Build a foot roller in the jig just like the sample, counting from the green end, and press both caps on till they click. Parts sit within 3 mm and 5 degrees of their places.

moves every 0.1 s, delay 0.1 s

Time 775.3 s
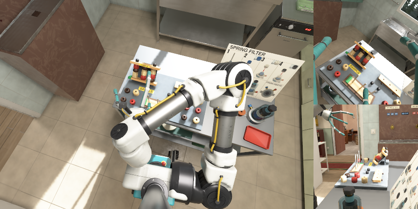C569 R480647322492545589600506506175t500404700i583548700m417548700e556602309

R499499499
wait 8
R500501499
R509508498497500500500t500506500i495497500m505497500e517496496
R520516498493501501500t500512500i490494500m510494500e532491490
R530523497489501501500t500512500i490494500m510494500e547487483
R535526496487501502500t500511500i491495500m509495500e554487479
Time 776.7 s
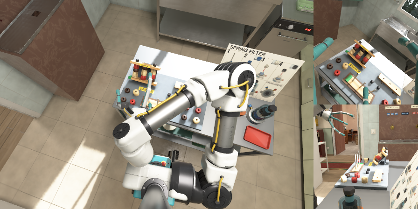C569 R484650322492548588600507505160t500414700i575543700m425543700e563600307

R537528496487501502500t500511500i490495500m510495500e557489477
R537528496487501502500t500511500i491495500m509495500e557498480
R537528496486502502500t500511500i491495500m509495500e556512487
R536528497486502502500t500511500i491494500m509494500
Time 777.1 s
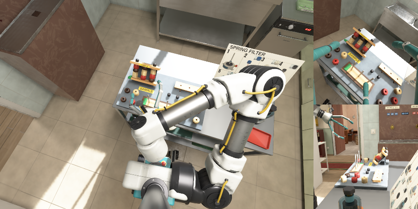C569 R495660321492559581600509504132t500428700i563537700m437537700e580598301

R536528497486501502500t500511500i491494500m509494500
R536529498487501502500t500511500i490494500m510494500
R537529497487501502500t500511500i490495500m510495500
R537529497487501502500t500511500i490495500m510495500
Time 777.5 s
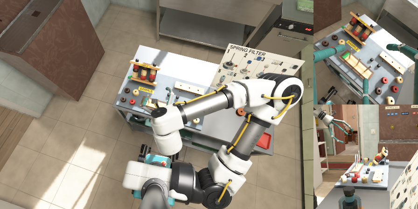C569 R507669319491569571599512501103t500443700i551529700m449529700e596608299

R537529497487501501500t500510500i490494500m510494500
R536528497487501501500t500505499i493496499m507496499
R536528497487502501500t500519497i476486496m524486496
R536528497487502502500t500502500i498499500m502499500e552541467
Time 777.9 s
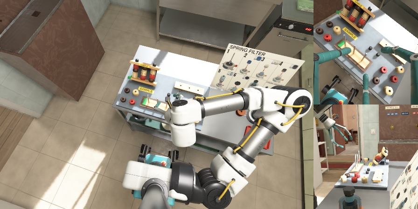C569 R517678318491578563599513498080t500454700i540523700m460523700e608617296

R536529497487502502500t500496501i504503501m496503501e551543464
R536529497486501502500i511506502m489506502e546546462
R535530498484501502500
R533531500482502502500
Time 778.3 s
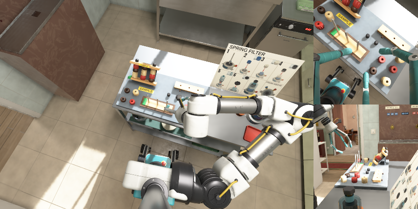C569 R529689317490586549599515494076t500455700i538522700m462522700e626634285

R528530499485502502500
R523529499490501502500
R518529498494500501500
R515529498496500500500
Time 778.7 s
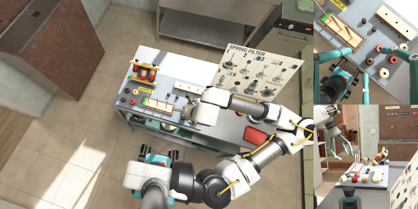C569 R538699317489593536598516491076t500455700i539522700m461522700e633644276

R511531499497500500500
R508531499497501500500
R505530499497501500500
R502528499497501500500
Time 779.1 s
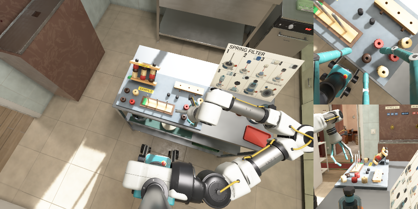C569 R542709316488594532598516490076t500455700i539522700m461522700e636650272

R501519499
R500511500498500500500
hold
hold
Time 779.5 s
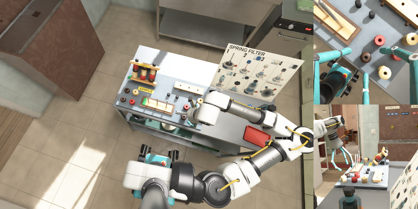C569 R543715316488595530598516489076t500455700i539522700m461522700e636652271

R498499499
hold
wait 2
R498498499
R497497499
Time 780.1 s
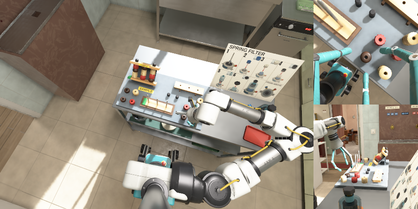C569 R543715316488595529598516489076t500455700i539522700m461522700e636652272

hold
hold
hold
hold
R499513500498500499500t500505500i496498500m504498500e500503499
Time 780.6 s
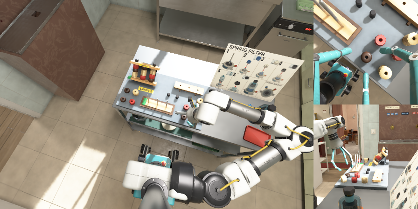C569 R542715316488595529598516489076t500455700i539522700m461522700e636652272

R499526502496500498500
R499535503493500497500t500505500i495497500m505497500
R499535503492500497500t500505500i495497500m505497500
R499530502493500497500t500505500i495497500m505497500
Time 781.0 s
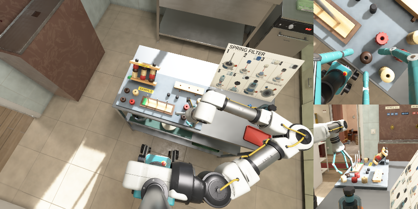C569 R543724317491597524598513488064t500461700i533519700m467519700e634655275

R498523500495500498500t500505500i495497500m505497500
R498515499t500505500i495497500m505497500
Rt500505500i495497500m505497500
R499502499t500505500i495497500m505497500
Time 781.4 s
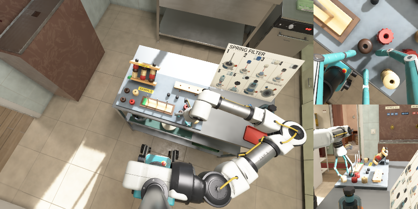C569 R543730316492598519599510488051t500467700i528516700m472516700e633657277

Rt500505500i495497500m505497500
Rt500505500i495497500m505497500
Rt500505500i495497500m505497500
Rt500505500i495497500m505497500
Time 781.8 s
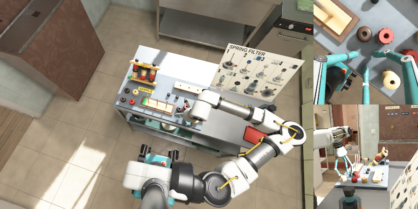C569 R543730316492598519599510488035t500475700i520512700m480512700e633658277

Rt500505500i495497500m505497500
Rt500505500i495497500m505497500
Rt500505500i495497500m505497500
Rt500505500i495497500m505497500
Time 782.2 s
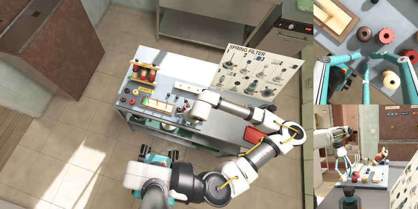C569 R543730316492598519599510488021t500482700i514508700m486508700e633658277

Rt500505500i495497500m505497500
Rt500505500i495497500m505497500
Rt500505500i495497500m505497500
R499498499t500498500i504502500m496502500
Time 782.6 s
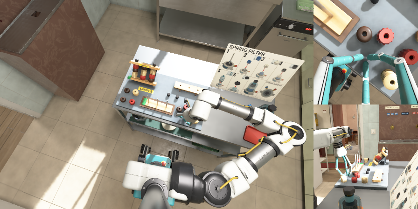C569 R543730316492598519599510488008t500488700i509505700m492505700e633658277

R499492499t500491500i510506500m490506500
R499485499t500486500i515509500m485509500
R498477500t500484500i515509500m485509500
R498472500500499500500t500484500i515509500m485509500
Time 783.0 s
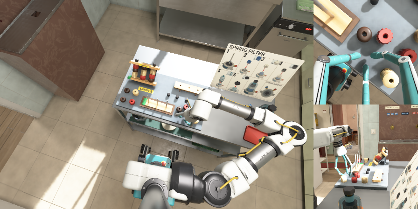C569 R543727316492598520599510487039t500474700i522513700m478513700e633656277

R498476503502494502500t500485500i513507500m487507500
R497482507505488504500t500491500
R497489510507483506500
R497492512508480506500e514502472
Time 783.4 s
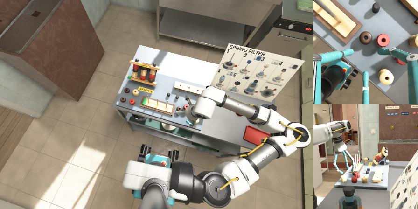C569 R542721318487597522599514497067t500459700i535520700m465520700e635655274

R496493513508479507500e513503471
R496494513508479507500
R496494513508479507500
R496494513508479507500
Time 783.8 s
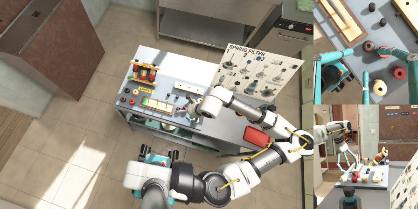C569 R540719322476594525596520518068t500459700i535520700m465520700e637655269

R496494513508479507500
R496494514508479507500
R496494514509479507500
R497494513508480507500
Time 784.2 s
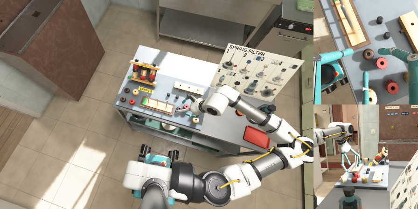C569 R538717327462589526587524543068t500459700i535520700m465520700e640658262

R497495509506486505500
R498497505504492503500
hold
hold
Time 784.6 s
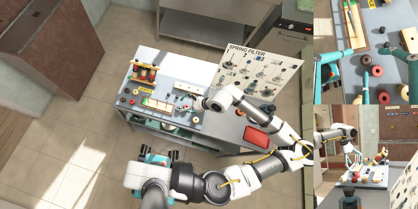C569 R537716330455586525580525555068t500459700i535520700m465520700e641660259

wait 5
R498500498
hold
hold
R499499499
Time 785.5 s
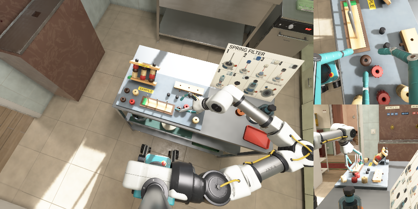C569 R537716330455586525579525555068t500459700i535520700m465520700e641660259

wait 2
R496511501496500493500t500505500i495497500m505497500
R493522503492499487500
R490530505489499481500t500505500i495497500m505497500e476498557
R490531505488500479500t500505500i495497500m505497500e472496560
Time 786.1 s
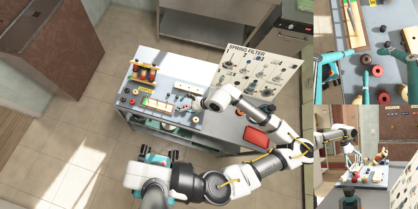C569 R537720330461590521581522555058t500464700i531517700m469517700e637660269

R492525503490500481500t500505500i495497500m505497500
R495519501493500485500t500506500i495497500m505497500
R497512501496500491500t500506500i495497500m505497500
Rt500506500i495497500m505497500
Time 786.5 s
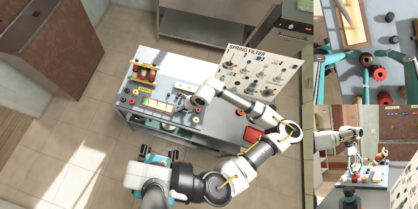C569 R536729330479597511584512553045t500471700i525514700m475514700e630659282

Rt500506500i495497500m505497500
Rt500506500i495497500m505497500
R499499499t500501499i498499499m502499499
Rt500505498i493496497m507496497
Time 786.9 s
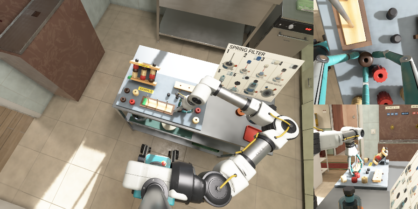C569 R536730330481598510584511553035t500476700i521512700m479512700e629659283

Rt500509497i488493496m512493496
Rt500512497i485492495m515492495
R498497499
R497488499
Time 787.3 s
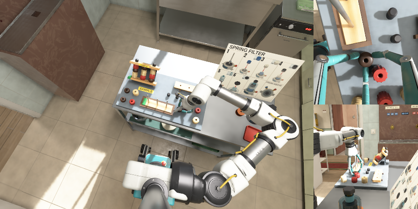C569 R536730330481598510584511553032t500477699i520511699m480511699e629659283

R495478499500501500500m514491495
R491468498500504499500i485491495
R487462497499509499500
R482455497499513499500
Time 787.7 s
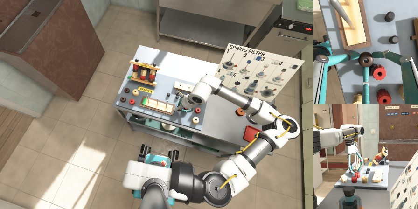C569 R535725330481598511585511552032t500478699i520511699m480511699e628657284

R478450497499517499500e485473519
R474445496499518499500e482467521
R473445496499519499500
R474450496499518499500
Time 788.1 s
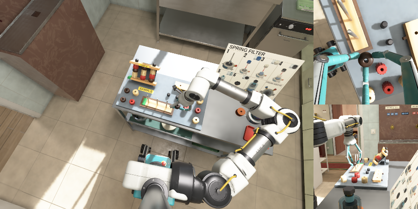C569 R530711329484598512592510538032t500477699i519511699m480511699e624649290

R476458496499517499500
R476469496499514499500
R477477497499510499500
R483486497500506499500
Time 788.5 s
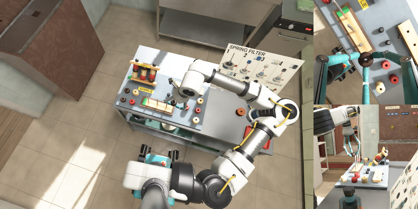C569 R522696328488598514598510519032t500477699i519511699m480511699e615638298

R489493498
hold
hold
R499499499
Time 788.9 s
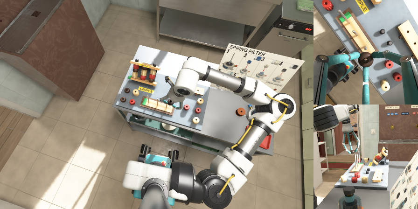C569 R519694328489598515598509515032t500477699i519511699m480511699e612637300

hold
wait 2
R494500505
R490501510
R487502513
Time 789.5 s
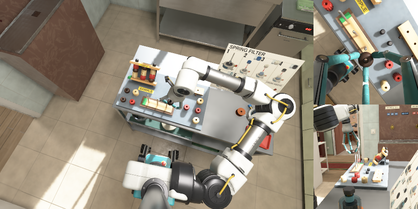C569 R519694328489598515598509515032t500477699i519511699m480511699e612637300

R488502513
R491503509
R495504505
R497507501
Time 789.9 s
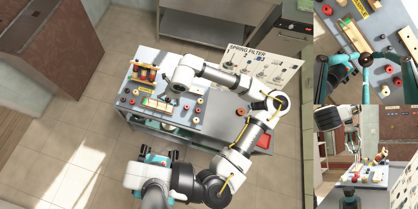C569 R516695332489598514598509515032t500477699i519511699m480511699e609637303

R498509499
R498511499
R499514499
R499524499
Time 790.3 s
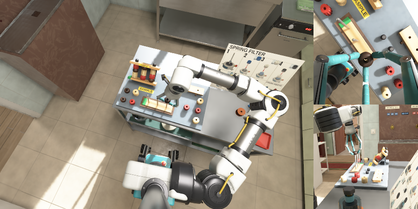C569 R515698333489598514598509515032t500477699i519511699m480511699e609638303

R499537499e505518499
R499549499e506524499
R499555499e506528499
R499555499e505529499
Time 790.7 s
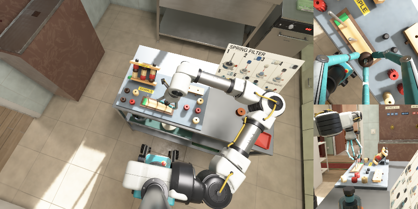C569 R515710333489598514598509515032t500477699i519511699m480511699e609643303

R499551498
R499538499
R499524499
R499511499
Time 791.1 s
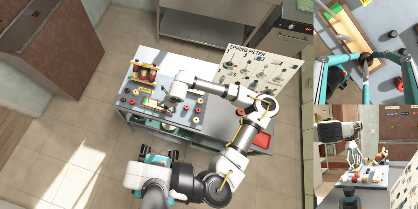C569 R515726333489598514598509515032t500477699i519511699m480511699e610652304

hold
Ri486491495m515492495
hold
hold
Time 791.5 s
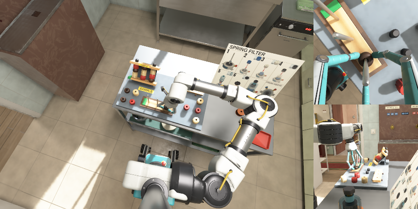C569 R515727333489598515598509515032t500477699i520511699m481511699e610653304

hold
Rt500508498i489494497m511494497
R499498500500499500500t500503499i496498499m504498499
R499497500t500499500i501500500m499500500
R499494500t500499500i501501500m499501500
R499484499t500498500i501501500m499501500
R498471499t500498500i502501500m498501500
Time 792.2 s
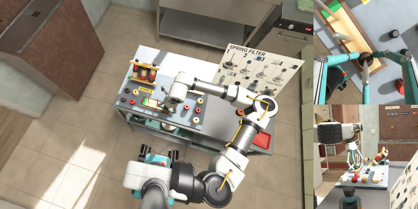C569 R515726333489598514598509516036t500476699i522512700m479513700e610652303

R498455499t500494500i505503500m495503500
R498443499t500489500i509505500m490505500
R499437499t500486500i512507500m488507500
R501437498501501501500m491505500e502468493
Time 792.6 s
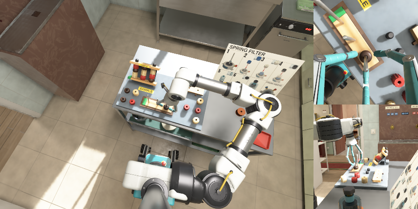C569 R515713333488598515598509516054t500466699i529516700m472517700e610645303

R511449496504504502500
R523464494508507504500
R540483491510508505500
R554499489510509506500
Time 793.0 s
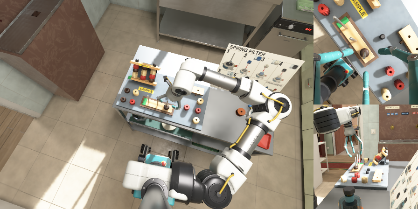C569 R520698332487597520599511512068t500459699i535520700m465520700e617639296

R562513489510509506500
R564522488510510506500
R563528488510510506500
R562531488511510506500
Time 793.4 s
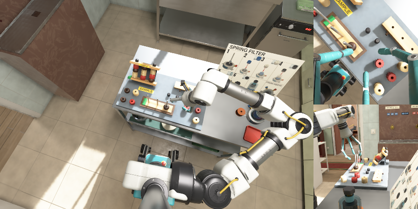C569 R538701330482593532598517504068t500459699i535520700m465520700e634647274

R561531488510510505500
R559531488510509505500
R552527489509508504500
R543522491507507503500
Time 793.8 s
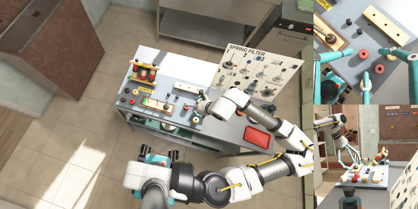C569 R554710329480589542597523497068t500459699i535520700m465520700e643653252

R528514494505504502500
R515507497
hold
hold
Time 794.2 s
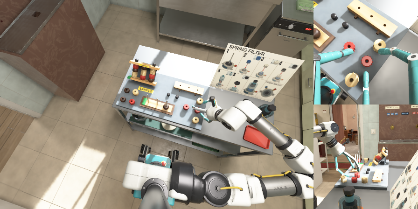C569 R565716327480585549596527493068t500459699i535520700m465520700e645655233

hold
R498499499
R498501499499501500500t500502500i497499500m502498500
R497511501494501498500t500505500i495498500m504497500
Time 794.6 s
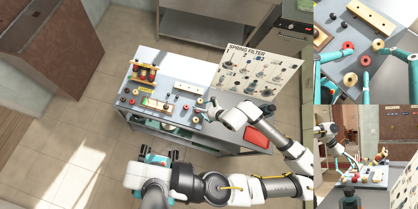C569 R566716327480585549596527493068t500459699i535520700m465520700e645655233

R496522504488500495500m504497500e498500534
R496529506483500493500t500504500i496497500m505498500e495501549
R496529507482500492500t500504500i496497500m505498500e493503552
R497524504484500493500t500504500i496497500m505498500
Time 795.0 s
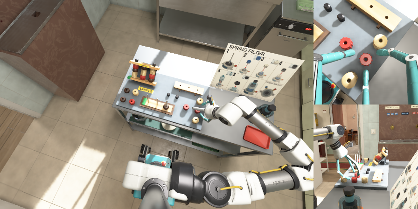C569 R565724328485592536597520489055t500465699i529517700m471517700e644655245

R497519502488500495500t500504500i495497500m504497500
R498512501492500497500t500504500i495497500m504497500
Rt500504500i495498500m504497500
Rt500504500i495498500m505497500
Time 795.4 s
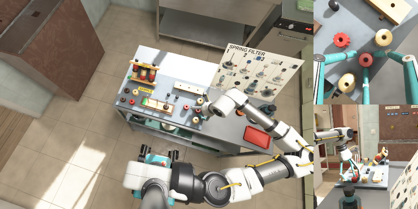C569 R565729328489596526598515487042t500471699i523513700m477513700e642656254

Rt500504500i495497500m505497500
Rt500504500i496497500m505497500
Rt500504501i499499500m505497500
Rt500502499i496498498m504498498
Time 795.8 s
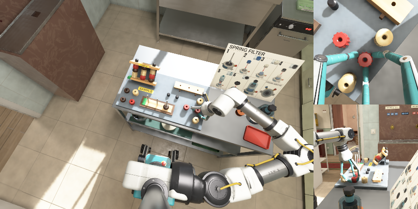C569 R565729328489596526598514487035t500474700i520511700m480511700e642656254

Rt500506498i490494497m509495497
Rt500509497i486492496m512493496
R499499500i487493496
Rm512494496
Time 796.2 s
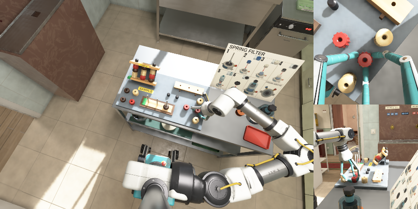C569 R565729328489596526598514487032t500475699i519511699m481510699e642656254

hold
Rt500509498m513493496
Ri487492496
hold
Rt500510497
R497493500i486492495m514493495
R494482500
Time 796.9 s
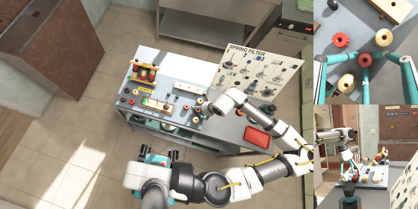C569 R565729328489596526598514487032t500475699i519511699m481510699e642656254

R484470502500499500500
R472460504500497499500
R460455506500496499500
R452453507499495499500
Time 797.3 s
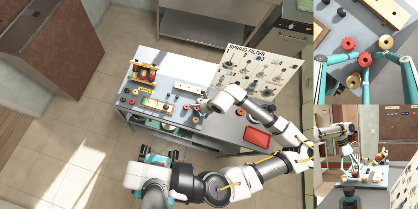C569 R559719329489596525598514489032t500476699i519511699m481511699e640653262

R447452508499495500500e478478550
R445451508499495500500
R445451508499495500500
R445452507499495499500
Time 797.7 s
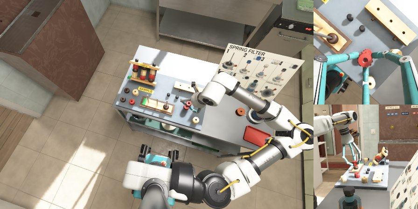C569 R543705331488596524599513494032t500476699i519511699m481511699e631646279

R443456508499494499500
R440462508500494499500
R436471509500494500500e453477546
R432481509500495500500e450482545
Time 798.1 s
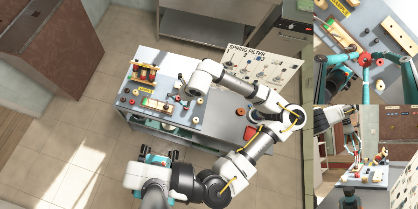C569 R528693334488597522599512500032t500476699i519511699m481511699e622640291

R432493509499495500500e449487542
R435504509499495500500
R447514507500495500500
R464521505500496500500
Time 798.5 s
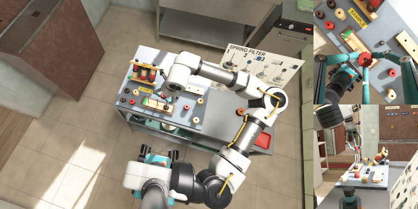C569 R508691336487597520599512505032t500476699i519511699m481511699e605634305

R480521502
R491514500
hold
hold
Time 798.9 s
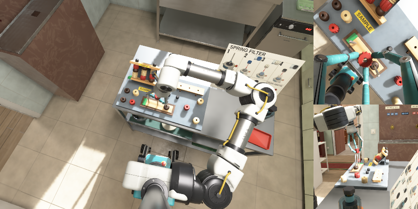C569 R502697337487597520599512508032t500476699i519511699m481511699e598636309

R498500499500499500500
hold
R499499499
hold
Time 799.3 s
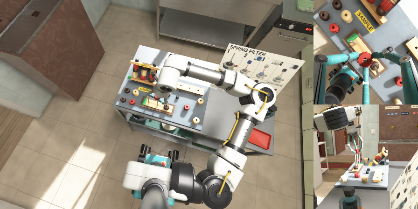C569 R501697337486597520599512508032t500476699i519511699m481511699e598637310

R499500498
R499502498500500498500
R499505498
R499508498
R499510499
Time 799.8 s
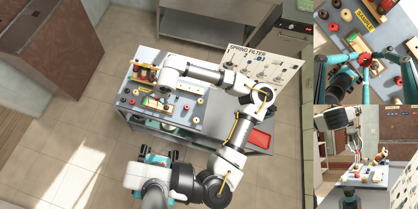C569 R502699336488597520599511508032t500476699i519511699m481511699e597637310

R499512499500500499500
R499518499
R498527499
R498538499
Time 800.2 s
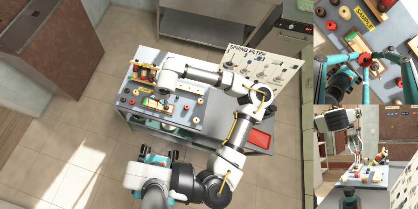C569 R502704336489597520599510509032t500476699i519511699m481511699e597640311

R499546499
R499549499
R499547499
R499539499
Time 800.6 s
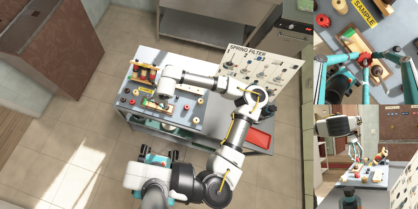C569 R502719336489597520599510508032t500476699i519511699m481511699e598648312

R499527499e503513499
R499515499
R499506499
hold
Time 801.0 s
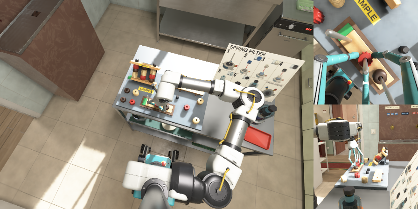C569 R502726337489597520599510509032t500476699i519511699m481511699e598651312

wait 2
R499499499t500505499i493495498m507496498
R499498499500499500500t500501500i500500501m500500501
Rt500499500i501501500m499501500
R499495499t500499500i501501500m499501500
R499484499t500498500i501501499m498501499
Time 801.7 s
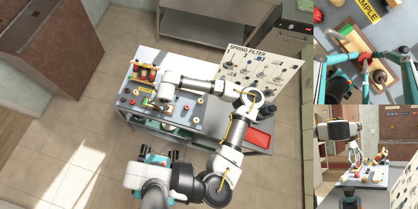C569 R502726336488597520599510509035t500474699i520512700m480511700e598651312

R499469500t500497500i502501500
R499452499t500491500i509505500m491505500
R499439499t500486500i513507500m487508500
R499430499502500501500i512507500m488507501
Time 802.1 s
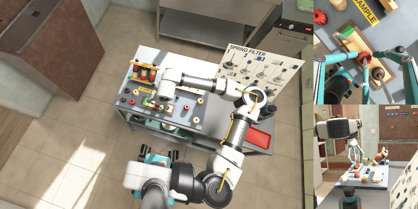C569 R502719337488597520599510509043t500470699i523514700m477513699e598647311

R501428498503501502500t500495501m493504500
R515438498506501504500
R531455499508502505500e541486469
R549480500508502506500e558501456
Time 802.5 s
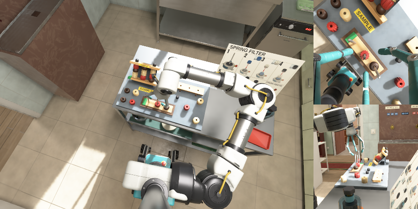C569 R504696337486596524599512509069t500459700i535520700m465520699e603636307

R561502501508502505500
R568518502507502505500
R570525502506501504500
R570527502506501504500
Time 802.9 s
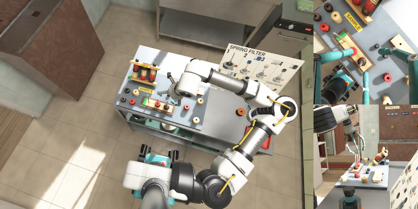C569 R522696339480593532598518508069t500459700i535521700m465521699e623642290

R569528501506501504500
R569528502507502504500
R570528502507502504500
R570528502507502504500
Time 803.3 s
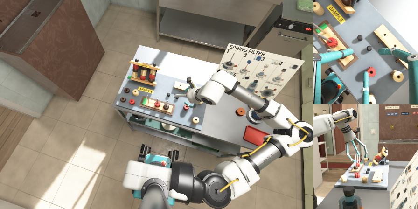C569 R540703340477590537597522508069t500459700i535521700m465521699e635650273

R569528502507502504500
R564526502506502503500
R556522501505501503500
R538514501504501502500
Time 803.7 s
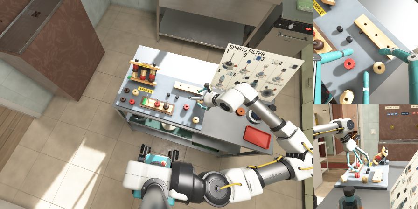C569 R563713342473585545596526508069t500459700i535521700m465521699e644657244

R521507500
hold
hold
hold
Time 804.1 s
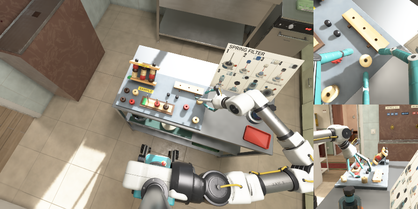C569 R571715343472584547596528508069t500459700i535521700m465521699e645657239

hold
R497510502494500496500t500505500i496497500m504497500e499500515
R495520504489500493500e496500532
R493527506484500490500t500506500i496497500m504498500
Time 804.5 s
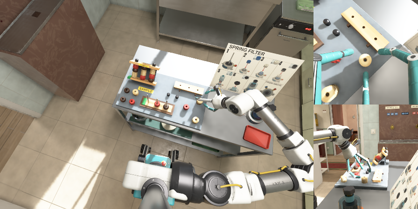C569 R571718344474586544596525507061t500463700i532519700m467518699e644657243

R493527506482500490500t500506500i495498500m504498500
R495522504484500491500t500506500i495498500m504498500
R497517502488500493500t500506500i495497500m504498500
R498511501493500495500t500506500i495497500m504498500
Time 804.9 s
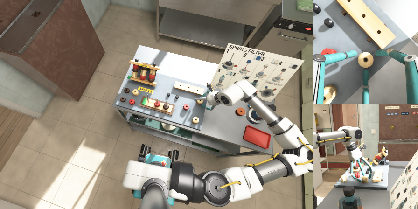C569 R570727344483594528598517504049t500470700i527516700m472516699e641658257

Rt500506500i495497500m504498500
Rt500506500i495497500m504497500
Rt500506500i495497500m504497500
R499499499t500506500i495497500m504498500
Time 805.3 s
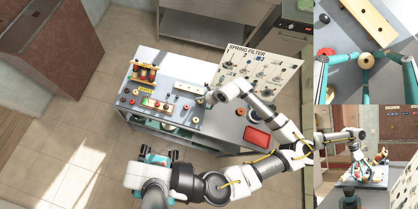C569 R570728344485596525599515503036t500478700i521512700m477513700e641658260

Rt500501500i499499500m501500500
Rt500505498i494496498m506497498
Rt500509497i488493496m511494497
R498497499t500513496i485491495m514491496
R494487499i485491495
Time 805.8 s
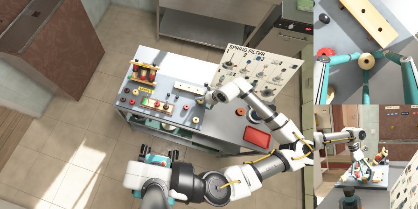C569 R570728344485596525599515503033t500479700i520512700m478513699e641658260

R486476499
R470466500t500511497m514492496
R455461499499499500500
R442459499499498499500
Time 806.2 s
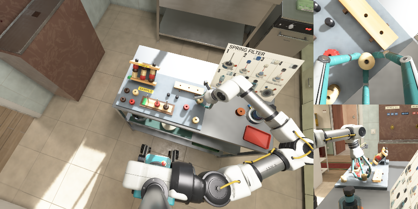C569 R567723344485596525599515503032t500480699i520512700m478513699e640657262

R436458499e477482549
R433459498499498499500e471477552
R432459498
R432459498499498500500
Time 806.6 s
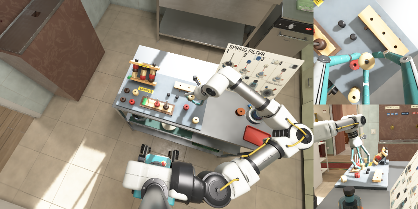C569 R549711343485596524599514505032t500480699i520512700m478513699e633651277

R432460498
R431463498499498500500
R429469498
R426478498
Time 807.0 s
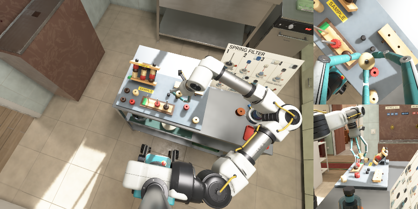C569 R529699343485596523599514506032t500480699i520512700m478513699e620644293

R424487498500499500500e443482543
R423493498500499499500
R425497498500498499500
R434498498
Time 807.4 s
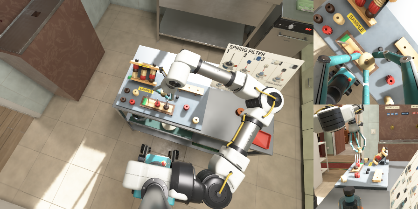C569 R504694342486596522599513508032t500480699i520512700m478513699e597636310

R446499498
R464499498
R481499498500500501500
hold
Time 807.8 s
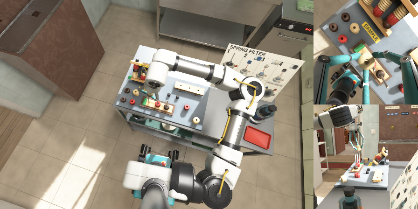C569 R489693341486597522599512509032t500480699i520512700m478513699e587634315

hold
hold
R496501499500499499500
R495503500500500498500
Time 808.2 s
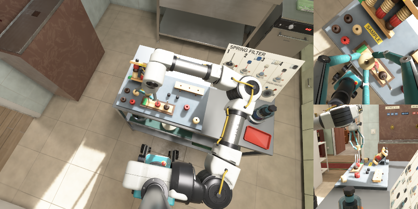C569 R487693341485597521599513508032t500480699i520512700m478513699e585635316

R495506500
R496508500
R498510499501500499500
R499514499
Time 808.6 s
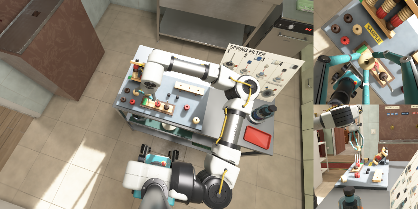C569 R486695341487597521599512508032t500480699i520512700m478513699e583635317

R499525499
R499537499
R499549499
R499555499
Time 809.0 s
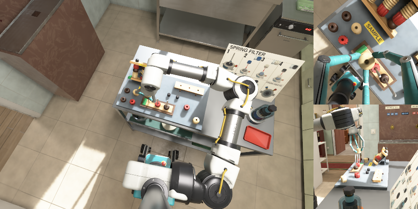C569 R486704341487597522599511509032t500480699i520512700m478513699e584640317

R499556499
R499551498
R499538499
R499524499
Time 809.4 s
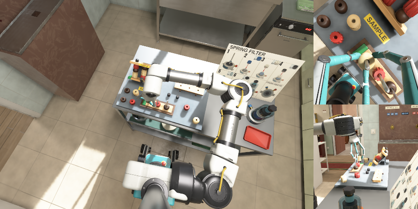C569 R486719341487597522599511509032t500480699i520512700m478513699e584647318

hold
R499504499
hold
hold
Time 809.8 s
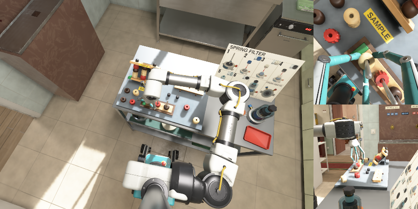C569 R486725341487597522599511509032t500480699i520512700m478513699e584651318

hold
R499499499500499500500t500505499i492495498m507495498
R499498499t500501500i499500500m500500501
R499497499t500499500i501501500m499501500
R499495499t500499500i501501500m499501500
R499484499t500498499i502501499m499501499
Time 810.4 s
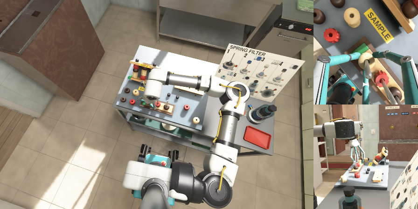C569 R486725341487597522599511510035t500479700i521513700m477514700e584651318

R499471499t500497500i502501500m498501500
R498455499t500490500i507503500m493504500e500475498
R497445499t500485500i511505500m489506500e500469497
R491447499501500501500t500485500i511506500m489506500
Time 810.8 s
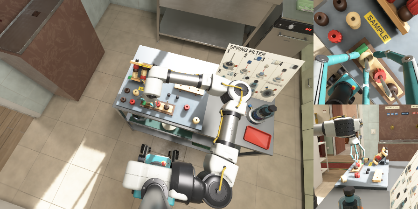C569 R487718341487597522599511510043t500474699i524515700m474516700e584647318

R483458498504501503500i507504500m494503500
R471481496509502506500m499501500
R461503495513503509500
R452521494516504511500
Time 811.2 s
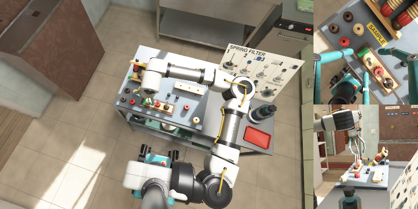C569 R483704341485595525599514509069t500459699i535520700m464521700e582639318

R449530494517504512500
R452530494516504511500
R459526495514503509500
R472517496509502507500
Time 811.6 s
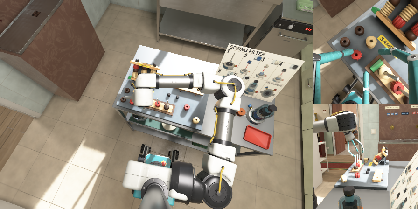C569 R466712341475586543597524508068t500459699i535520700m465521700e571643322

hold
hold
hold
hold
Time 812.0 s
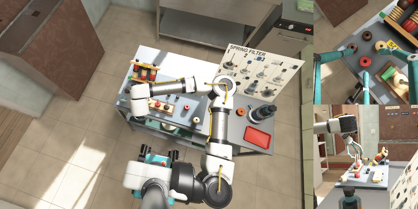C569 R461715341471582549595529508068t500459699i535520700m465521700e569645322

hold
R497511501495500496500t500505500i495497500m504497500
R495522503489500493500
R494530505484500490500t500505500m504497500
R494531505483500490500t500505500i495497500m504497500
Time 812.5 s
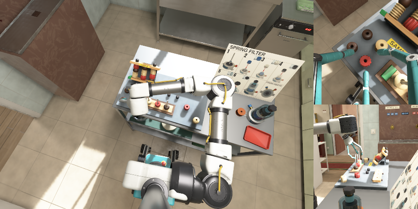C569 R461719341474586544597525507059t500464699i531518700m468519700e565648323

R496526503485500491500t500505500i495497500m505497500
R497520501489500494500t500505500i495497500m505497500
R498512500493500496500t500505500i495497500m505498500
Rt500505500i495497500m505497500
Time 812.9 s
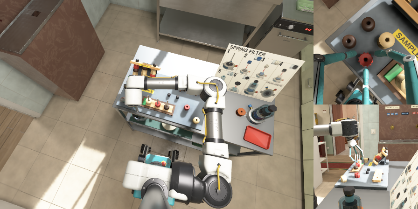C569 R460728341483594530598517503047t500470699i525515700m473515700e561652324

Rt500505500i495497500m505497500
R499500500t500505500i495497500m505497500
Rt500505500i495497500m505497500
Rt500501499i498499499m502499499
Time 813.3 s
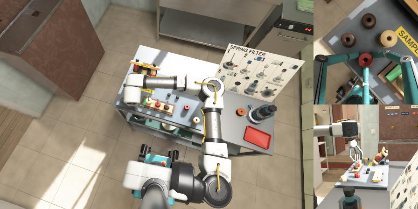C569 R460729341484595528599516503035t500476700i520512700m479512700e560652324

Rt500505498i493496497m507496497
Rt500509497i487493495m513493495
R500497499t500511497i485491495m515492495
R501487499m514492496
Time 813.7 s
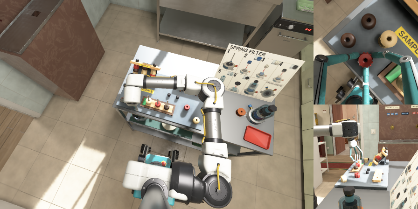C569 R460729341484595528599516503032t500477699i519511699m480512699e560652324

R505474498
R512457497500499500500
R520445496499497499500
R527437495499496499500
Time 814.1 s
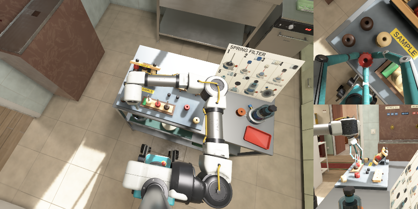C569 R463721341484595528599516503032t500477699i519511699m480511699e562649324

R531435494498496499500
R535435493498496499500
R539439492498496499500
R549452491499496499500
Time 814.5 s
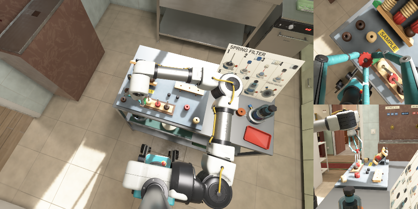C569 R473702339483595526599515507032t500477699i519511699m480511699e572640321

R558468489499496499500
R567483488499496498500
R570494487498496498500e567506469
R570501488498496498500e566509465
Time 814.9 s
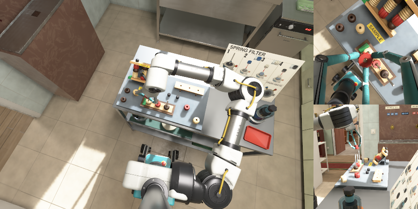C569 R490692337483595524598515512032t500477699i519511699m480511699e588636315

R566506488
R556507490499497499500
R544506491499498499500
R527504494
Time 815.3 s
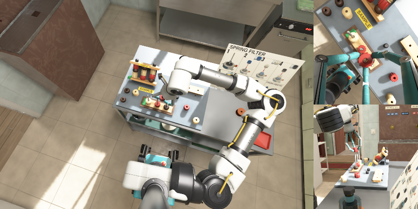C569 R510693333483596522598514515032t500477699i519511699m480511699e607638304

hold
hold
R500499499499500499500
R499499499
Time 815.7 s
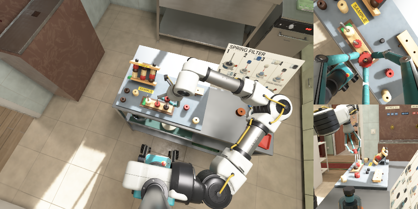C569 R515694332483596522598514516032t500477699i519511699m480511699e612640300

hold
hold
R499501499
R499503500501500499500
R499506500
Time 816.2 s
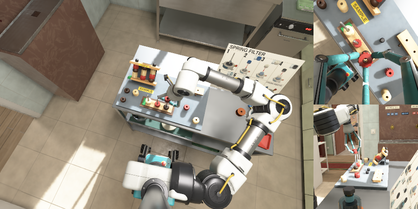C569 R515694332483596521598513515032t500477699i519511699m480511699e612640300

R499508499
R499511499
R499514499
R499521499
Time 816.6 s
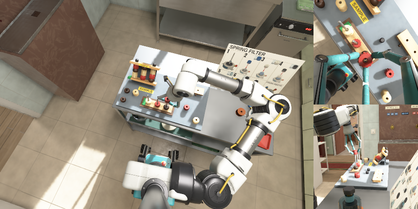C569 R516696332484596522598513516032t500477699i519511699m480511699e612641300

R499529499
R499538499
R499543499
R499543499
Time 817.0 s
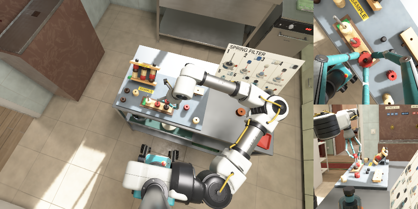C569 R516704333484596522598513516032t500477699i519511699m480511699e613646300

R498539499
R499529499
R499519499
R499509499
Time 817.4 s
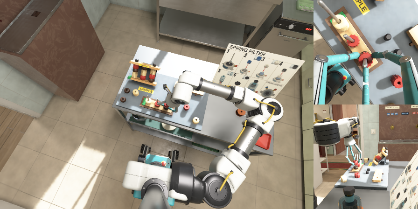C569 R516718332484596522598513516032t500477699i519511699m480511699e614653300

hold
hold
hold
R499499499500499500500t500505499i493496498m507496498
R499498499t500501500i499500500m500500501
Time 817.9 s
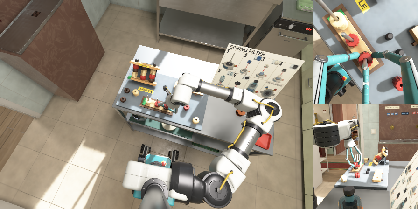C569 R516720333484596522598513516032t500477699i519511699m480511699e614654300

R499497499t500499500i501501500m499500500
R498495499500499500500t500498500i501501500m499501500
R498485499t500498500i502501500m498501499e501490498
R498473499t500497500i502501500
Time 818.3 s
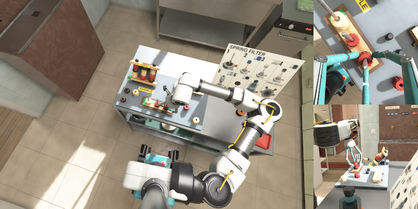C569 R516719332484596522598513517036t500475699i521512700m478512700e614654300

R496457500t500492500i509505500m493504500
R491449501t500486500i513507500m488507500
R476456504502500502500i512506500
R458471506504500503500
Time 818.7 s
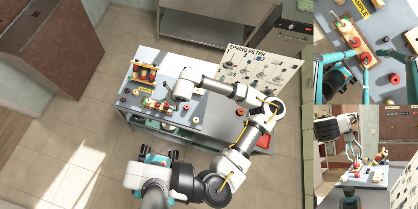C569 R513706333483596522598513517064t500461699i533519700m467519699e612646302

R444490508506500505500
R436503510507499505500m499501501
R433511510507499506500e457503528
R432514510507499506500
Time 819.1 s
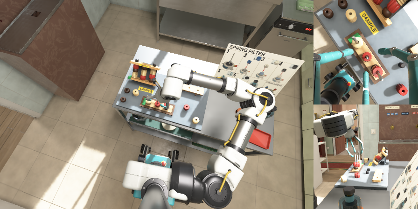C569 R496704336478594528597517518068t500460699i535520700m465520700e599645311

R432515510507499506500
R432515510507499506500
R433515511507500506500
R432515510507500506500
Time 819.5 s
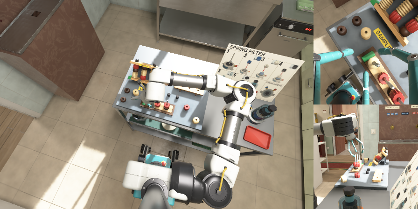C569 R475709340473590534596521520068t500460699i535520700m465521700e583647319

R433516510507500506500
R433515510507499506500
R439514509507499506500
R447512508506499505500
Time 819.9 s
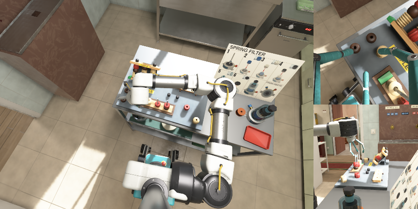C569 R455713344467586539594526522068t500460699i535520700m465520700e566651323

R464508505
R480504502503500502500
hold
hold
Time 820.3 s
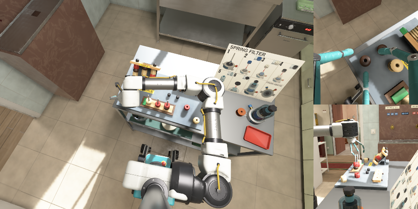C569 R446715345465584542593527524068t500460699i535520700m465521700e560653324

hold
hold
R497512502494500495500t500504501i495498500m505497500
R495523504488500491500
R493532506483500486500t500505500i495498500m505497499
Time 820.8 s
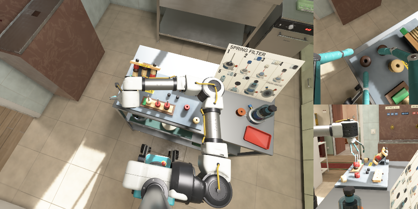C569 R446716345465584542593527523066t500460699i535520700m466520700e559653324

R492533506482500485500t500505500i496497500m505497500
R493527504484500487500t500505500i496497500m505497500
R495521502488500490500t500505500i495497500m504497500
Rt500505500i495498500m505497500
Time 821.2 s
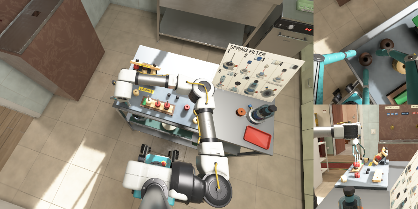C569 R445727346479594526597517519051t500468700i528516700m473516700e549656324

R499507499t500505500i495498500m505497500
Rt500505500i495497500m505497500
Rt500505500i496497500m505497500
Rt500505500i496497500m505497500
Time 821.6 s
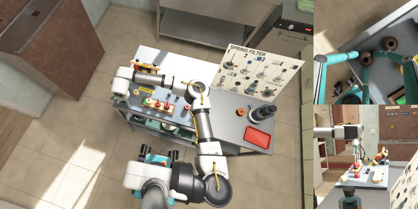C569 R445730346483597520597513518038t500474700i522513700m479512700e546658324

Rt500502499i497498499m503499499
Rt500506498i492495497m508496497
Rt500510497i486492495m513493495
R500497500t500511497i485492495m514491495
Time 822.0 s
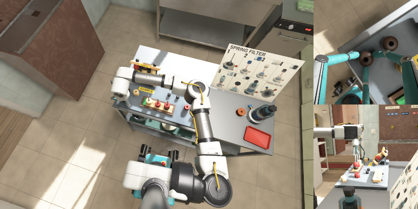C569 R445730346483597520597513518034t500476699i521512700m480512700e546658324

R502488499
R506477499
R515465497499500500500
R525457496
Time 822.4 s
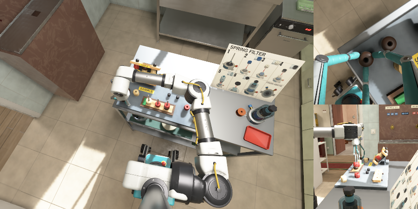C569 R446728346483596520597513518033t500477699i520512699m481511699e546657324

R534451495499501499500
R539449494499501499500
R541448493
R543449493499501499500
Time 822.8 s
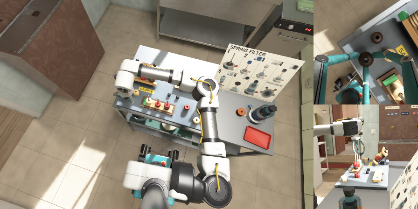C569 R455714345484597520598513518033t500477699i520512699m481511699e555649324

R547453493499501499500
R551459492498501498500
R554471492
R554482492
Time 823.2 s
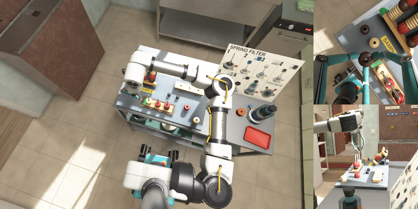C569 R469700343484597519598512517033t500477699i520512699m481511699e568642322

R547492493499501499500
R538496494499501499500
R523498496
hold
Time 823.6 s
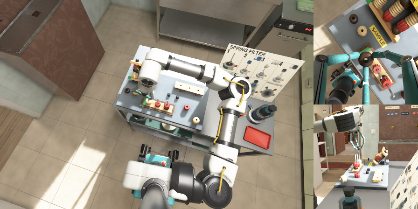C569 R485695341485597518598512516033t500477699i520512699m481511699e583641318

hold
hold
hold
R499502498500500499500
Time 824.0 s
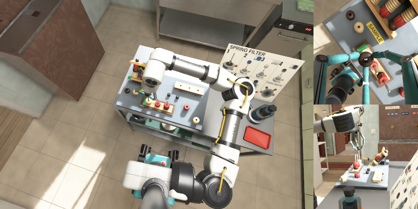C569 R487695341486597518598511515033t500477699i520512699m481511699e583641318

R499504498
R499507498
R499509498
R499511499
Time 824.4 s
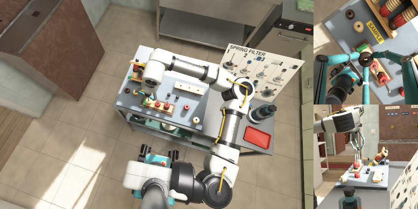C569 R487696341487598518598511515033t500477699i520512699m481511699e583642318

R499514499
R499525499
R499537499
R499546499
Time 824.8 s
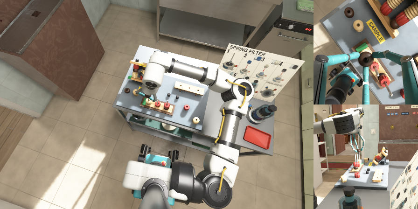C569 R487702341487598518598511515033t500477699i520512699m481511699e584646318

R499547499
R499537499
R499524499
hold
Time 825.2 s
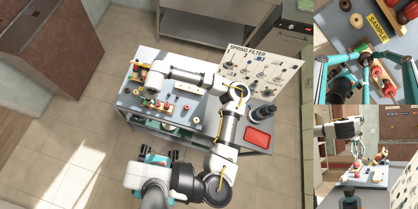C569 R487716341487598517598511515033t500477699i520512699m481511699e585653318

hold
hold
Rt500508498i489494497m510494497
R499499499500499499500t500503499i496498499m503498499
R499498499t500499500i501500500m499500500
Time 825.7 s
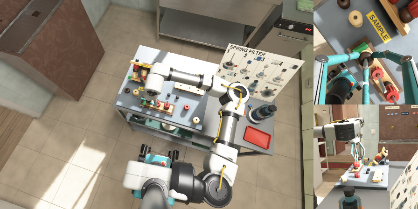C569 R487717341487597518598511515033t500476699i520512699m481511699e585653318

R499495499t500499500i501501500m499501500
R499485499t500498500i501501500m498501500
R499472499t500498500i502501500m498501500
R499455499501500501500t500495500i505503500m494503500
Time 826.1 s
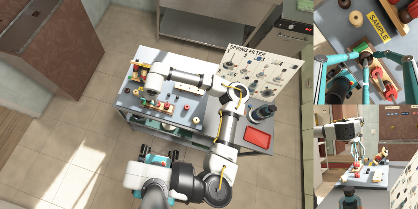C569 R487714341487598518598510516038t500474699i522513699m478512699e584651318

R497443500t500489500i509505500m490506500
R491440504505503504500t500487500i511506500m488507500
R482446510509505506500
R468463520512507508500
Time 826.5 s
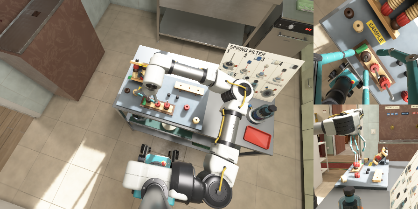C569 R486697342484596522598513514065t500460699i533519699m466519699e584643318

R456482529513507508500i502501500
R452507532514508509500
R455528530514508509500
R467547521514508509500
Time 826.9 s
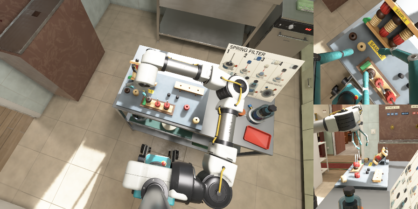C569 R474694351479592534598519509068t500460699i535520699m465520699e577640320

R478556513513507508500
R487554506511505507500
R491545502509504506500
R495529500
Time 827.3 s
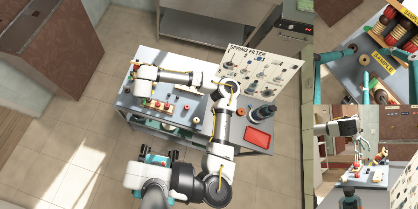C569 R467710356475584547596526505068t500460699i535520699m465520699e574649321

R496516499
hold
hold
R499500499
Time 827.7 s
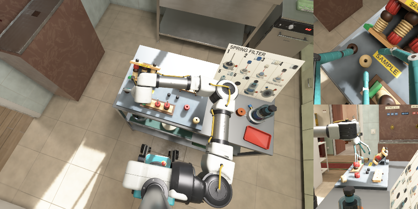C569 R466715357473582551596529505068t500460699i535520699m465520699e574654322

hold
R499501500499500500500t500502500i498499500m502499500
R498510502494500497500t500504500i496498500m504498500
R497520504489500494500t500504500m504498500
R496527506484500491500t500504500i496497500m504498500
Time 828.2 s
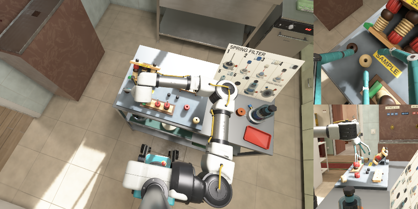C569 R466718357475585547596527503061t500463699i532519699m468518699e572655322

R495528506483500491500t500504500i496497500m504498500
R496524504485500492500t500504500i496497500m504497500
R497518502488500494500t500504500i496498500m504497500
R498511501t500504500i496498500m504497500
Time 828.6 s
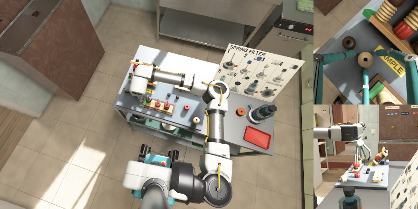C569 R465726358482593533598519500051t500467699i528516699m472516700e567657323

R499505500496500498500t500504500i496498500m504498500
Rt500504500i496498500m504498500
Rt500504500i496498500m504498500
Rt500504500i496498500m504498500
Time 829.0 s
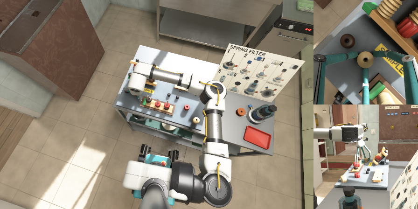C569 R466728358485595529599516499040t500473699i523513699m477513699e564659323

Rt500504500i496498500m504498500
Rt500499500i496498500m501500500
Rt500502500i496498499m504498499
R499497499t500507498i491495497m510494497
R500487499t500512497i487492495m515492495
R503472497m514492495
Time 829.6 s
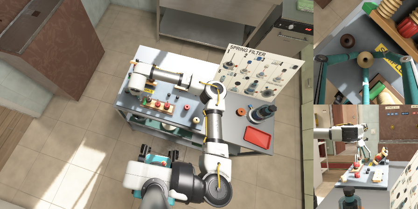C569 R466728358485595529599516499033t500476699i520512699m480511699e565658323

R508455494500498500500
R514442490499496499500
R518433488499494499500
R522429486499494499500
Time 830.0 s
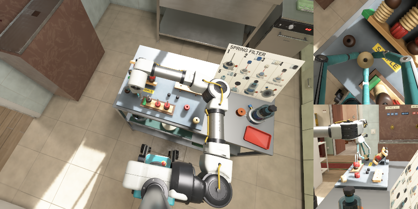C569 R468717357484595528599516500032t500476699i519511699m481511699e567653323

R526430483499494499500
R532437480498494499500
R543454473498494499500
R552475468498494498500
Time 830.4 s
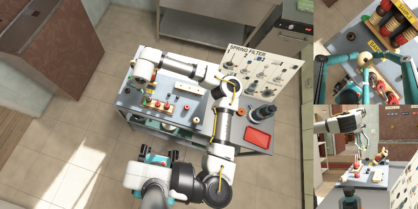C569 R476696352483595527599516507032t500476699i519511699m481511699e575642321

R558496465498494498500
R556511466498494499500
R547518470498495499500
R536518477
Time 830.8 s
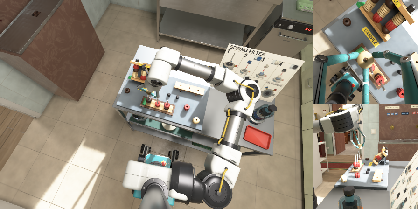C569 R494693341482596524598515514032t500476699i519511699m481511699e595643313

R521512485499498499500
R509507492
hold
hold
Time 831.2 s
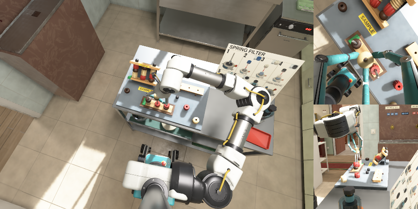C569 R501697337482596523598515516032t500476699i519511699m481511699e599646310

hold
hold
R500501499499500499500
R500503499499500498500m512491496
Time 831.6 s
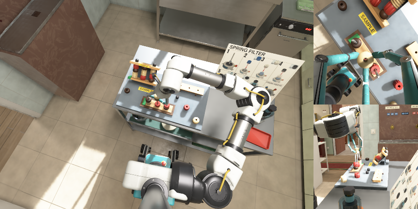C569 R501697337482596522598514516032t500476699i519511699m481511699e600646310

R500506499
R499508499
R499510499
R499513499
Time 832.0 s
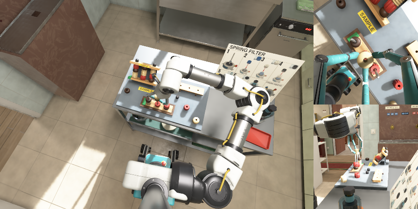C569 R502699337484596521598513516032t500476699i519511699m480510699e599647311

R499523499e504511498
R499534499e504518498
R499542500e506521497
R499543499
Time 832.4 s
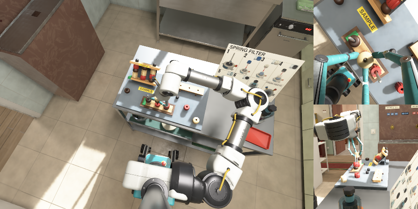C569 R502707337484596521598513516032t500476699i519511699m480510699e600649311

R499533499
R499521499i489492496m513493496
R499510499
hold
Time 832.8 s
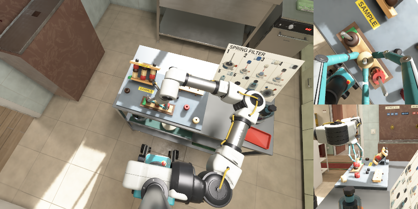C569 R502717337484596521598513516032t500476699i519511699m481511699e601656310

hold
hold
R499499499500499500500t500508498i491494497m510494497
Rt500503499i497498499m503498499
R499497499t500499500i501500500m499500500
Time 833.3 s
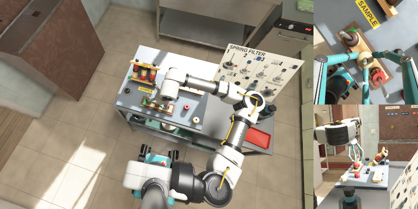C569 R502718337484596521598513516033t500476699i520511699m481511699e601656310

R499495499t500499500i501501500m499501500
R498485499t500498500i501501500m498501500
R500475499t500498500i502501500m498501500
R509465494t500495500i505503500m494503500
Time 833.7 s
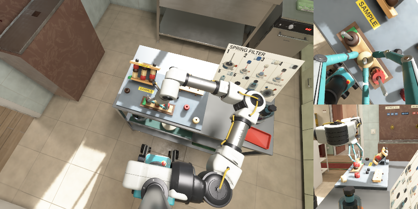C569 R502714337483596521598513516038t500473699i522512699m478512699e601654310

R522463489501500500500t500489500i510506500m490506500
R537475481502500501500t500487500i512507500m488507500
R550491475502500502500t500492500
R558504472503500503500m496503500
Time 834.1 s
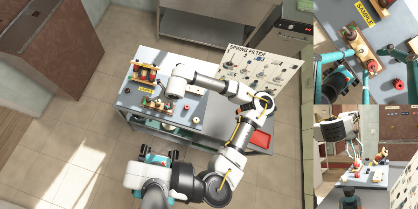C569 R509706334483596522598513517063t500461699i533519699m467518699e606651307

R561511470
R562513470503500502500
R561514469503500502500
R561514470503500502500e554509410
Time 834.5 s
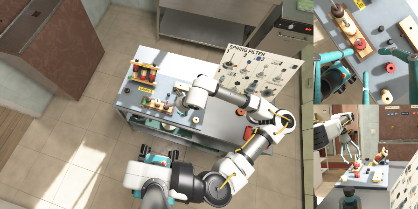C569 R528709326480595526597516517067t500460699i535520699m465520699e624654289

R561514470503500502500e548506402
R560514470502501502500e540502397
R559513470502501502500
R554512473502501502500
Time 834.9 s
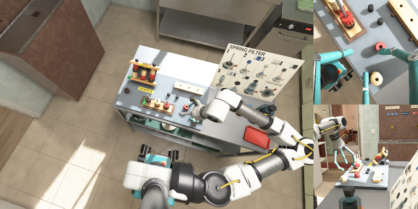C569 R547713317477593529597518517067t500460699i535520699m465520699e640657262

R546510477502500501500
R531507484
R516503491501500500500
hold
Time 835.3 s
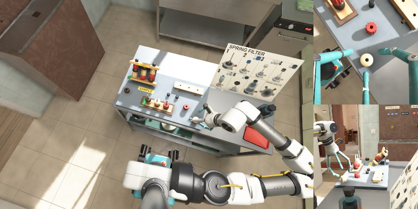C569 R561717311476592531597519518067t500460699i535520699m465520699e645656233

hold
R499499500
hold
R499501500t500502500i498499500m502499500
R497509501498500498500t500504500i496498500m504498500
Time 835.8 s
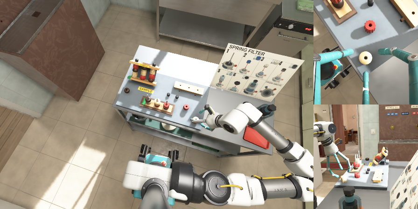C569 R561717311476592531597519517067t500460699i535520699m465520699e646656231

R496518502495500496500t500504500
R495524504493500495500t500504500i496498500m504498500
R496525504493500495500t500504500i496498500m504498500
R496522502494500495500t500504500i496498500m504497500
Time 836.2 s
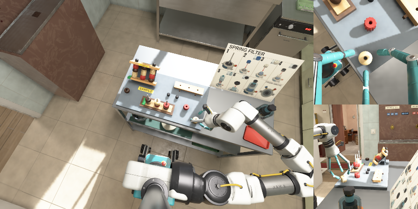C569 R561721311478594527597517517059t500464699i531518699m469518699e645657237

R497517501496500496500t500504500i496498500m504497500
Rt500504500i496498500m504497500
Rt500504500i496498500m504498500
R499501499t500504500i496497500m504498500
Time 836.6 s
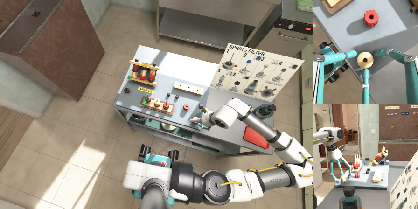C569 R561728312483596522598514516046t500470699i525515699m475514699e644660244

Rt500504500i496497500m504498500
Rt500504500i496498500m504498500
Rt500504500i496498500m504498500
Rt500499500i496498500m501500500
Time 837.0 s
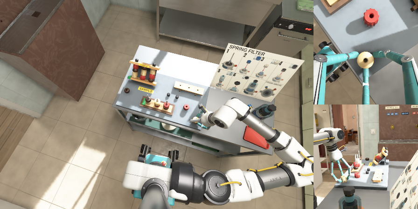C569 R561728312483596522598514516037t500474699i521512699m479512699e644660244

Rt500502500i497498499m504498499
R498497500t500507498i492495497m509495497
R495487501t500510497i489494496m512493496
R490475503
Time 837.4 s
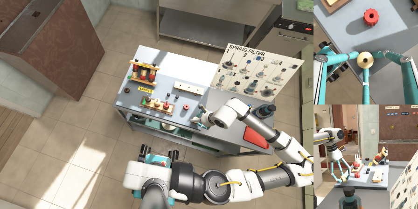C569 R561728312483596522598514516034t500476699i519511699m480512699e644660244

R480463508499500500500t500508498m511492496
R469455513499500499500e490489547
R460450518498500499500
R455448521
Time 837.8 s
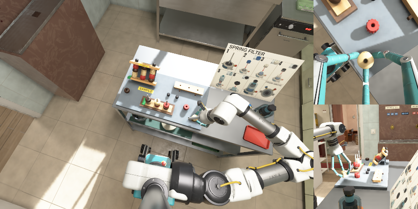C569 R555718315483596522598514516033t500476699i519511699m480512699e641657257

R452447522499500499500
R451448522499500499500
R448453523499500499500
R444460525499500499500e455474564
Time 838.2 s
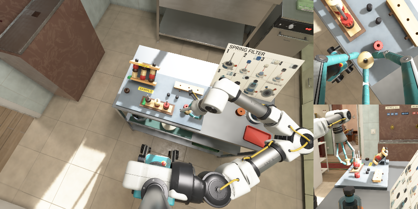C569 R543704320484597520598513515033t500476699i519511699m480511699e634652274

R441473527499500499500
R441484527499500499500
R448493523
R458497518500500499500
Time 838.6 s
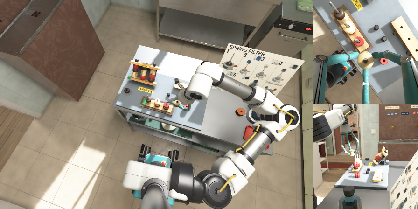C569 R524694329485597518598512515033t500476699i519511699m480511699e616644298

R473498511
hold
R494499502
R498499500
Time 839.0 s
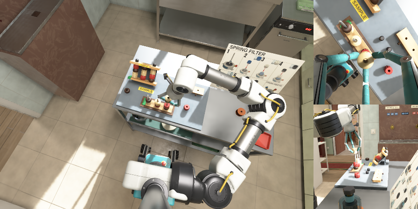C569 R516693332486597518598511515033t500476699i519511699m480511699e610643303

hold
hold
R499501499
R499503499
R499506499i490493497
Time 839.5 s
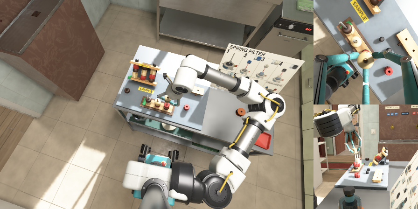C569 R516694333486597518598511515033t500476699i519511699m480511699e610644303

R498508499
R498511499
R498514499
R499521499
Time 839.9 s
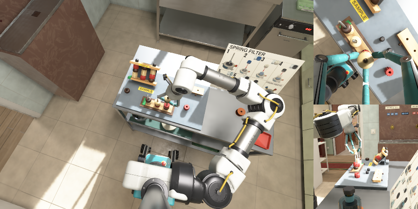C569 R516696333486597518598511515033t500476699i519511699m480511699e610645303

R499529499
R499534499
R499535499
R498527499
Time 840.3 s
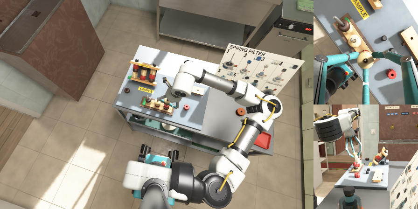C569 R516705333486597518598511515033t500476699i519511699m480511699e611651303

R498519498
hold
hold
hold
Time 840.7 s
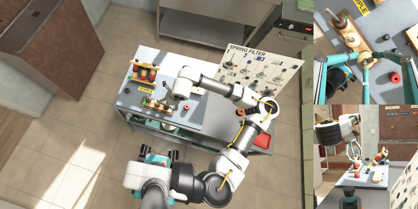C569 R515711333486597518598511515033t500476699i519511699m480511699e611653302

hold
R499499500500499500500t500506499i492495498m508494498
R499498500t500502499i497498499m503498499
R499497500t500499500i501500500m499500500
R499495499t500499500i501501500m499501500
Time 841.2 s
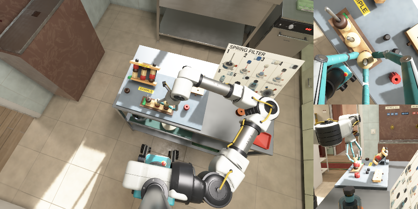C569 R516711333486597518598511516034t500475699i520511699m480512699e611654302

R499485499t500498500i502501500m499501500
R500473499501500500500t500498500i502501500m498501500e503485497
R504461499503500501500t500495500i506503500m495503500e509481492
R513456498505500503500t500489500i510506500m490506500e518481482
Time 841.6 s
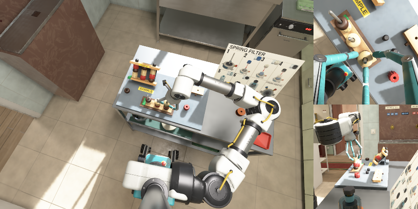C569 R516705333485597519598512516042t500472699i523513699m477513699e612650302

R531467496507501506500t500487500i512507500m488507500e539493461
R549485495509501508500
R560509495511502509500
R562526495512502509500
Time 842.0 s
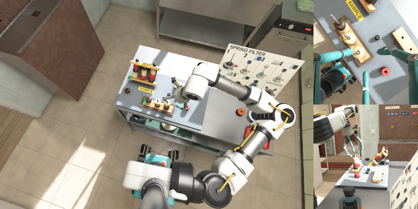C569 R526698333480594526597516517067t500459699i534520699m465520699e621648294

R557538495512502509500
R550543495511502508500
R541541496510502507500
R532534496508501505500
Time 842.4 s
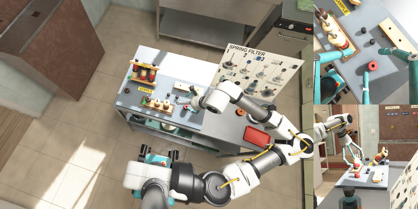C569 R542708333471588538596524517068t500459699i535520699m465520699e638657267

R520522497
hold
hold
hold
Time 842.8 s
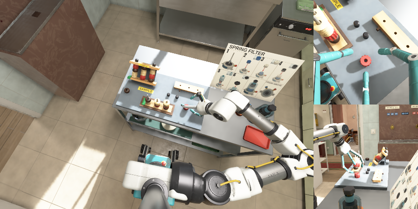C569 R548716333468585543595527518068t500459699i535520699m465520699e643661251

hold
hold
R497510502495500496500t500504500i496498500m504498500
R495521504490500493500
R493529505485500489500t500504500i496498500m504498500e486506547
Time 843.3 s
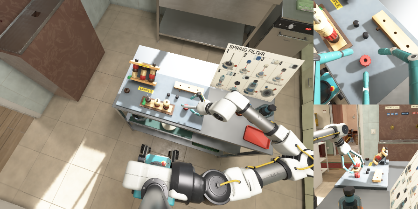C569 R549716333469585542595526518067t500460699i534520699m465520699e643661251

R493530505484501488500t500504500i496498500m504498500
R494525503486501489500i496498500m504498500
R496519502489501492500t500504500i496498500m504497500
R498512501493500495500t500504500i496498500m504497500
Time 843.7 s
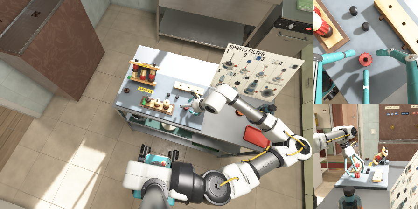C569 R548726333479594528597518514055t500465699i529517699m471517699e638663266

Ri496498500m504497500
Rt500504500i496498500m504498500
R499500498500500499500i496497500m504498500
Rt500504500i496497500m504498500
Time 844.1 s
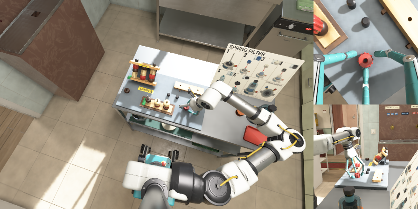C569 R548729333483596523598515513043t500471699i523514699m476513699e635664271

Rt500503500i496498500m504498500
Rt500503500i496498500m504498500
Rt500503500i496498500m504498500
Rt500501500i498499499m502499499
Rt500504499i493496498m507496498
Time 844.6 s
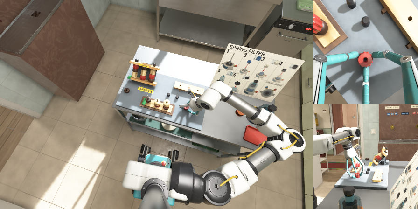C569 R548729333483596523598514513035t500474699i520512700m480512700e635664271

R497494500t500509498i488493496m512493496
R494483500t500510497i486492495m514492495
R487468501
R475455503
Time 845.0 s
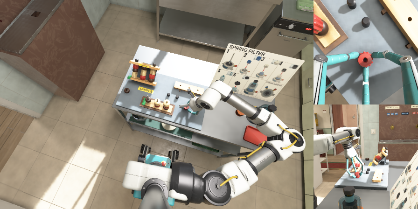C569 R547728333483596523598514513032t500475699i519511699m481511699e635663271

R464446505499499499500i487493496
R455442506
R451440507
R449440506499499499500e464468547
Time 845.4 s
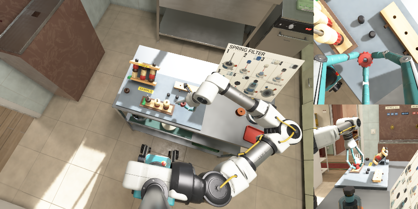C569 R537711335484596522598514513032t500476698i519511699m481511699e626656286

R446444506499499499500e459465546
R441452507e453467546
R434465508499499499500
R429478509499499499500
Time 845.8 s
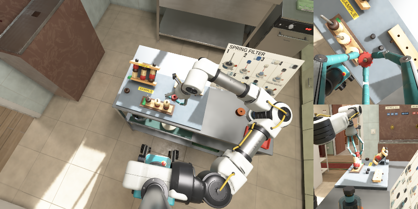C569 R523697337484597521598513514032t500476698i519511699m481511699e616648298

R426489510499499499500
R426496510
R432501509500499500500
R445506506500499500500
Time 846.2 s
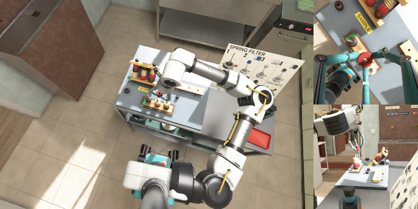C569 R502691339485597519598512515032t500476698i519511699m481511699e597642311

R462510504
R479508501
hold
hold
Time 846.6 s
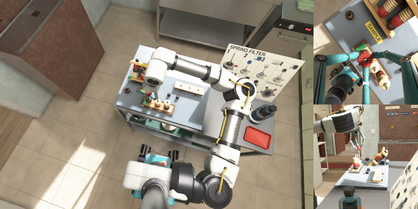C569 R488694341486597518598511515032t500476698i519511699m481511699e585642317

hold
hold
R499502500
R499504499
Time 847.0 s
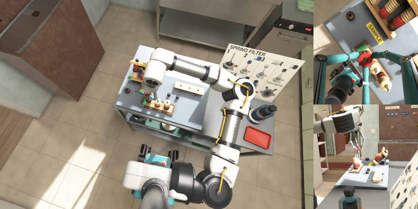C569 R487694341485597519598512515032t500476698i519511699m481511699e584642317

R499507499
R499509499
R499511499
R499514499
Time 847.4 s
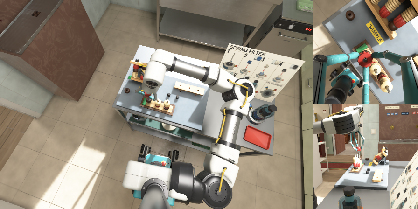C569 R487697341485597519598512515032t500476698i519511699m481511699e584644318

R499519499
R499525499
R499529499
R499529499
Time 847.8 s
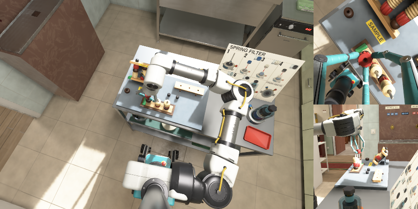C569 R487704341485597519598512515032t500476698i519511699m481511699e585647318

R499524499
R499516499
R498508499
hold
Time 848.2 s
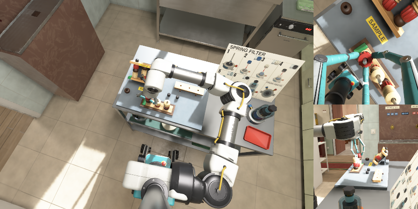C569 R487710341485597519598512515032t500476698i519511699m481511699e585651318

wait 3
Rt500506499i490494497m510494497
R499499499500499500500t500502499i497498499m503498499
R499498499t500499500i501500500m499500500
R499495499t500499500i501501500m499501500
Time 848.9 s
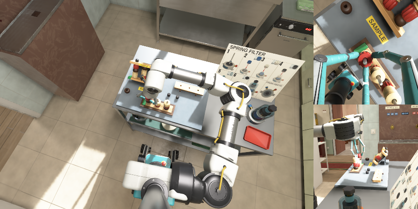C569 R487710341485597519598512516034t500474698i520511699m480511699e586651318

R499485499t500498500i501501500m499501500
R499472500t500498500i502501500m498501500
R497456500502500501500t500494500i506504500m494503500
R492447502505500503500t500489500i511506500m489506500
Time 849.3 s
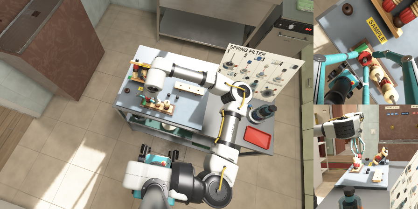C569 R487706341485597519598512516039t500472698i522513699m478512699e585649318

R478454510507500505500t500487501i512507500m488507500
R461470519509501507500t500493501m491505500
R448492527510501508500
R443510530510501508500i502501500
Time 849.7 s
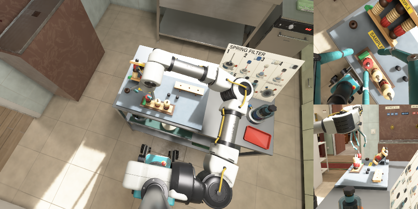C569 R480693345480595525597516517067t500459699i534520699m466520699e582642318

R445527529511501508500
R450539526511500508500
R454546524510501508500t500499500
R458548522510500507500
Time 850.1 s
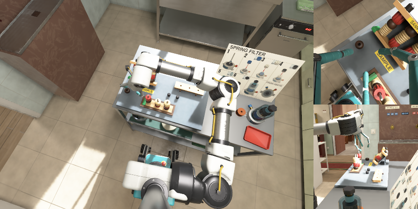C569 R464700355473589535596522518068t500460700i535520699m465520699e572646322

R463543518508500506500
R469536514507500505500
R480523509505500504500
R489512504
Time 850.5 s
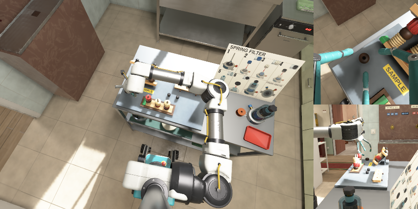C569 R452713361467584542594527520069t500459699i535520699m465520699e565655323

hold
hold
hold
R497512502494500495500t500503500i498499500m502499500
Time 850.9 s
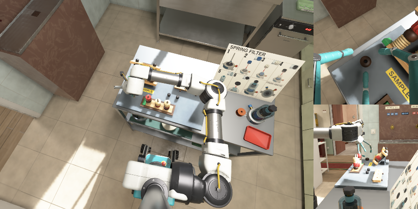C569 R451715362466583544594528520069t500459699i535520699m465520699e564657323

R495524505488500491500t500505500i496498500m504498500
R493532507483500487500t500505500m504498500
R492533506481500486500t500505500i496498500m504498500
R494527504484500487500t500505500i496498500m504498500
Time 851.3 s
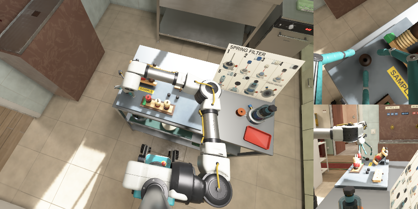C569 R450722363474590534596522517060t500464700i532519699m468518699e558658324

R496521502487500490500t500505500i496498500m504498500
R497513500t500505500i496498500m504498500
Rt500505500i496497500m504498500
Rt500505500i496497500m504498500
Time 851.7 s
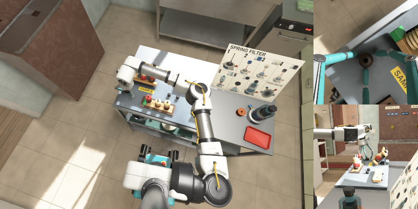C569 R450730363484597520598513515046t500472700i526516699m474515699e548661324

Rt500505500i496498500m504498500
Rt500505500i496498500m504498500
Rt500505500i496498500m503498500
Rt500505500i496498500m503498500
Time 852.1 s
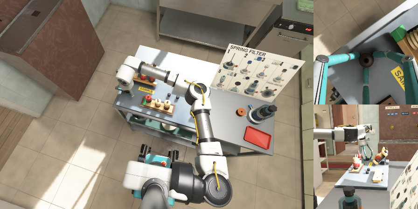C569 R450730363484597520598513515036t500477700i522513699m478513699e547661324

Rt500501500i499499500m501499500
R500497499t500505498i494496498m506496498
R503487497t500509496i488493496m512493496
R508475495t500511496i486492495m514492495
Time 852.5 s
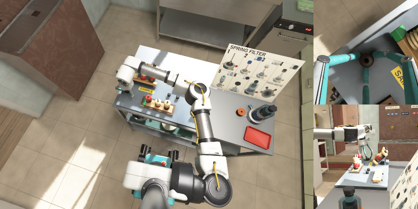C569 R450729363484597521598513515033t500479699i521512699m479513699e548660324

R519461489t500510497
R530453484499499499500
R540448479499498499500i487492496m513492496
R545447476
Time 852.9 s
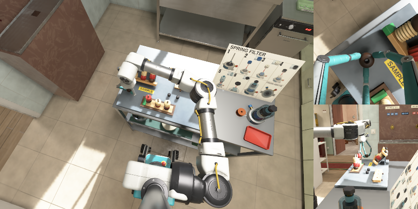C569 R458717359484597520598513515032t500480698i521512699m479513699e556654324

R547446475499498499500
R548447474499498499500
R549449474498497498500
R551453473
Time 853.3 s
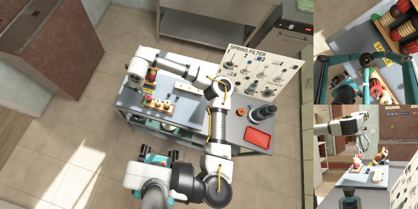C569 R472701352484597520598513518032t500480698i521512699m479513699e570646322

R555464470498497498500
R559476468
R560492467498498499500
R556505469499498499500
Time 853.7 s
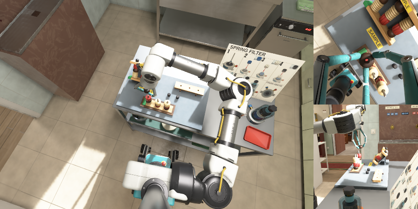C569 R490692343484597518597512520032t500480698i521512699m479513699e587643317

R542516477499498499500
R526522485499498499500
R511519493
hold
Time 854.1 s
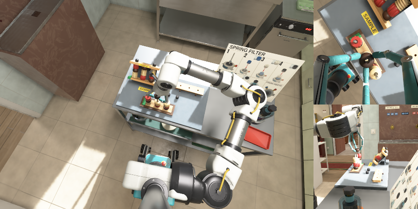C569 R501696337484597517597512522032t500480698i521512699m479513699e596646312

hold
hold
hold
R497502498502500497500
R496504497504500495500t500508498i486493496
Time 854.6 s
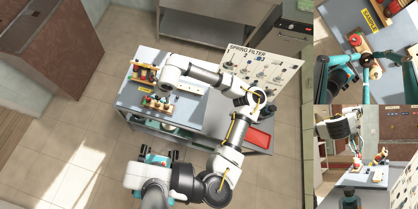C569 R501698337485597517597511522032t500480698i521512699m479513699e597648312

R495507496
R496509497503500497500
R498511498
R499513499
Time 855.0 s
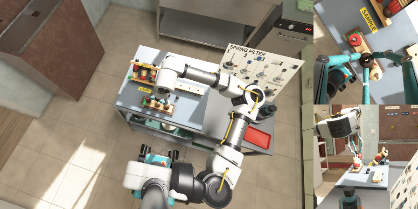C569 R501701336489597520597507522032t500480698i520513699m479512699e595647313

R499518499
R499523499
R499522499
R499516499
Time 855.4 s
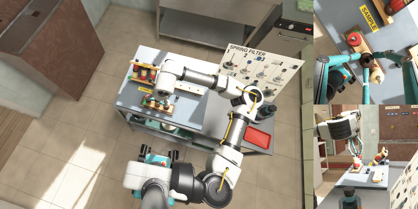C569 R501706336489597521597506522032t500480698i520513699m479512699e596649313

hold
hold
Rm514493496
hold
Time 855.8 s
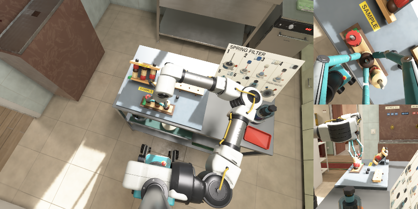C569 R501710336489597521597506522032t500480698i520513699m479513699e596652313

hold
Rt500504499i493496498m507496498
R499499499500499500500t500499500i499500500m500499500
R499498499i501500500m499500500
R499495499t500499500i501501500m499501500
R498485499t500498500i502501500m498501500
R498473499500499500500t500497500i502501500m498501500
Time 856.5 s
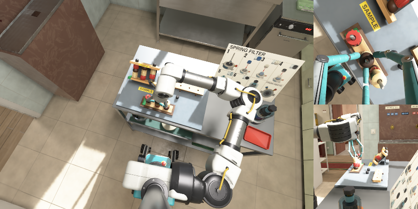C569 R501709336488597520597507523036t500478699i522514699m478513699e596651313

R498460500500494499500t500490500i507504500m493504500
R499453501499489498500t500485500i512506500m488507500
R505455504498484497500t500482500i515508500m485509500
R511461508497482496500t500482500i516509500m484509500
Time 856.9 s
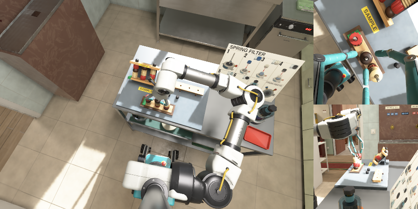C569 R501700336488597520596506528054t500467699i529517699m471517699e595647313

R519478512497481496500t500483500i515509500m485509500
R526493516497480495500t500489501i509505500m491505500
R535509522498478495500
R542518527498477495500
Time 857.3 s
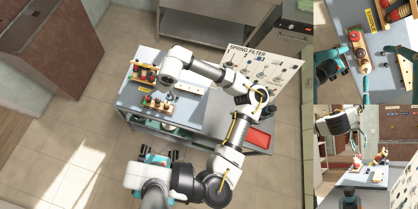C569 R506691340489598515589503546098t500445699i548528699m452528699e597643312

R548524530497477495500
R551526532497477495500
R552527532497477495500
R552528533498476495500
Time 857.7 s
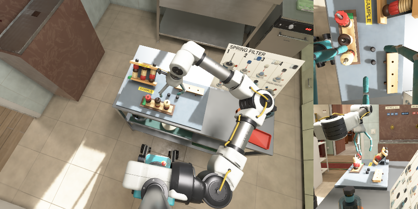C569 R522699349491599508573501568099t500444700i548528699m452528699e606650306

R552528532498476495500
R552528533498476495500
R552527533498476495500
R551527532497477495500
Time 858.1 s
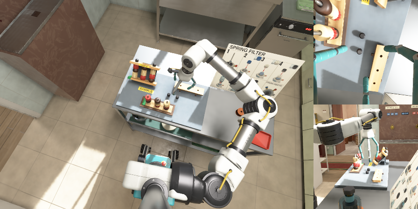C569 R538707360494600504553500585099t500444700i548528699m452528699e610654303

R548525529498478495500
R541522525498481495500
R528515517499487497500
hold
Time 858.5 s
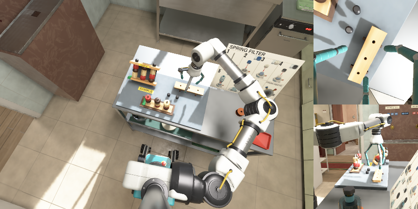C569 R553715369499600500533500594099t500444700i548528699m452528699e611656302

hold
hold
hold
hold
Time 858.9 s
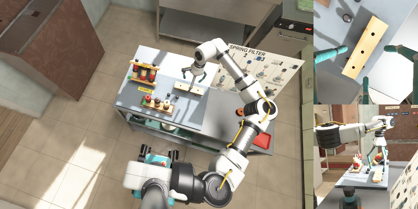C569 R555717370500600500529500596099t500444700i548528699m452528699e611656302

R498509499t500505500i496497500m505497500
R498520499
R498528499t500505500i496498500m505497500
R498529500t500505500i495498500m504497500
R499524500t500505500i495498500m504497500
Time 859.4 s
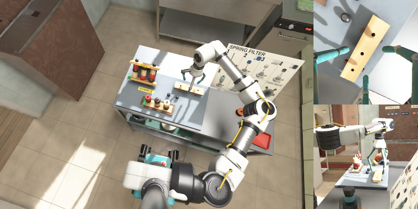C569 R555722370500600500529500596089t500449700i544525699m456525699e611658302

R499519499t500505500i496497500m504497500
R499511499t500505500i496497500m504498500
Rt500505500i496497500m504498500
Rt500505500i496498500m504498500
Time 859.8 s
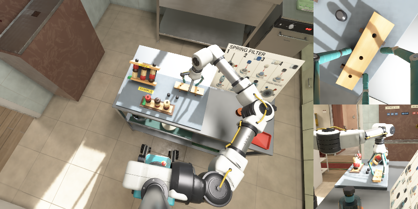C569 R555729371500600500529500596077t500455700i539522699m461522699e611661302

Rt500505500i496498500m504498500
Rt500499500i496498500m504498500
Ri496498500m504498500
Rt500499500i501500500m504497500
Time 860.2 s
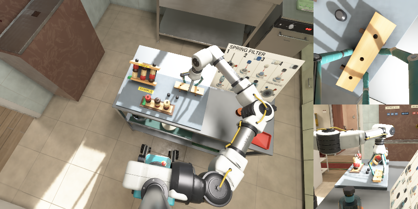C569 R555729371500600500529500596068t500459700i535520700m465520699e611662302

Ri501500500m504497500
Rm504497500
Rt500502500i498499500m501499500
Rt500507499i492496499m505496499
Rt500511498i487493498m510493498
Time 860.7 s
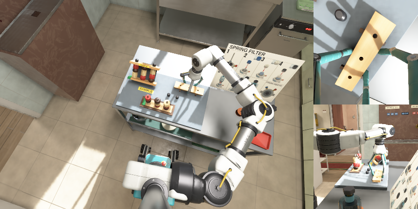C569 R555729371500600500529500596064t500458700i533519700m470518699e611662302

R499499499500500499500t500513498i487492497m513491497
Rt500512498i493492498m510491497
Rt500515497i495491498m508489497
Rt500514498i497490499m506489498
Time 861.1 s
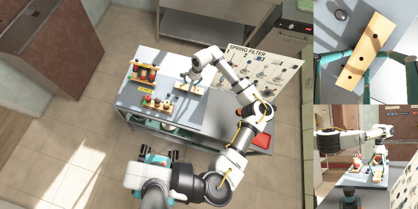C569 R555729370500600500529500596054t500459699i525518698m477517698e611662302

R498496499m505488498
R495488498e500492500
R490477495
R480467489i498490498m503488498
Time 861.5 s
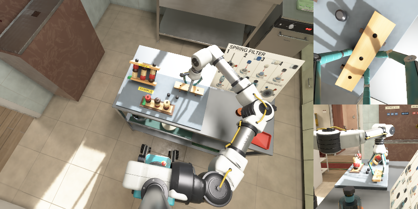C569 R555728370500600500529500596053t500459699i525517699m477517698e611661302

R469460482
R459457477
R453456474i499490499m502488498
R451456472
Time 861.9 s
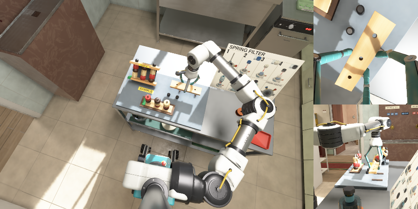C569 R546717366500600500529500596054t500459700i525516698m476516698e609656304

R450457471
R449458471e480474513
R448461470e479470512
R445469469e476473513
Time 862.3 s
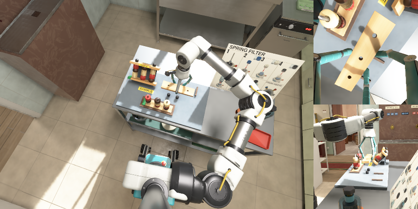C569 R531704357500600500529500596054t500458700i525516698m476516698e604650308

R443477467e473481514
R442487466e469489516
R444493468e470494515
R451497472e473496513
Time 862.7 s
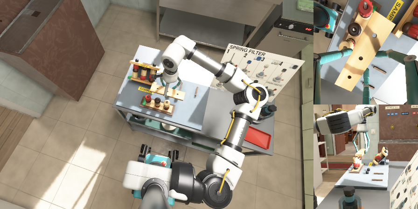C569 R514697347501600500529500596054t500458700i525516698m476516698e595642312

R460499477
R474499484
hold
hold
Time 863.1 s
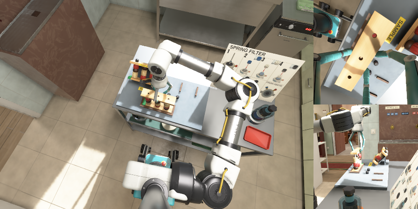C569 R503697340501600500529500596054t500458700i525516698m476516698e587640316

hold
hold
R499501500500499500500
R499503501
R499505501
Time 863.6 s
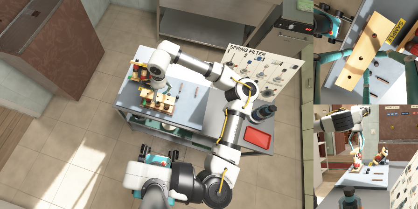C569 R502697339500600500529500596054t500458700i525516698m476516698e586640316

R499506500
R499507499
R499507499
R499509499
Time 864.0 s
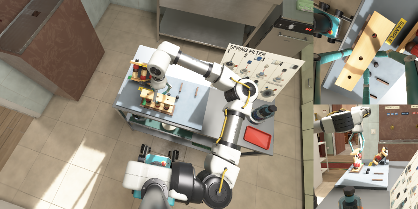C569 R502699340500600500528500596054t500458700i525516698m476516698e586641316

R499510499
R499511499
R499511499
R499511499
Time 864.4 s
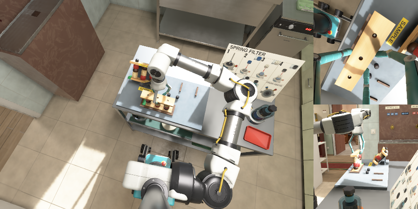C569 R502703340500600500528500596054t500458700i525516698m476516698e587644317

R499510499
hold
Rt500516497i500490499
hold
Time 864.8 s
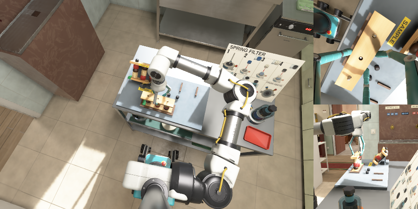C569 R502705340500600500528500596054t500458700i525516698m476516698e587645317

hold
Rt500508499i500495499m501494499
Rt500500501i499500500m500500501
Rt500499500i501501500m499500500
Rt500499500i502501500m498501500
Rt500499499i503501500m497501499
Rt500498500i503501500m497501500
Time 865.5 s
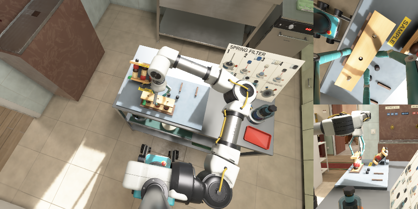C569 R502706340500600500528500596059t500456699i527518698m474518698e587645317

Rt500492500i512505501m488505501
Rt500489500i515507501m483508501
Rt500493500i513506501
Rt500499500m493503500
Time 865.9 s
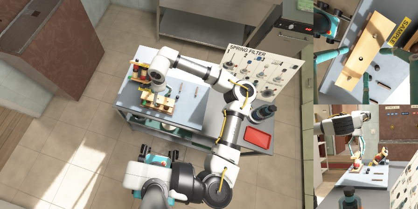C569 R502706340500600500528500596088t500445699i541524700m459525699e587645317

Rt500503500
Rt500503500m499500500
R499498499t500502500
R499495499
R499491499
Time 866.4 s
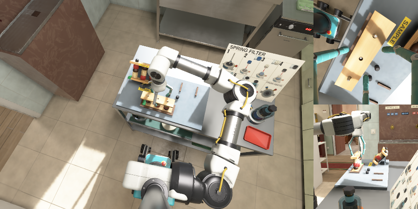C569 R502705340500600500528500596088t500449699i543525700m456525699e587645317

R498486499
R500481500
R504477501500502500500
R511477504500506500500
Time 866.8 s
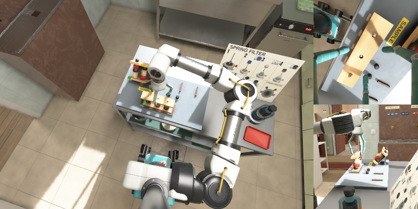C569 R503701340500600500529500596088t500449699i543525700m456525699e587643316

R518480506500513500500
R524485508500519500500
R529489510500523500500
R533492512500524500500
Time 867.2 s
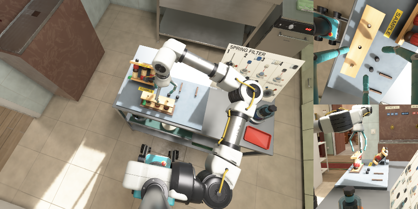C569 R508696342500600500541500591088t500449699i543525700m456525699e590641315

R535495513500524500500
R535500513500524499500
R534506512501524499500
R529512510501524499500
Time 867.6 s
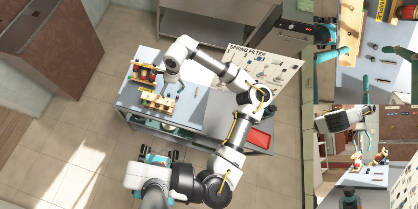C569 R519695346500600500563500578088t500449699i543525700m456525699e597640311

R524518508501524500500
R520523507500524500500
R517529506500525500500
R516533505500525500500
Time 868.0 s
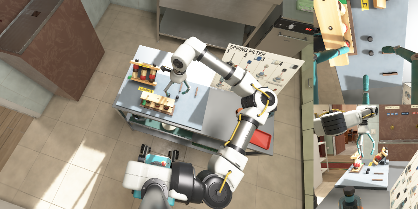C569 R528702350500600500583500556088t500449699i543525700m456525699e604644307

R515535505500525500500
R514535504500524500500
R513534505500522500500
R510527503500518499500
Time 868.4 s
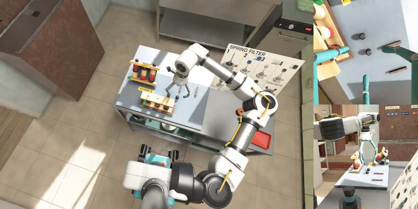C569 R532711351500600500594500535088t500449699i543525700m456525699e607648306

R506517502
hold
hold
hold
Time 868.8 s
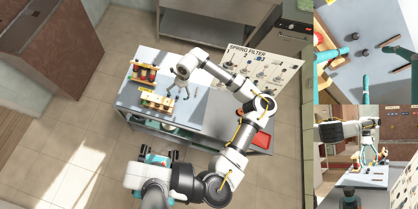C569 R534717352500600500597500523088t500449699i543525700m456525699e608651305

hold
R499511499t500503500i498499500m502498500
R499523499t500505500i496497500m504497500e504509497
R500532499t500505500
R500532500t500505500i496497500m504498500
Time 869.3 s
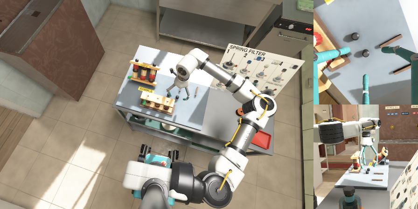C569 R534721352500600500597500523081t500453699i541523700m459523699e609653305

R499527499t500505500i495498500m504498500
R499521499t500505500i495498500m504498500
R499513499t500505500i495498500m504498500
Rt500505500i496497500m504498500
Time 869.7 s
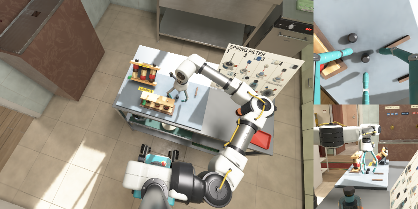C569 R534729352500600500597500523071t500458699i536521700m463521699e609657304

Rt500505500i496497500m504498500
Rt500505500i496497500m504498500
Rt500505500i495497500m504498500
Rt500505500i495497500m504498500
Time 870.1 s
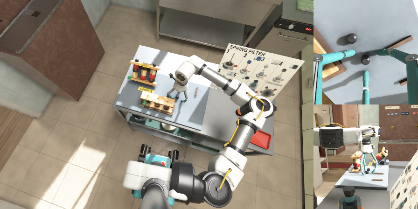C569 R534731352500600500597500523059t500465700i531517700m468519699e609657304

Rt500505500i495497500m504497500
Rt500505500i495497500m504497500
R499499499500501500500t500505500i495497500m504497500
Rt500505500i495497500m504498500
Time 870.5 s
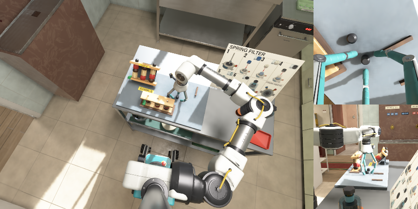C569 R534731352500600500597500523044t500472700i523513700m473515699e609657304

Rt500505500i495497500m504498500
Rt500505500i495497500m504498500
Rt500505500i495497500m504498500
Rt500505500i495497500m504498500
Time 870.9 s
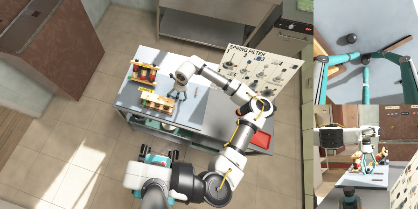C569 R534731352500600500597500523031t500479699i517510700m478512699e609658304

Rt500505500i495497500m504498500
Rt500505500i495497500m504498500
Rt500505500i495497500m504498500
Rt500505500i495497500m504498500
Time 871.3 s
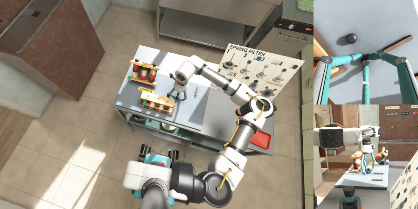C569 R534731352500600500597500523018t500485700i511506700m483510699e609658304

R498497499t500503499i495497498m504497499
R498488499t500510496i486492494m514492495
R496476497t500517493i478488489m522487490
R492461493t500519492i476487488m525486489
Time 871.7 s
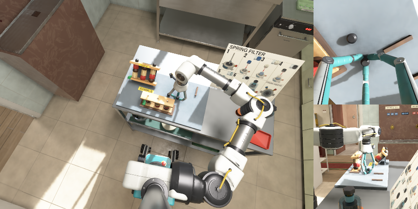C569 R534731352500600500597500522015t500487699i509505700m483509700e609657304

R488450488t500517493
R484442485i477487489m525485489
R481438482t500516494m524485490
R478438479
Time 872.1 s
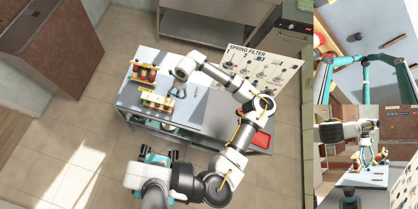C569 R532718350500600500597500522013t500489698i509505699m484510699e608651305

R475442475500500500500
R469456469
R465470465e484481508
R467484467
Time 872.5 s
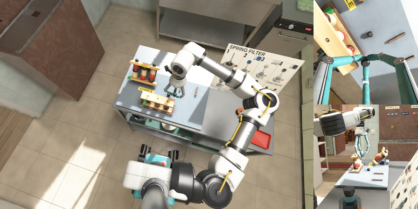C569 R525700343500600501597500523013t500489698i509505699m484510699e604643307

R472492472i477488489m524485489
R482497481
hold
hold
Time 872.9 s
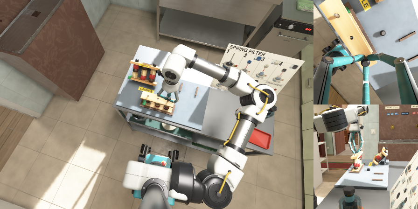C569 R516696333500600500597500523013t500489698i508505699m484510699e600639310

R498499498
R498499499
Rt500515495i476489489
hold
hold
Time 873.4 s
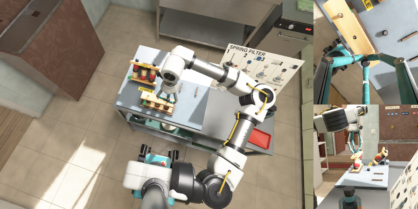C569 R515696333500600500597500523013t500489698i508505699m484509699e599639310

R497502501500500497500
R495504502500500494500
R494507503t500513496i480491491m522488491
R495508502t500510497i484493493m518490493
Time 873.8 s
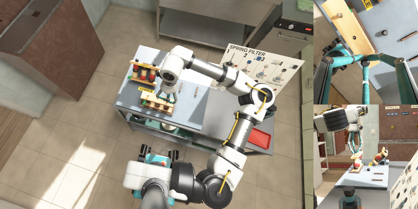C569 R515697333503600500597497523013t500489698i508505699m484509699e596638311

R498509500501500498500m519490492
R499509499
R499508499
R499507499
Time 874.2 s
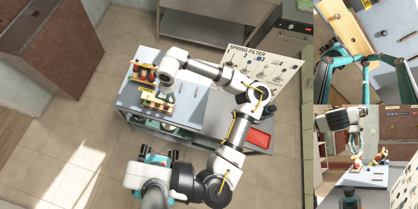C569 R515700334505600501597495523014t500488699i508505699m484510699e596639312

R499507499
R498507499
R498508499
R498509499t499512496i481491492m521488492
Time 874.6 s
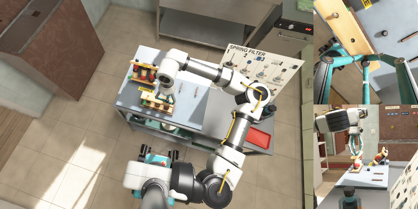C569 R515702334505600501597495523014t500488698i508505699m484510699e596640312

R499509500t499513496i478490491m524486491
Rt499514495i476488489m526484489
R499504500t500516494i478486489m524485490
R499500500
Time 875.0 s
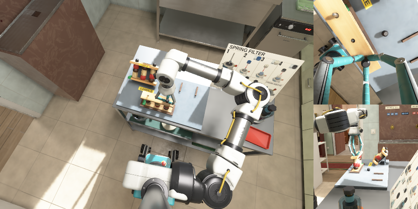C569 R514702335505600501597495523013t500489698i508506698m484510699e596641313

R499496500
R499493499
R499492499
hold
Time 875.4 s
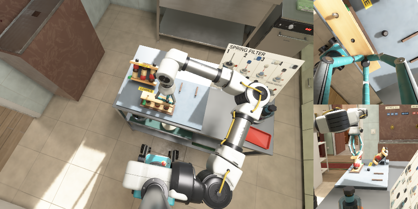C569 R515702334505600501597495523013t500489698i508505698m484510699e596640312

hold
hold
hold
hold
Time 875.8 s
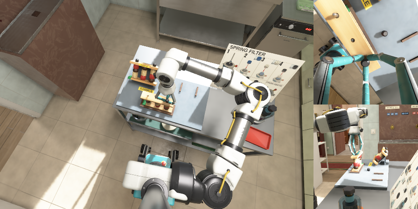C569 R515701334505600501597495523013t500489698i508504698m484509699e596640312

R499500499i477489490m524487491
R499503499
hold
hold
Ri477487489m525485490
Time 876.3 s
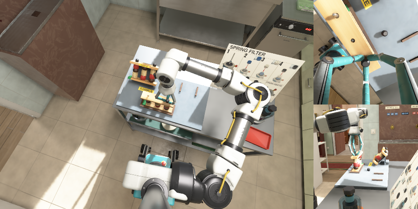C569 R515702334505600501597495523013t500489698i508505699m484510699e596640312

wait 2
R498499499500499500500t500508497i488493495m513492496
Rt500500501i500500501m500500501
R498498499t500499500i501500500m499500500
Rt500498500i501500500m499501500
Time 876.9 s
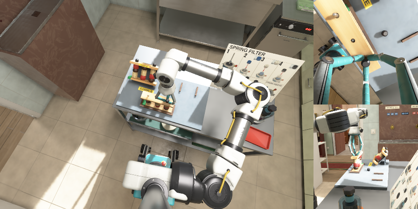C569 R515702334505600501597495523016t500488699i509507700m482511700e596640312

R498498499t500498499i501500499m499501499
R499495499t500497499i502501499m498501499
R499487502t500490501i511506500m493503500
R501479507t500485501i515508500m489506500
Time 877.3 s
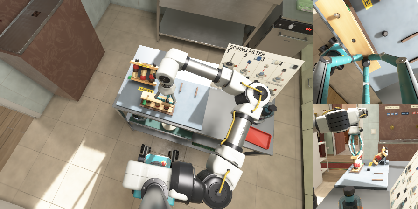C569 R514701334505600501597495524022t500485698i512507699m480513699e596640312

R505481521t500483501i516509500m488506500
R509491535500500501500t500489501i510505500m493503500
R511512542499500502500m499500500
R511532542500500503500m502499500
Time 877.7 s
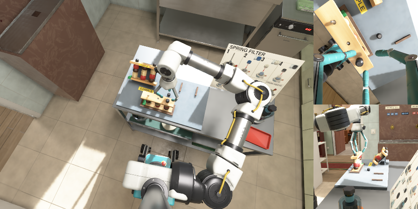C569 R516696341505600501597495523056t500466699i529517699m468518699e595638312

R510546537500500503500
R508550532501500503500
R506545526
R505537520501501502500
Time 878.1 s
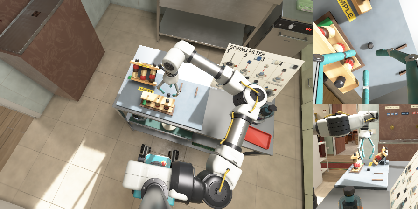C569 R519711353501600500597499523056t500466700i530517699m470518699e596648312

R503523513
R501512506
hold
hold
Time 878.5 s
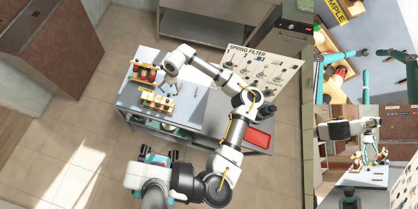C569 R520717357500600500597500523056t500466700i530517699m470518699e597651312

hold
hold
R499512499t500505500i496498500m504498500
R499524499
R499533499t500505500m504498500e502514499
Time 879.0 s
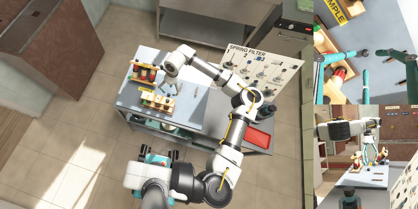C569 R520719357500600500597500523051t500469700i528516699m472516699e597651312

R499532499t500505500i496498500m504497500
R498526499500499500500t500505500m504497500
R499521498t500505500i497498500m504498500
R499513499t500505500i497498500m504498500
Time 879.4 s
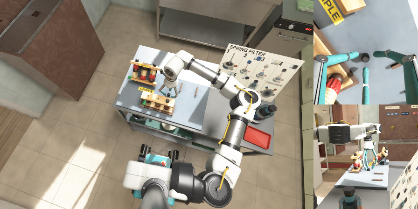C569 R520729357500600500597500523039t500475700i523514699m477513699e597655312

Rt500505500i497498500m504498500
Rt500505500i497498500m504498500
Rt500505500i497498500m504498500
Rt500505500i497498500m504498500
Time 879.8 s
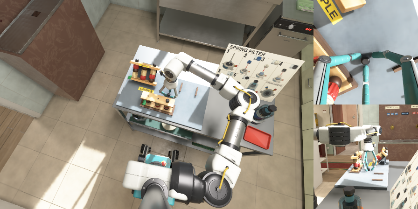C569 R520731357500600500597500523028t500482700i519511699m482511699e597657312

Rt500505500i497498500m504498500
Rt500505500i497498501m504498500
Rt500505500i497498501m504497500
Rt500500499i496498500m500499500
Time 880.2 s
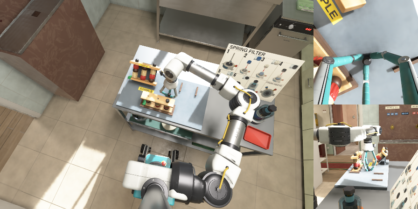C569 R520732357500600500597500523019t500488700i516509700m485509700e597657312

Ri495497500
R498495499t500507497i493496497m508495497
R495485498t500515496i487493495m517491494
R490472496t500517495i485491493m520489492
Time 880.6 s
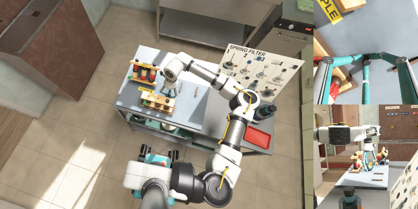C569 R520730357500600500597500523016t500489699i513508699m486509700e597657312

R481458492t500514495i484491493m519488492
R473448488t500513496i484490493m519487492
R465442484
R461441482i485491494m519487492
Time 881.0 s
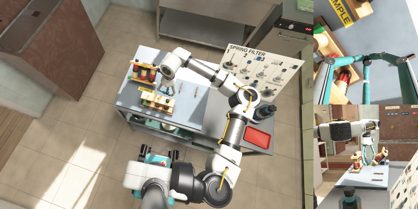C569 R515719354500600500597500523015t500490699i513507699m486509700e594652313

R458442480
R455447479
R450458477
R449471476
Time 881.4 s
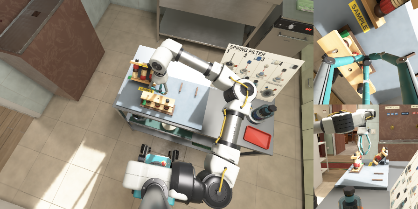C569 R500700348500600500597500523015t500490699i513507699m486509700e583641318

R453484478
R463492483
R477497489
Ri484492494m519486492
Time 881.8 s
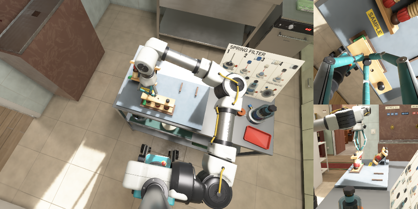C569 R489696342500600500597500523015t500490699i513507699m486509700e575638320

hold
hold
hold
R496502499498500499500
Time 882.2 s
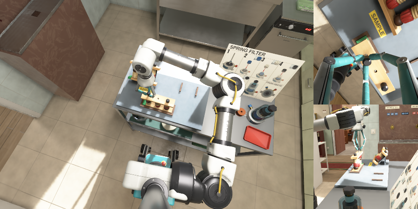C569 R488696341500600500597500523015t500490699i512508699m485509700e573638320

R494504500497500498500
R493507500
R495508500
R497509499
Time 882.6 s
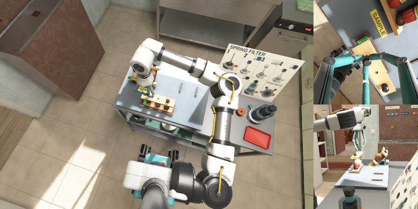C569 R486698341502600497597499523015t500490699i512508699m485508700e570639321

R499508499
R499508499
R499507499t499513496i485491494m520488492
R498507499
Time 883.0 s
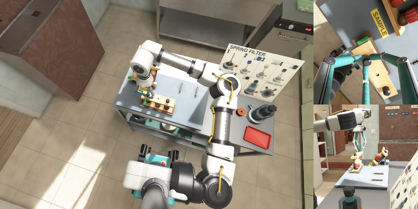C569 R486701341502600497597499523015t500490699i512508699m485509700e570640321

R498507499
R498508499t499514495i484490493m521487491
R499510499t499515494i482489492m524485489
Rt499517493i479487491m526484488
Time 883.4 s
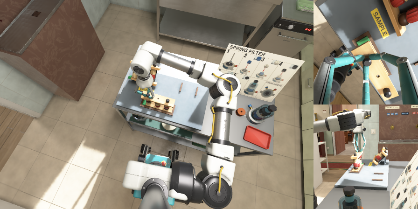C569 R486702342502600498597499523014t500491699i512508699m486509699e570641322

Rt499517494i478486491
R499504500t499517494i478487491
R498500500t500518493i477486491m525484490
R498496500
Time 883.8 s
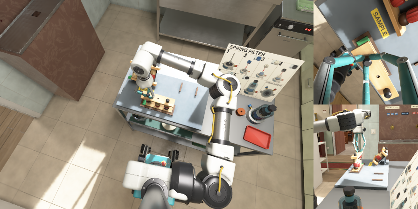C569 R486702342502600498597499523014t500491699i512508698m486509699e570641322

R498493499
R499493499
Rt500515494i481488491m523486490
Rt500517493i479487490m525485489
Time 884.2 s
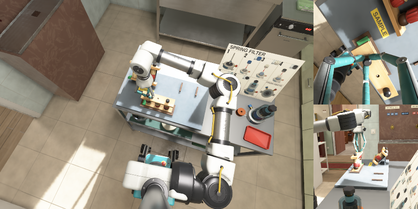C569 R486701341502600497597499523014t500491699i512508699m485509700e570640321

Rt500518493i478486489m527484488
hold
Rm526484488
hold
R498500499
R498502499
R498503499
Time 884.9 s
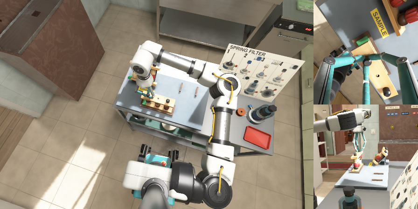C569 R486701341502600497597499523014t500491698i512508699m485510700e570640321

hold
hold
Rt500515495i481489492m523486491
Rt500512496i485491494m519489493
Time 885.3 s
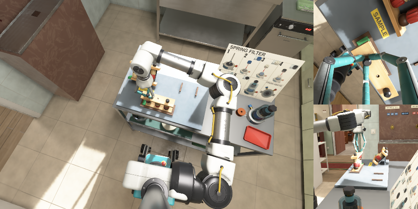C569 R486702341502600497597499523014t500490699i512507699m485509700e570641321

hold
Rt500513495
hold
Rt500507498i492495497m510494497
R499499499500499500500t500500501i499500500m500500501
Rt500499500i501500500m499501500
R499499499500500500500t500499500i501501500m499501500
R499498499t500498499i501501499m498501499
R499497499500500500500t500498500i502501500
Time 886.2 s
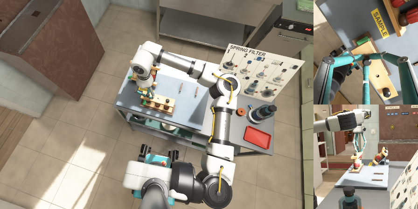C569 R486702341502600497597499524020t500487699i514509699m483510700e570641321

R501490499t500489500i507504500m493504500
R503480498t500484500i512506500m489506500
R508473497502501501500t500482500i515508500m486508500
R513471496505503502500t500483500i515509500m485508500
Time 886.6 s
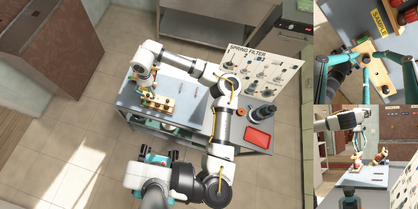C569 R487698341501600497597499524043t500473699i524514699m475515700e571640321

R519474494509507505500t500488500m490505500
R524477493513510507500i505503500m496502500
R529478491515513509500
R534478490517514510500m501499500
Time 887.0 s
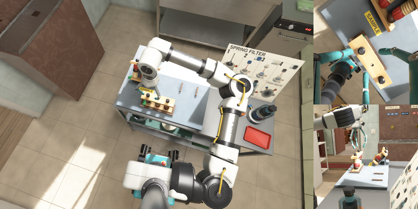C569 R493691341496600507599502517070t500459699i536521699m463521700e579636318

R536477489517515510500e559490470
R538477489518515510500
R538476488518515510500
R538477489518515510500
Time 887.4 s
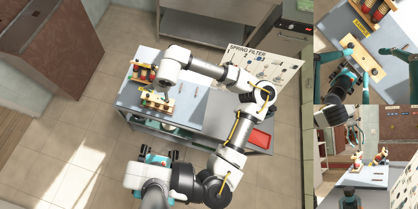C569 R503683339488596527599512503070t500459699i536521699m464521700e596632310

R537478489517515510500
R535479490516514510500
R528483491513511508500
R518488494509507505500
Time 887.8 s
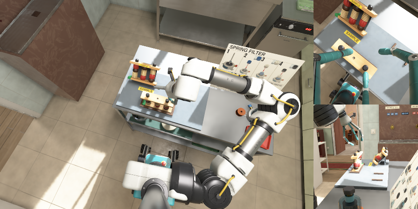C569 R516675338483586548596525489070t500459699i536521699m464521700e614631296

hold
hold
hold
hold
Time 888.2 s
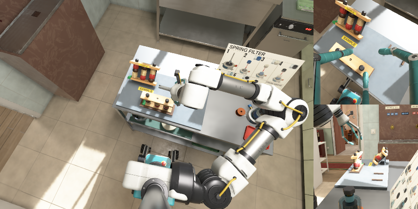C569 R518674337482584552595528488070t500459699i536521699m464521700e616631294

hold
hold
hold
hold
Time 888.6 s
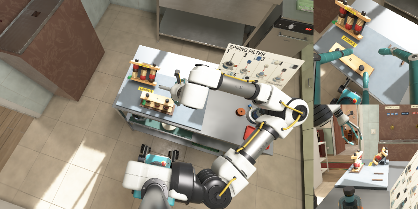C569 R518674337482584552595528488070t500459699i536521699m464521700e616631294

hold
hold
hold
hold
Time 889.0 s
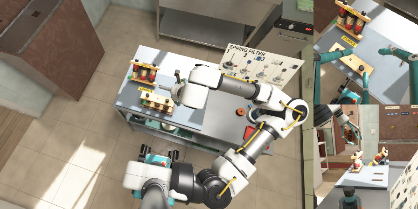C569 R518674337482584552595528488070t500459699i536521699m464521700e616631294

done
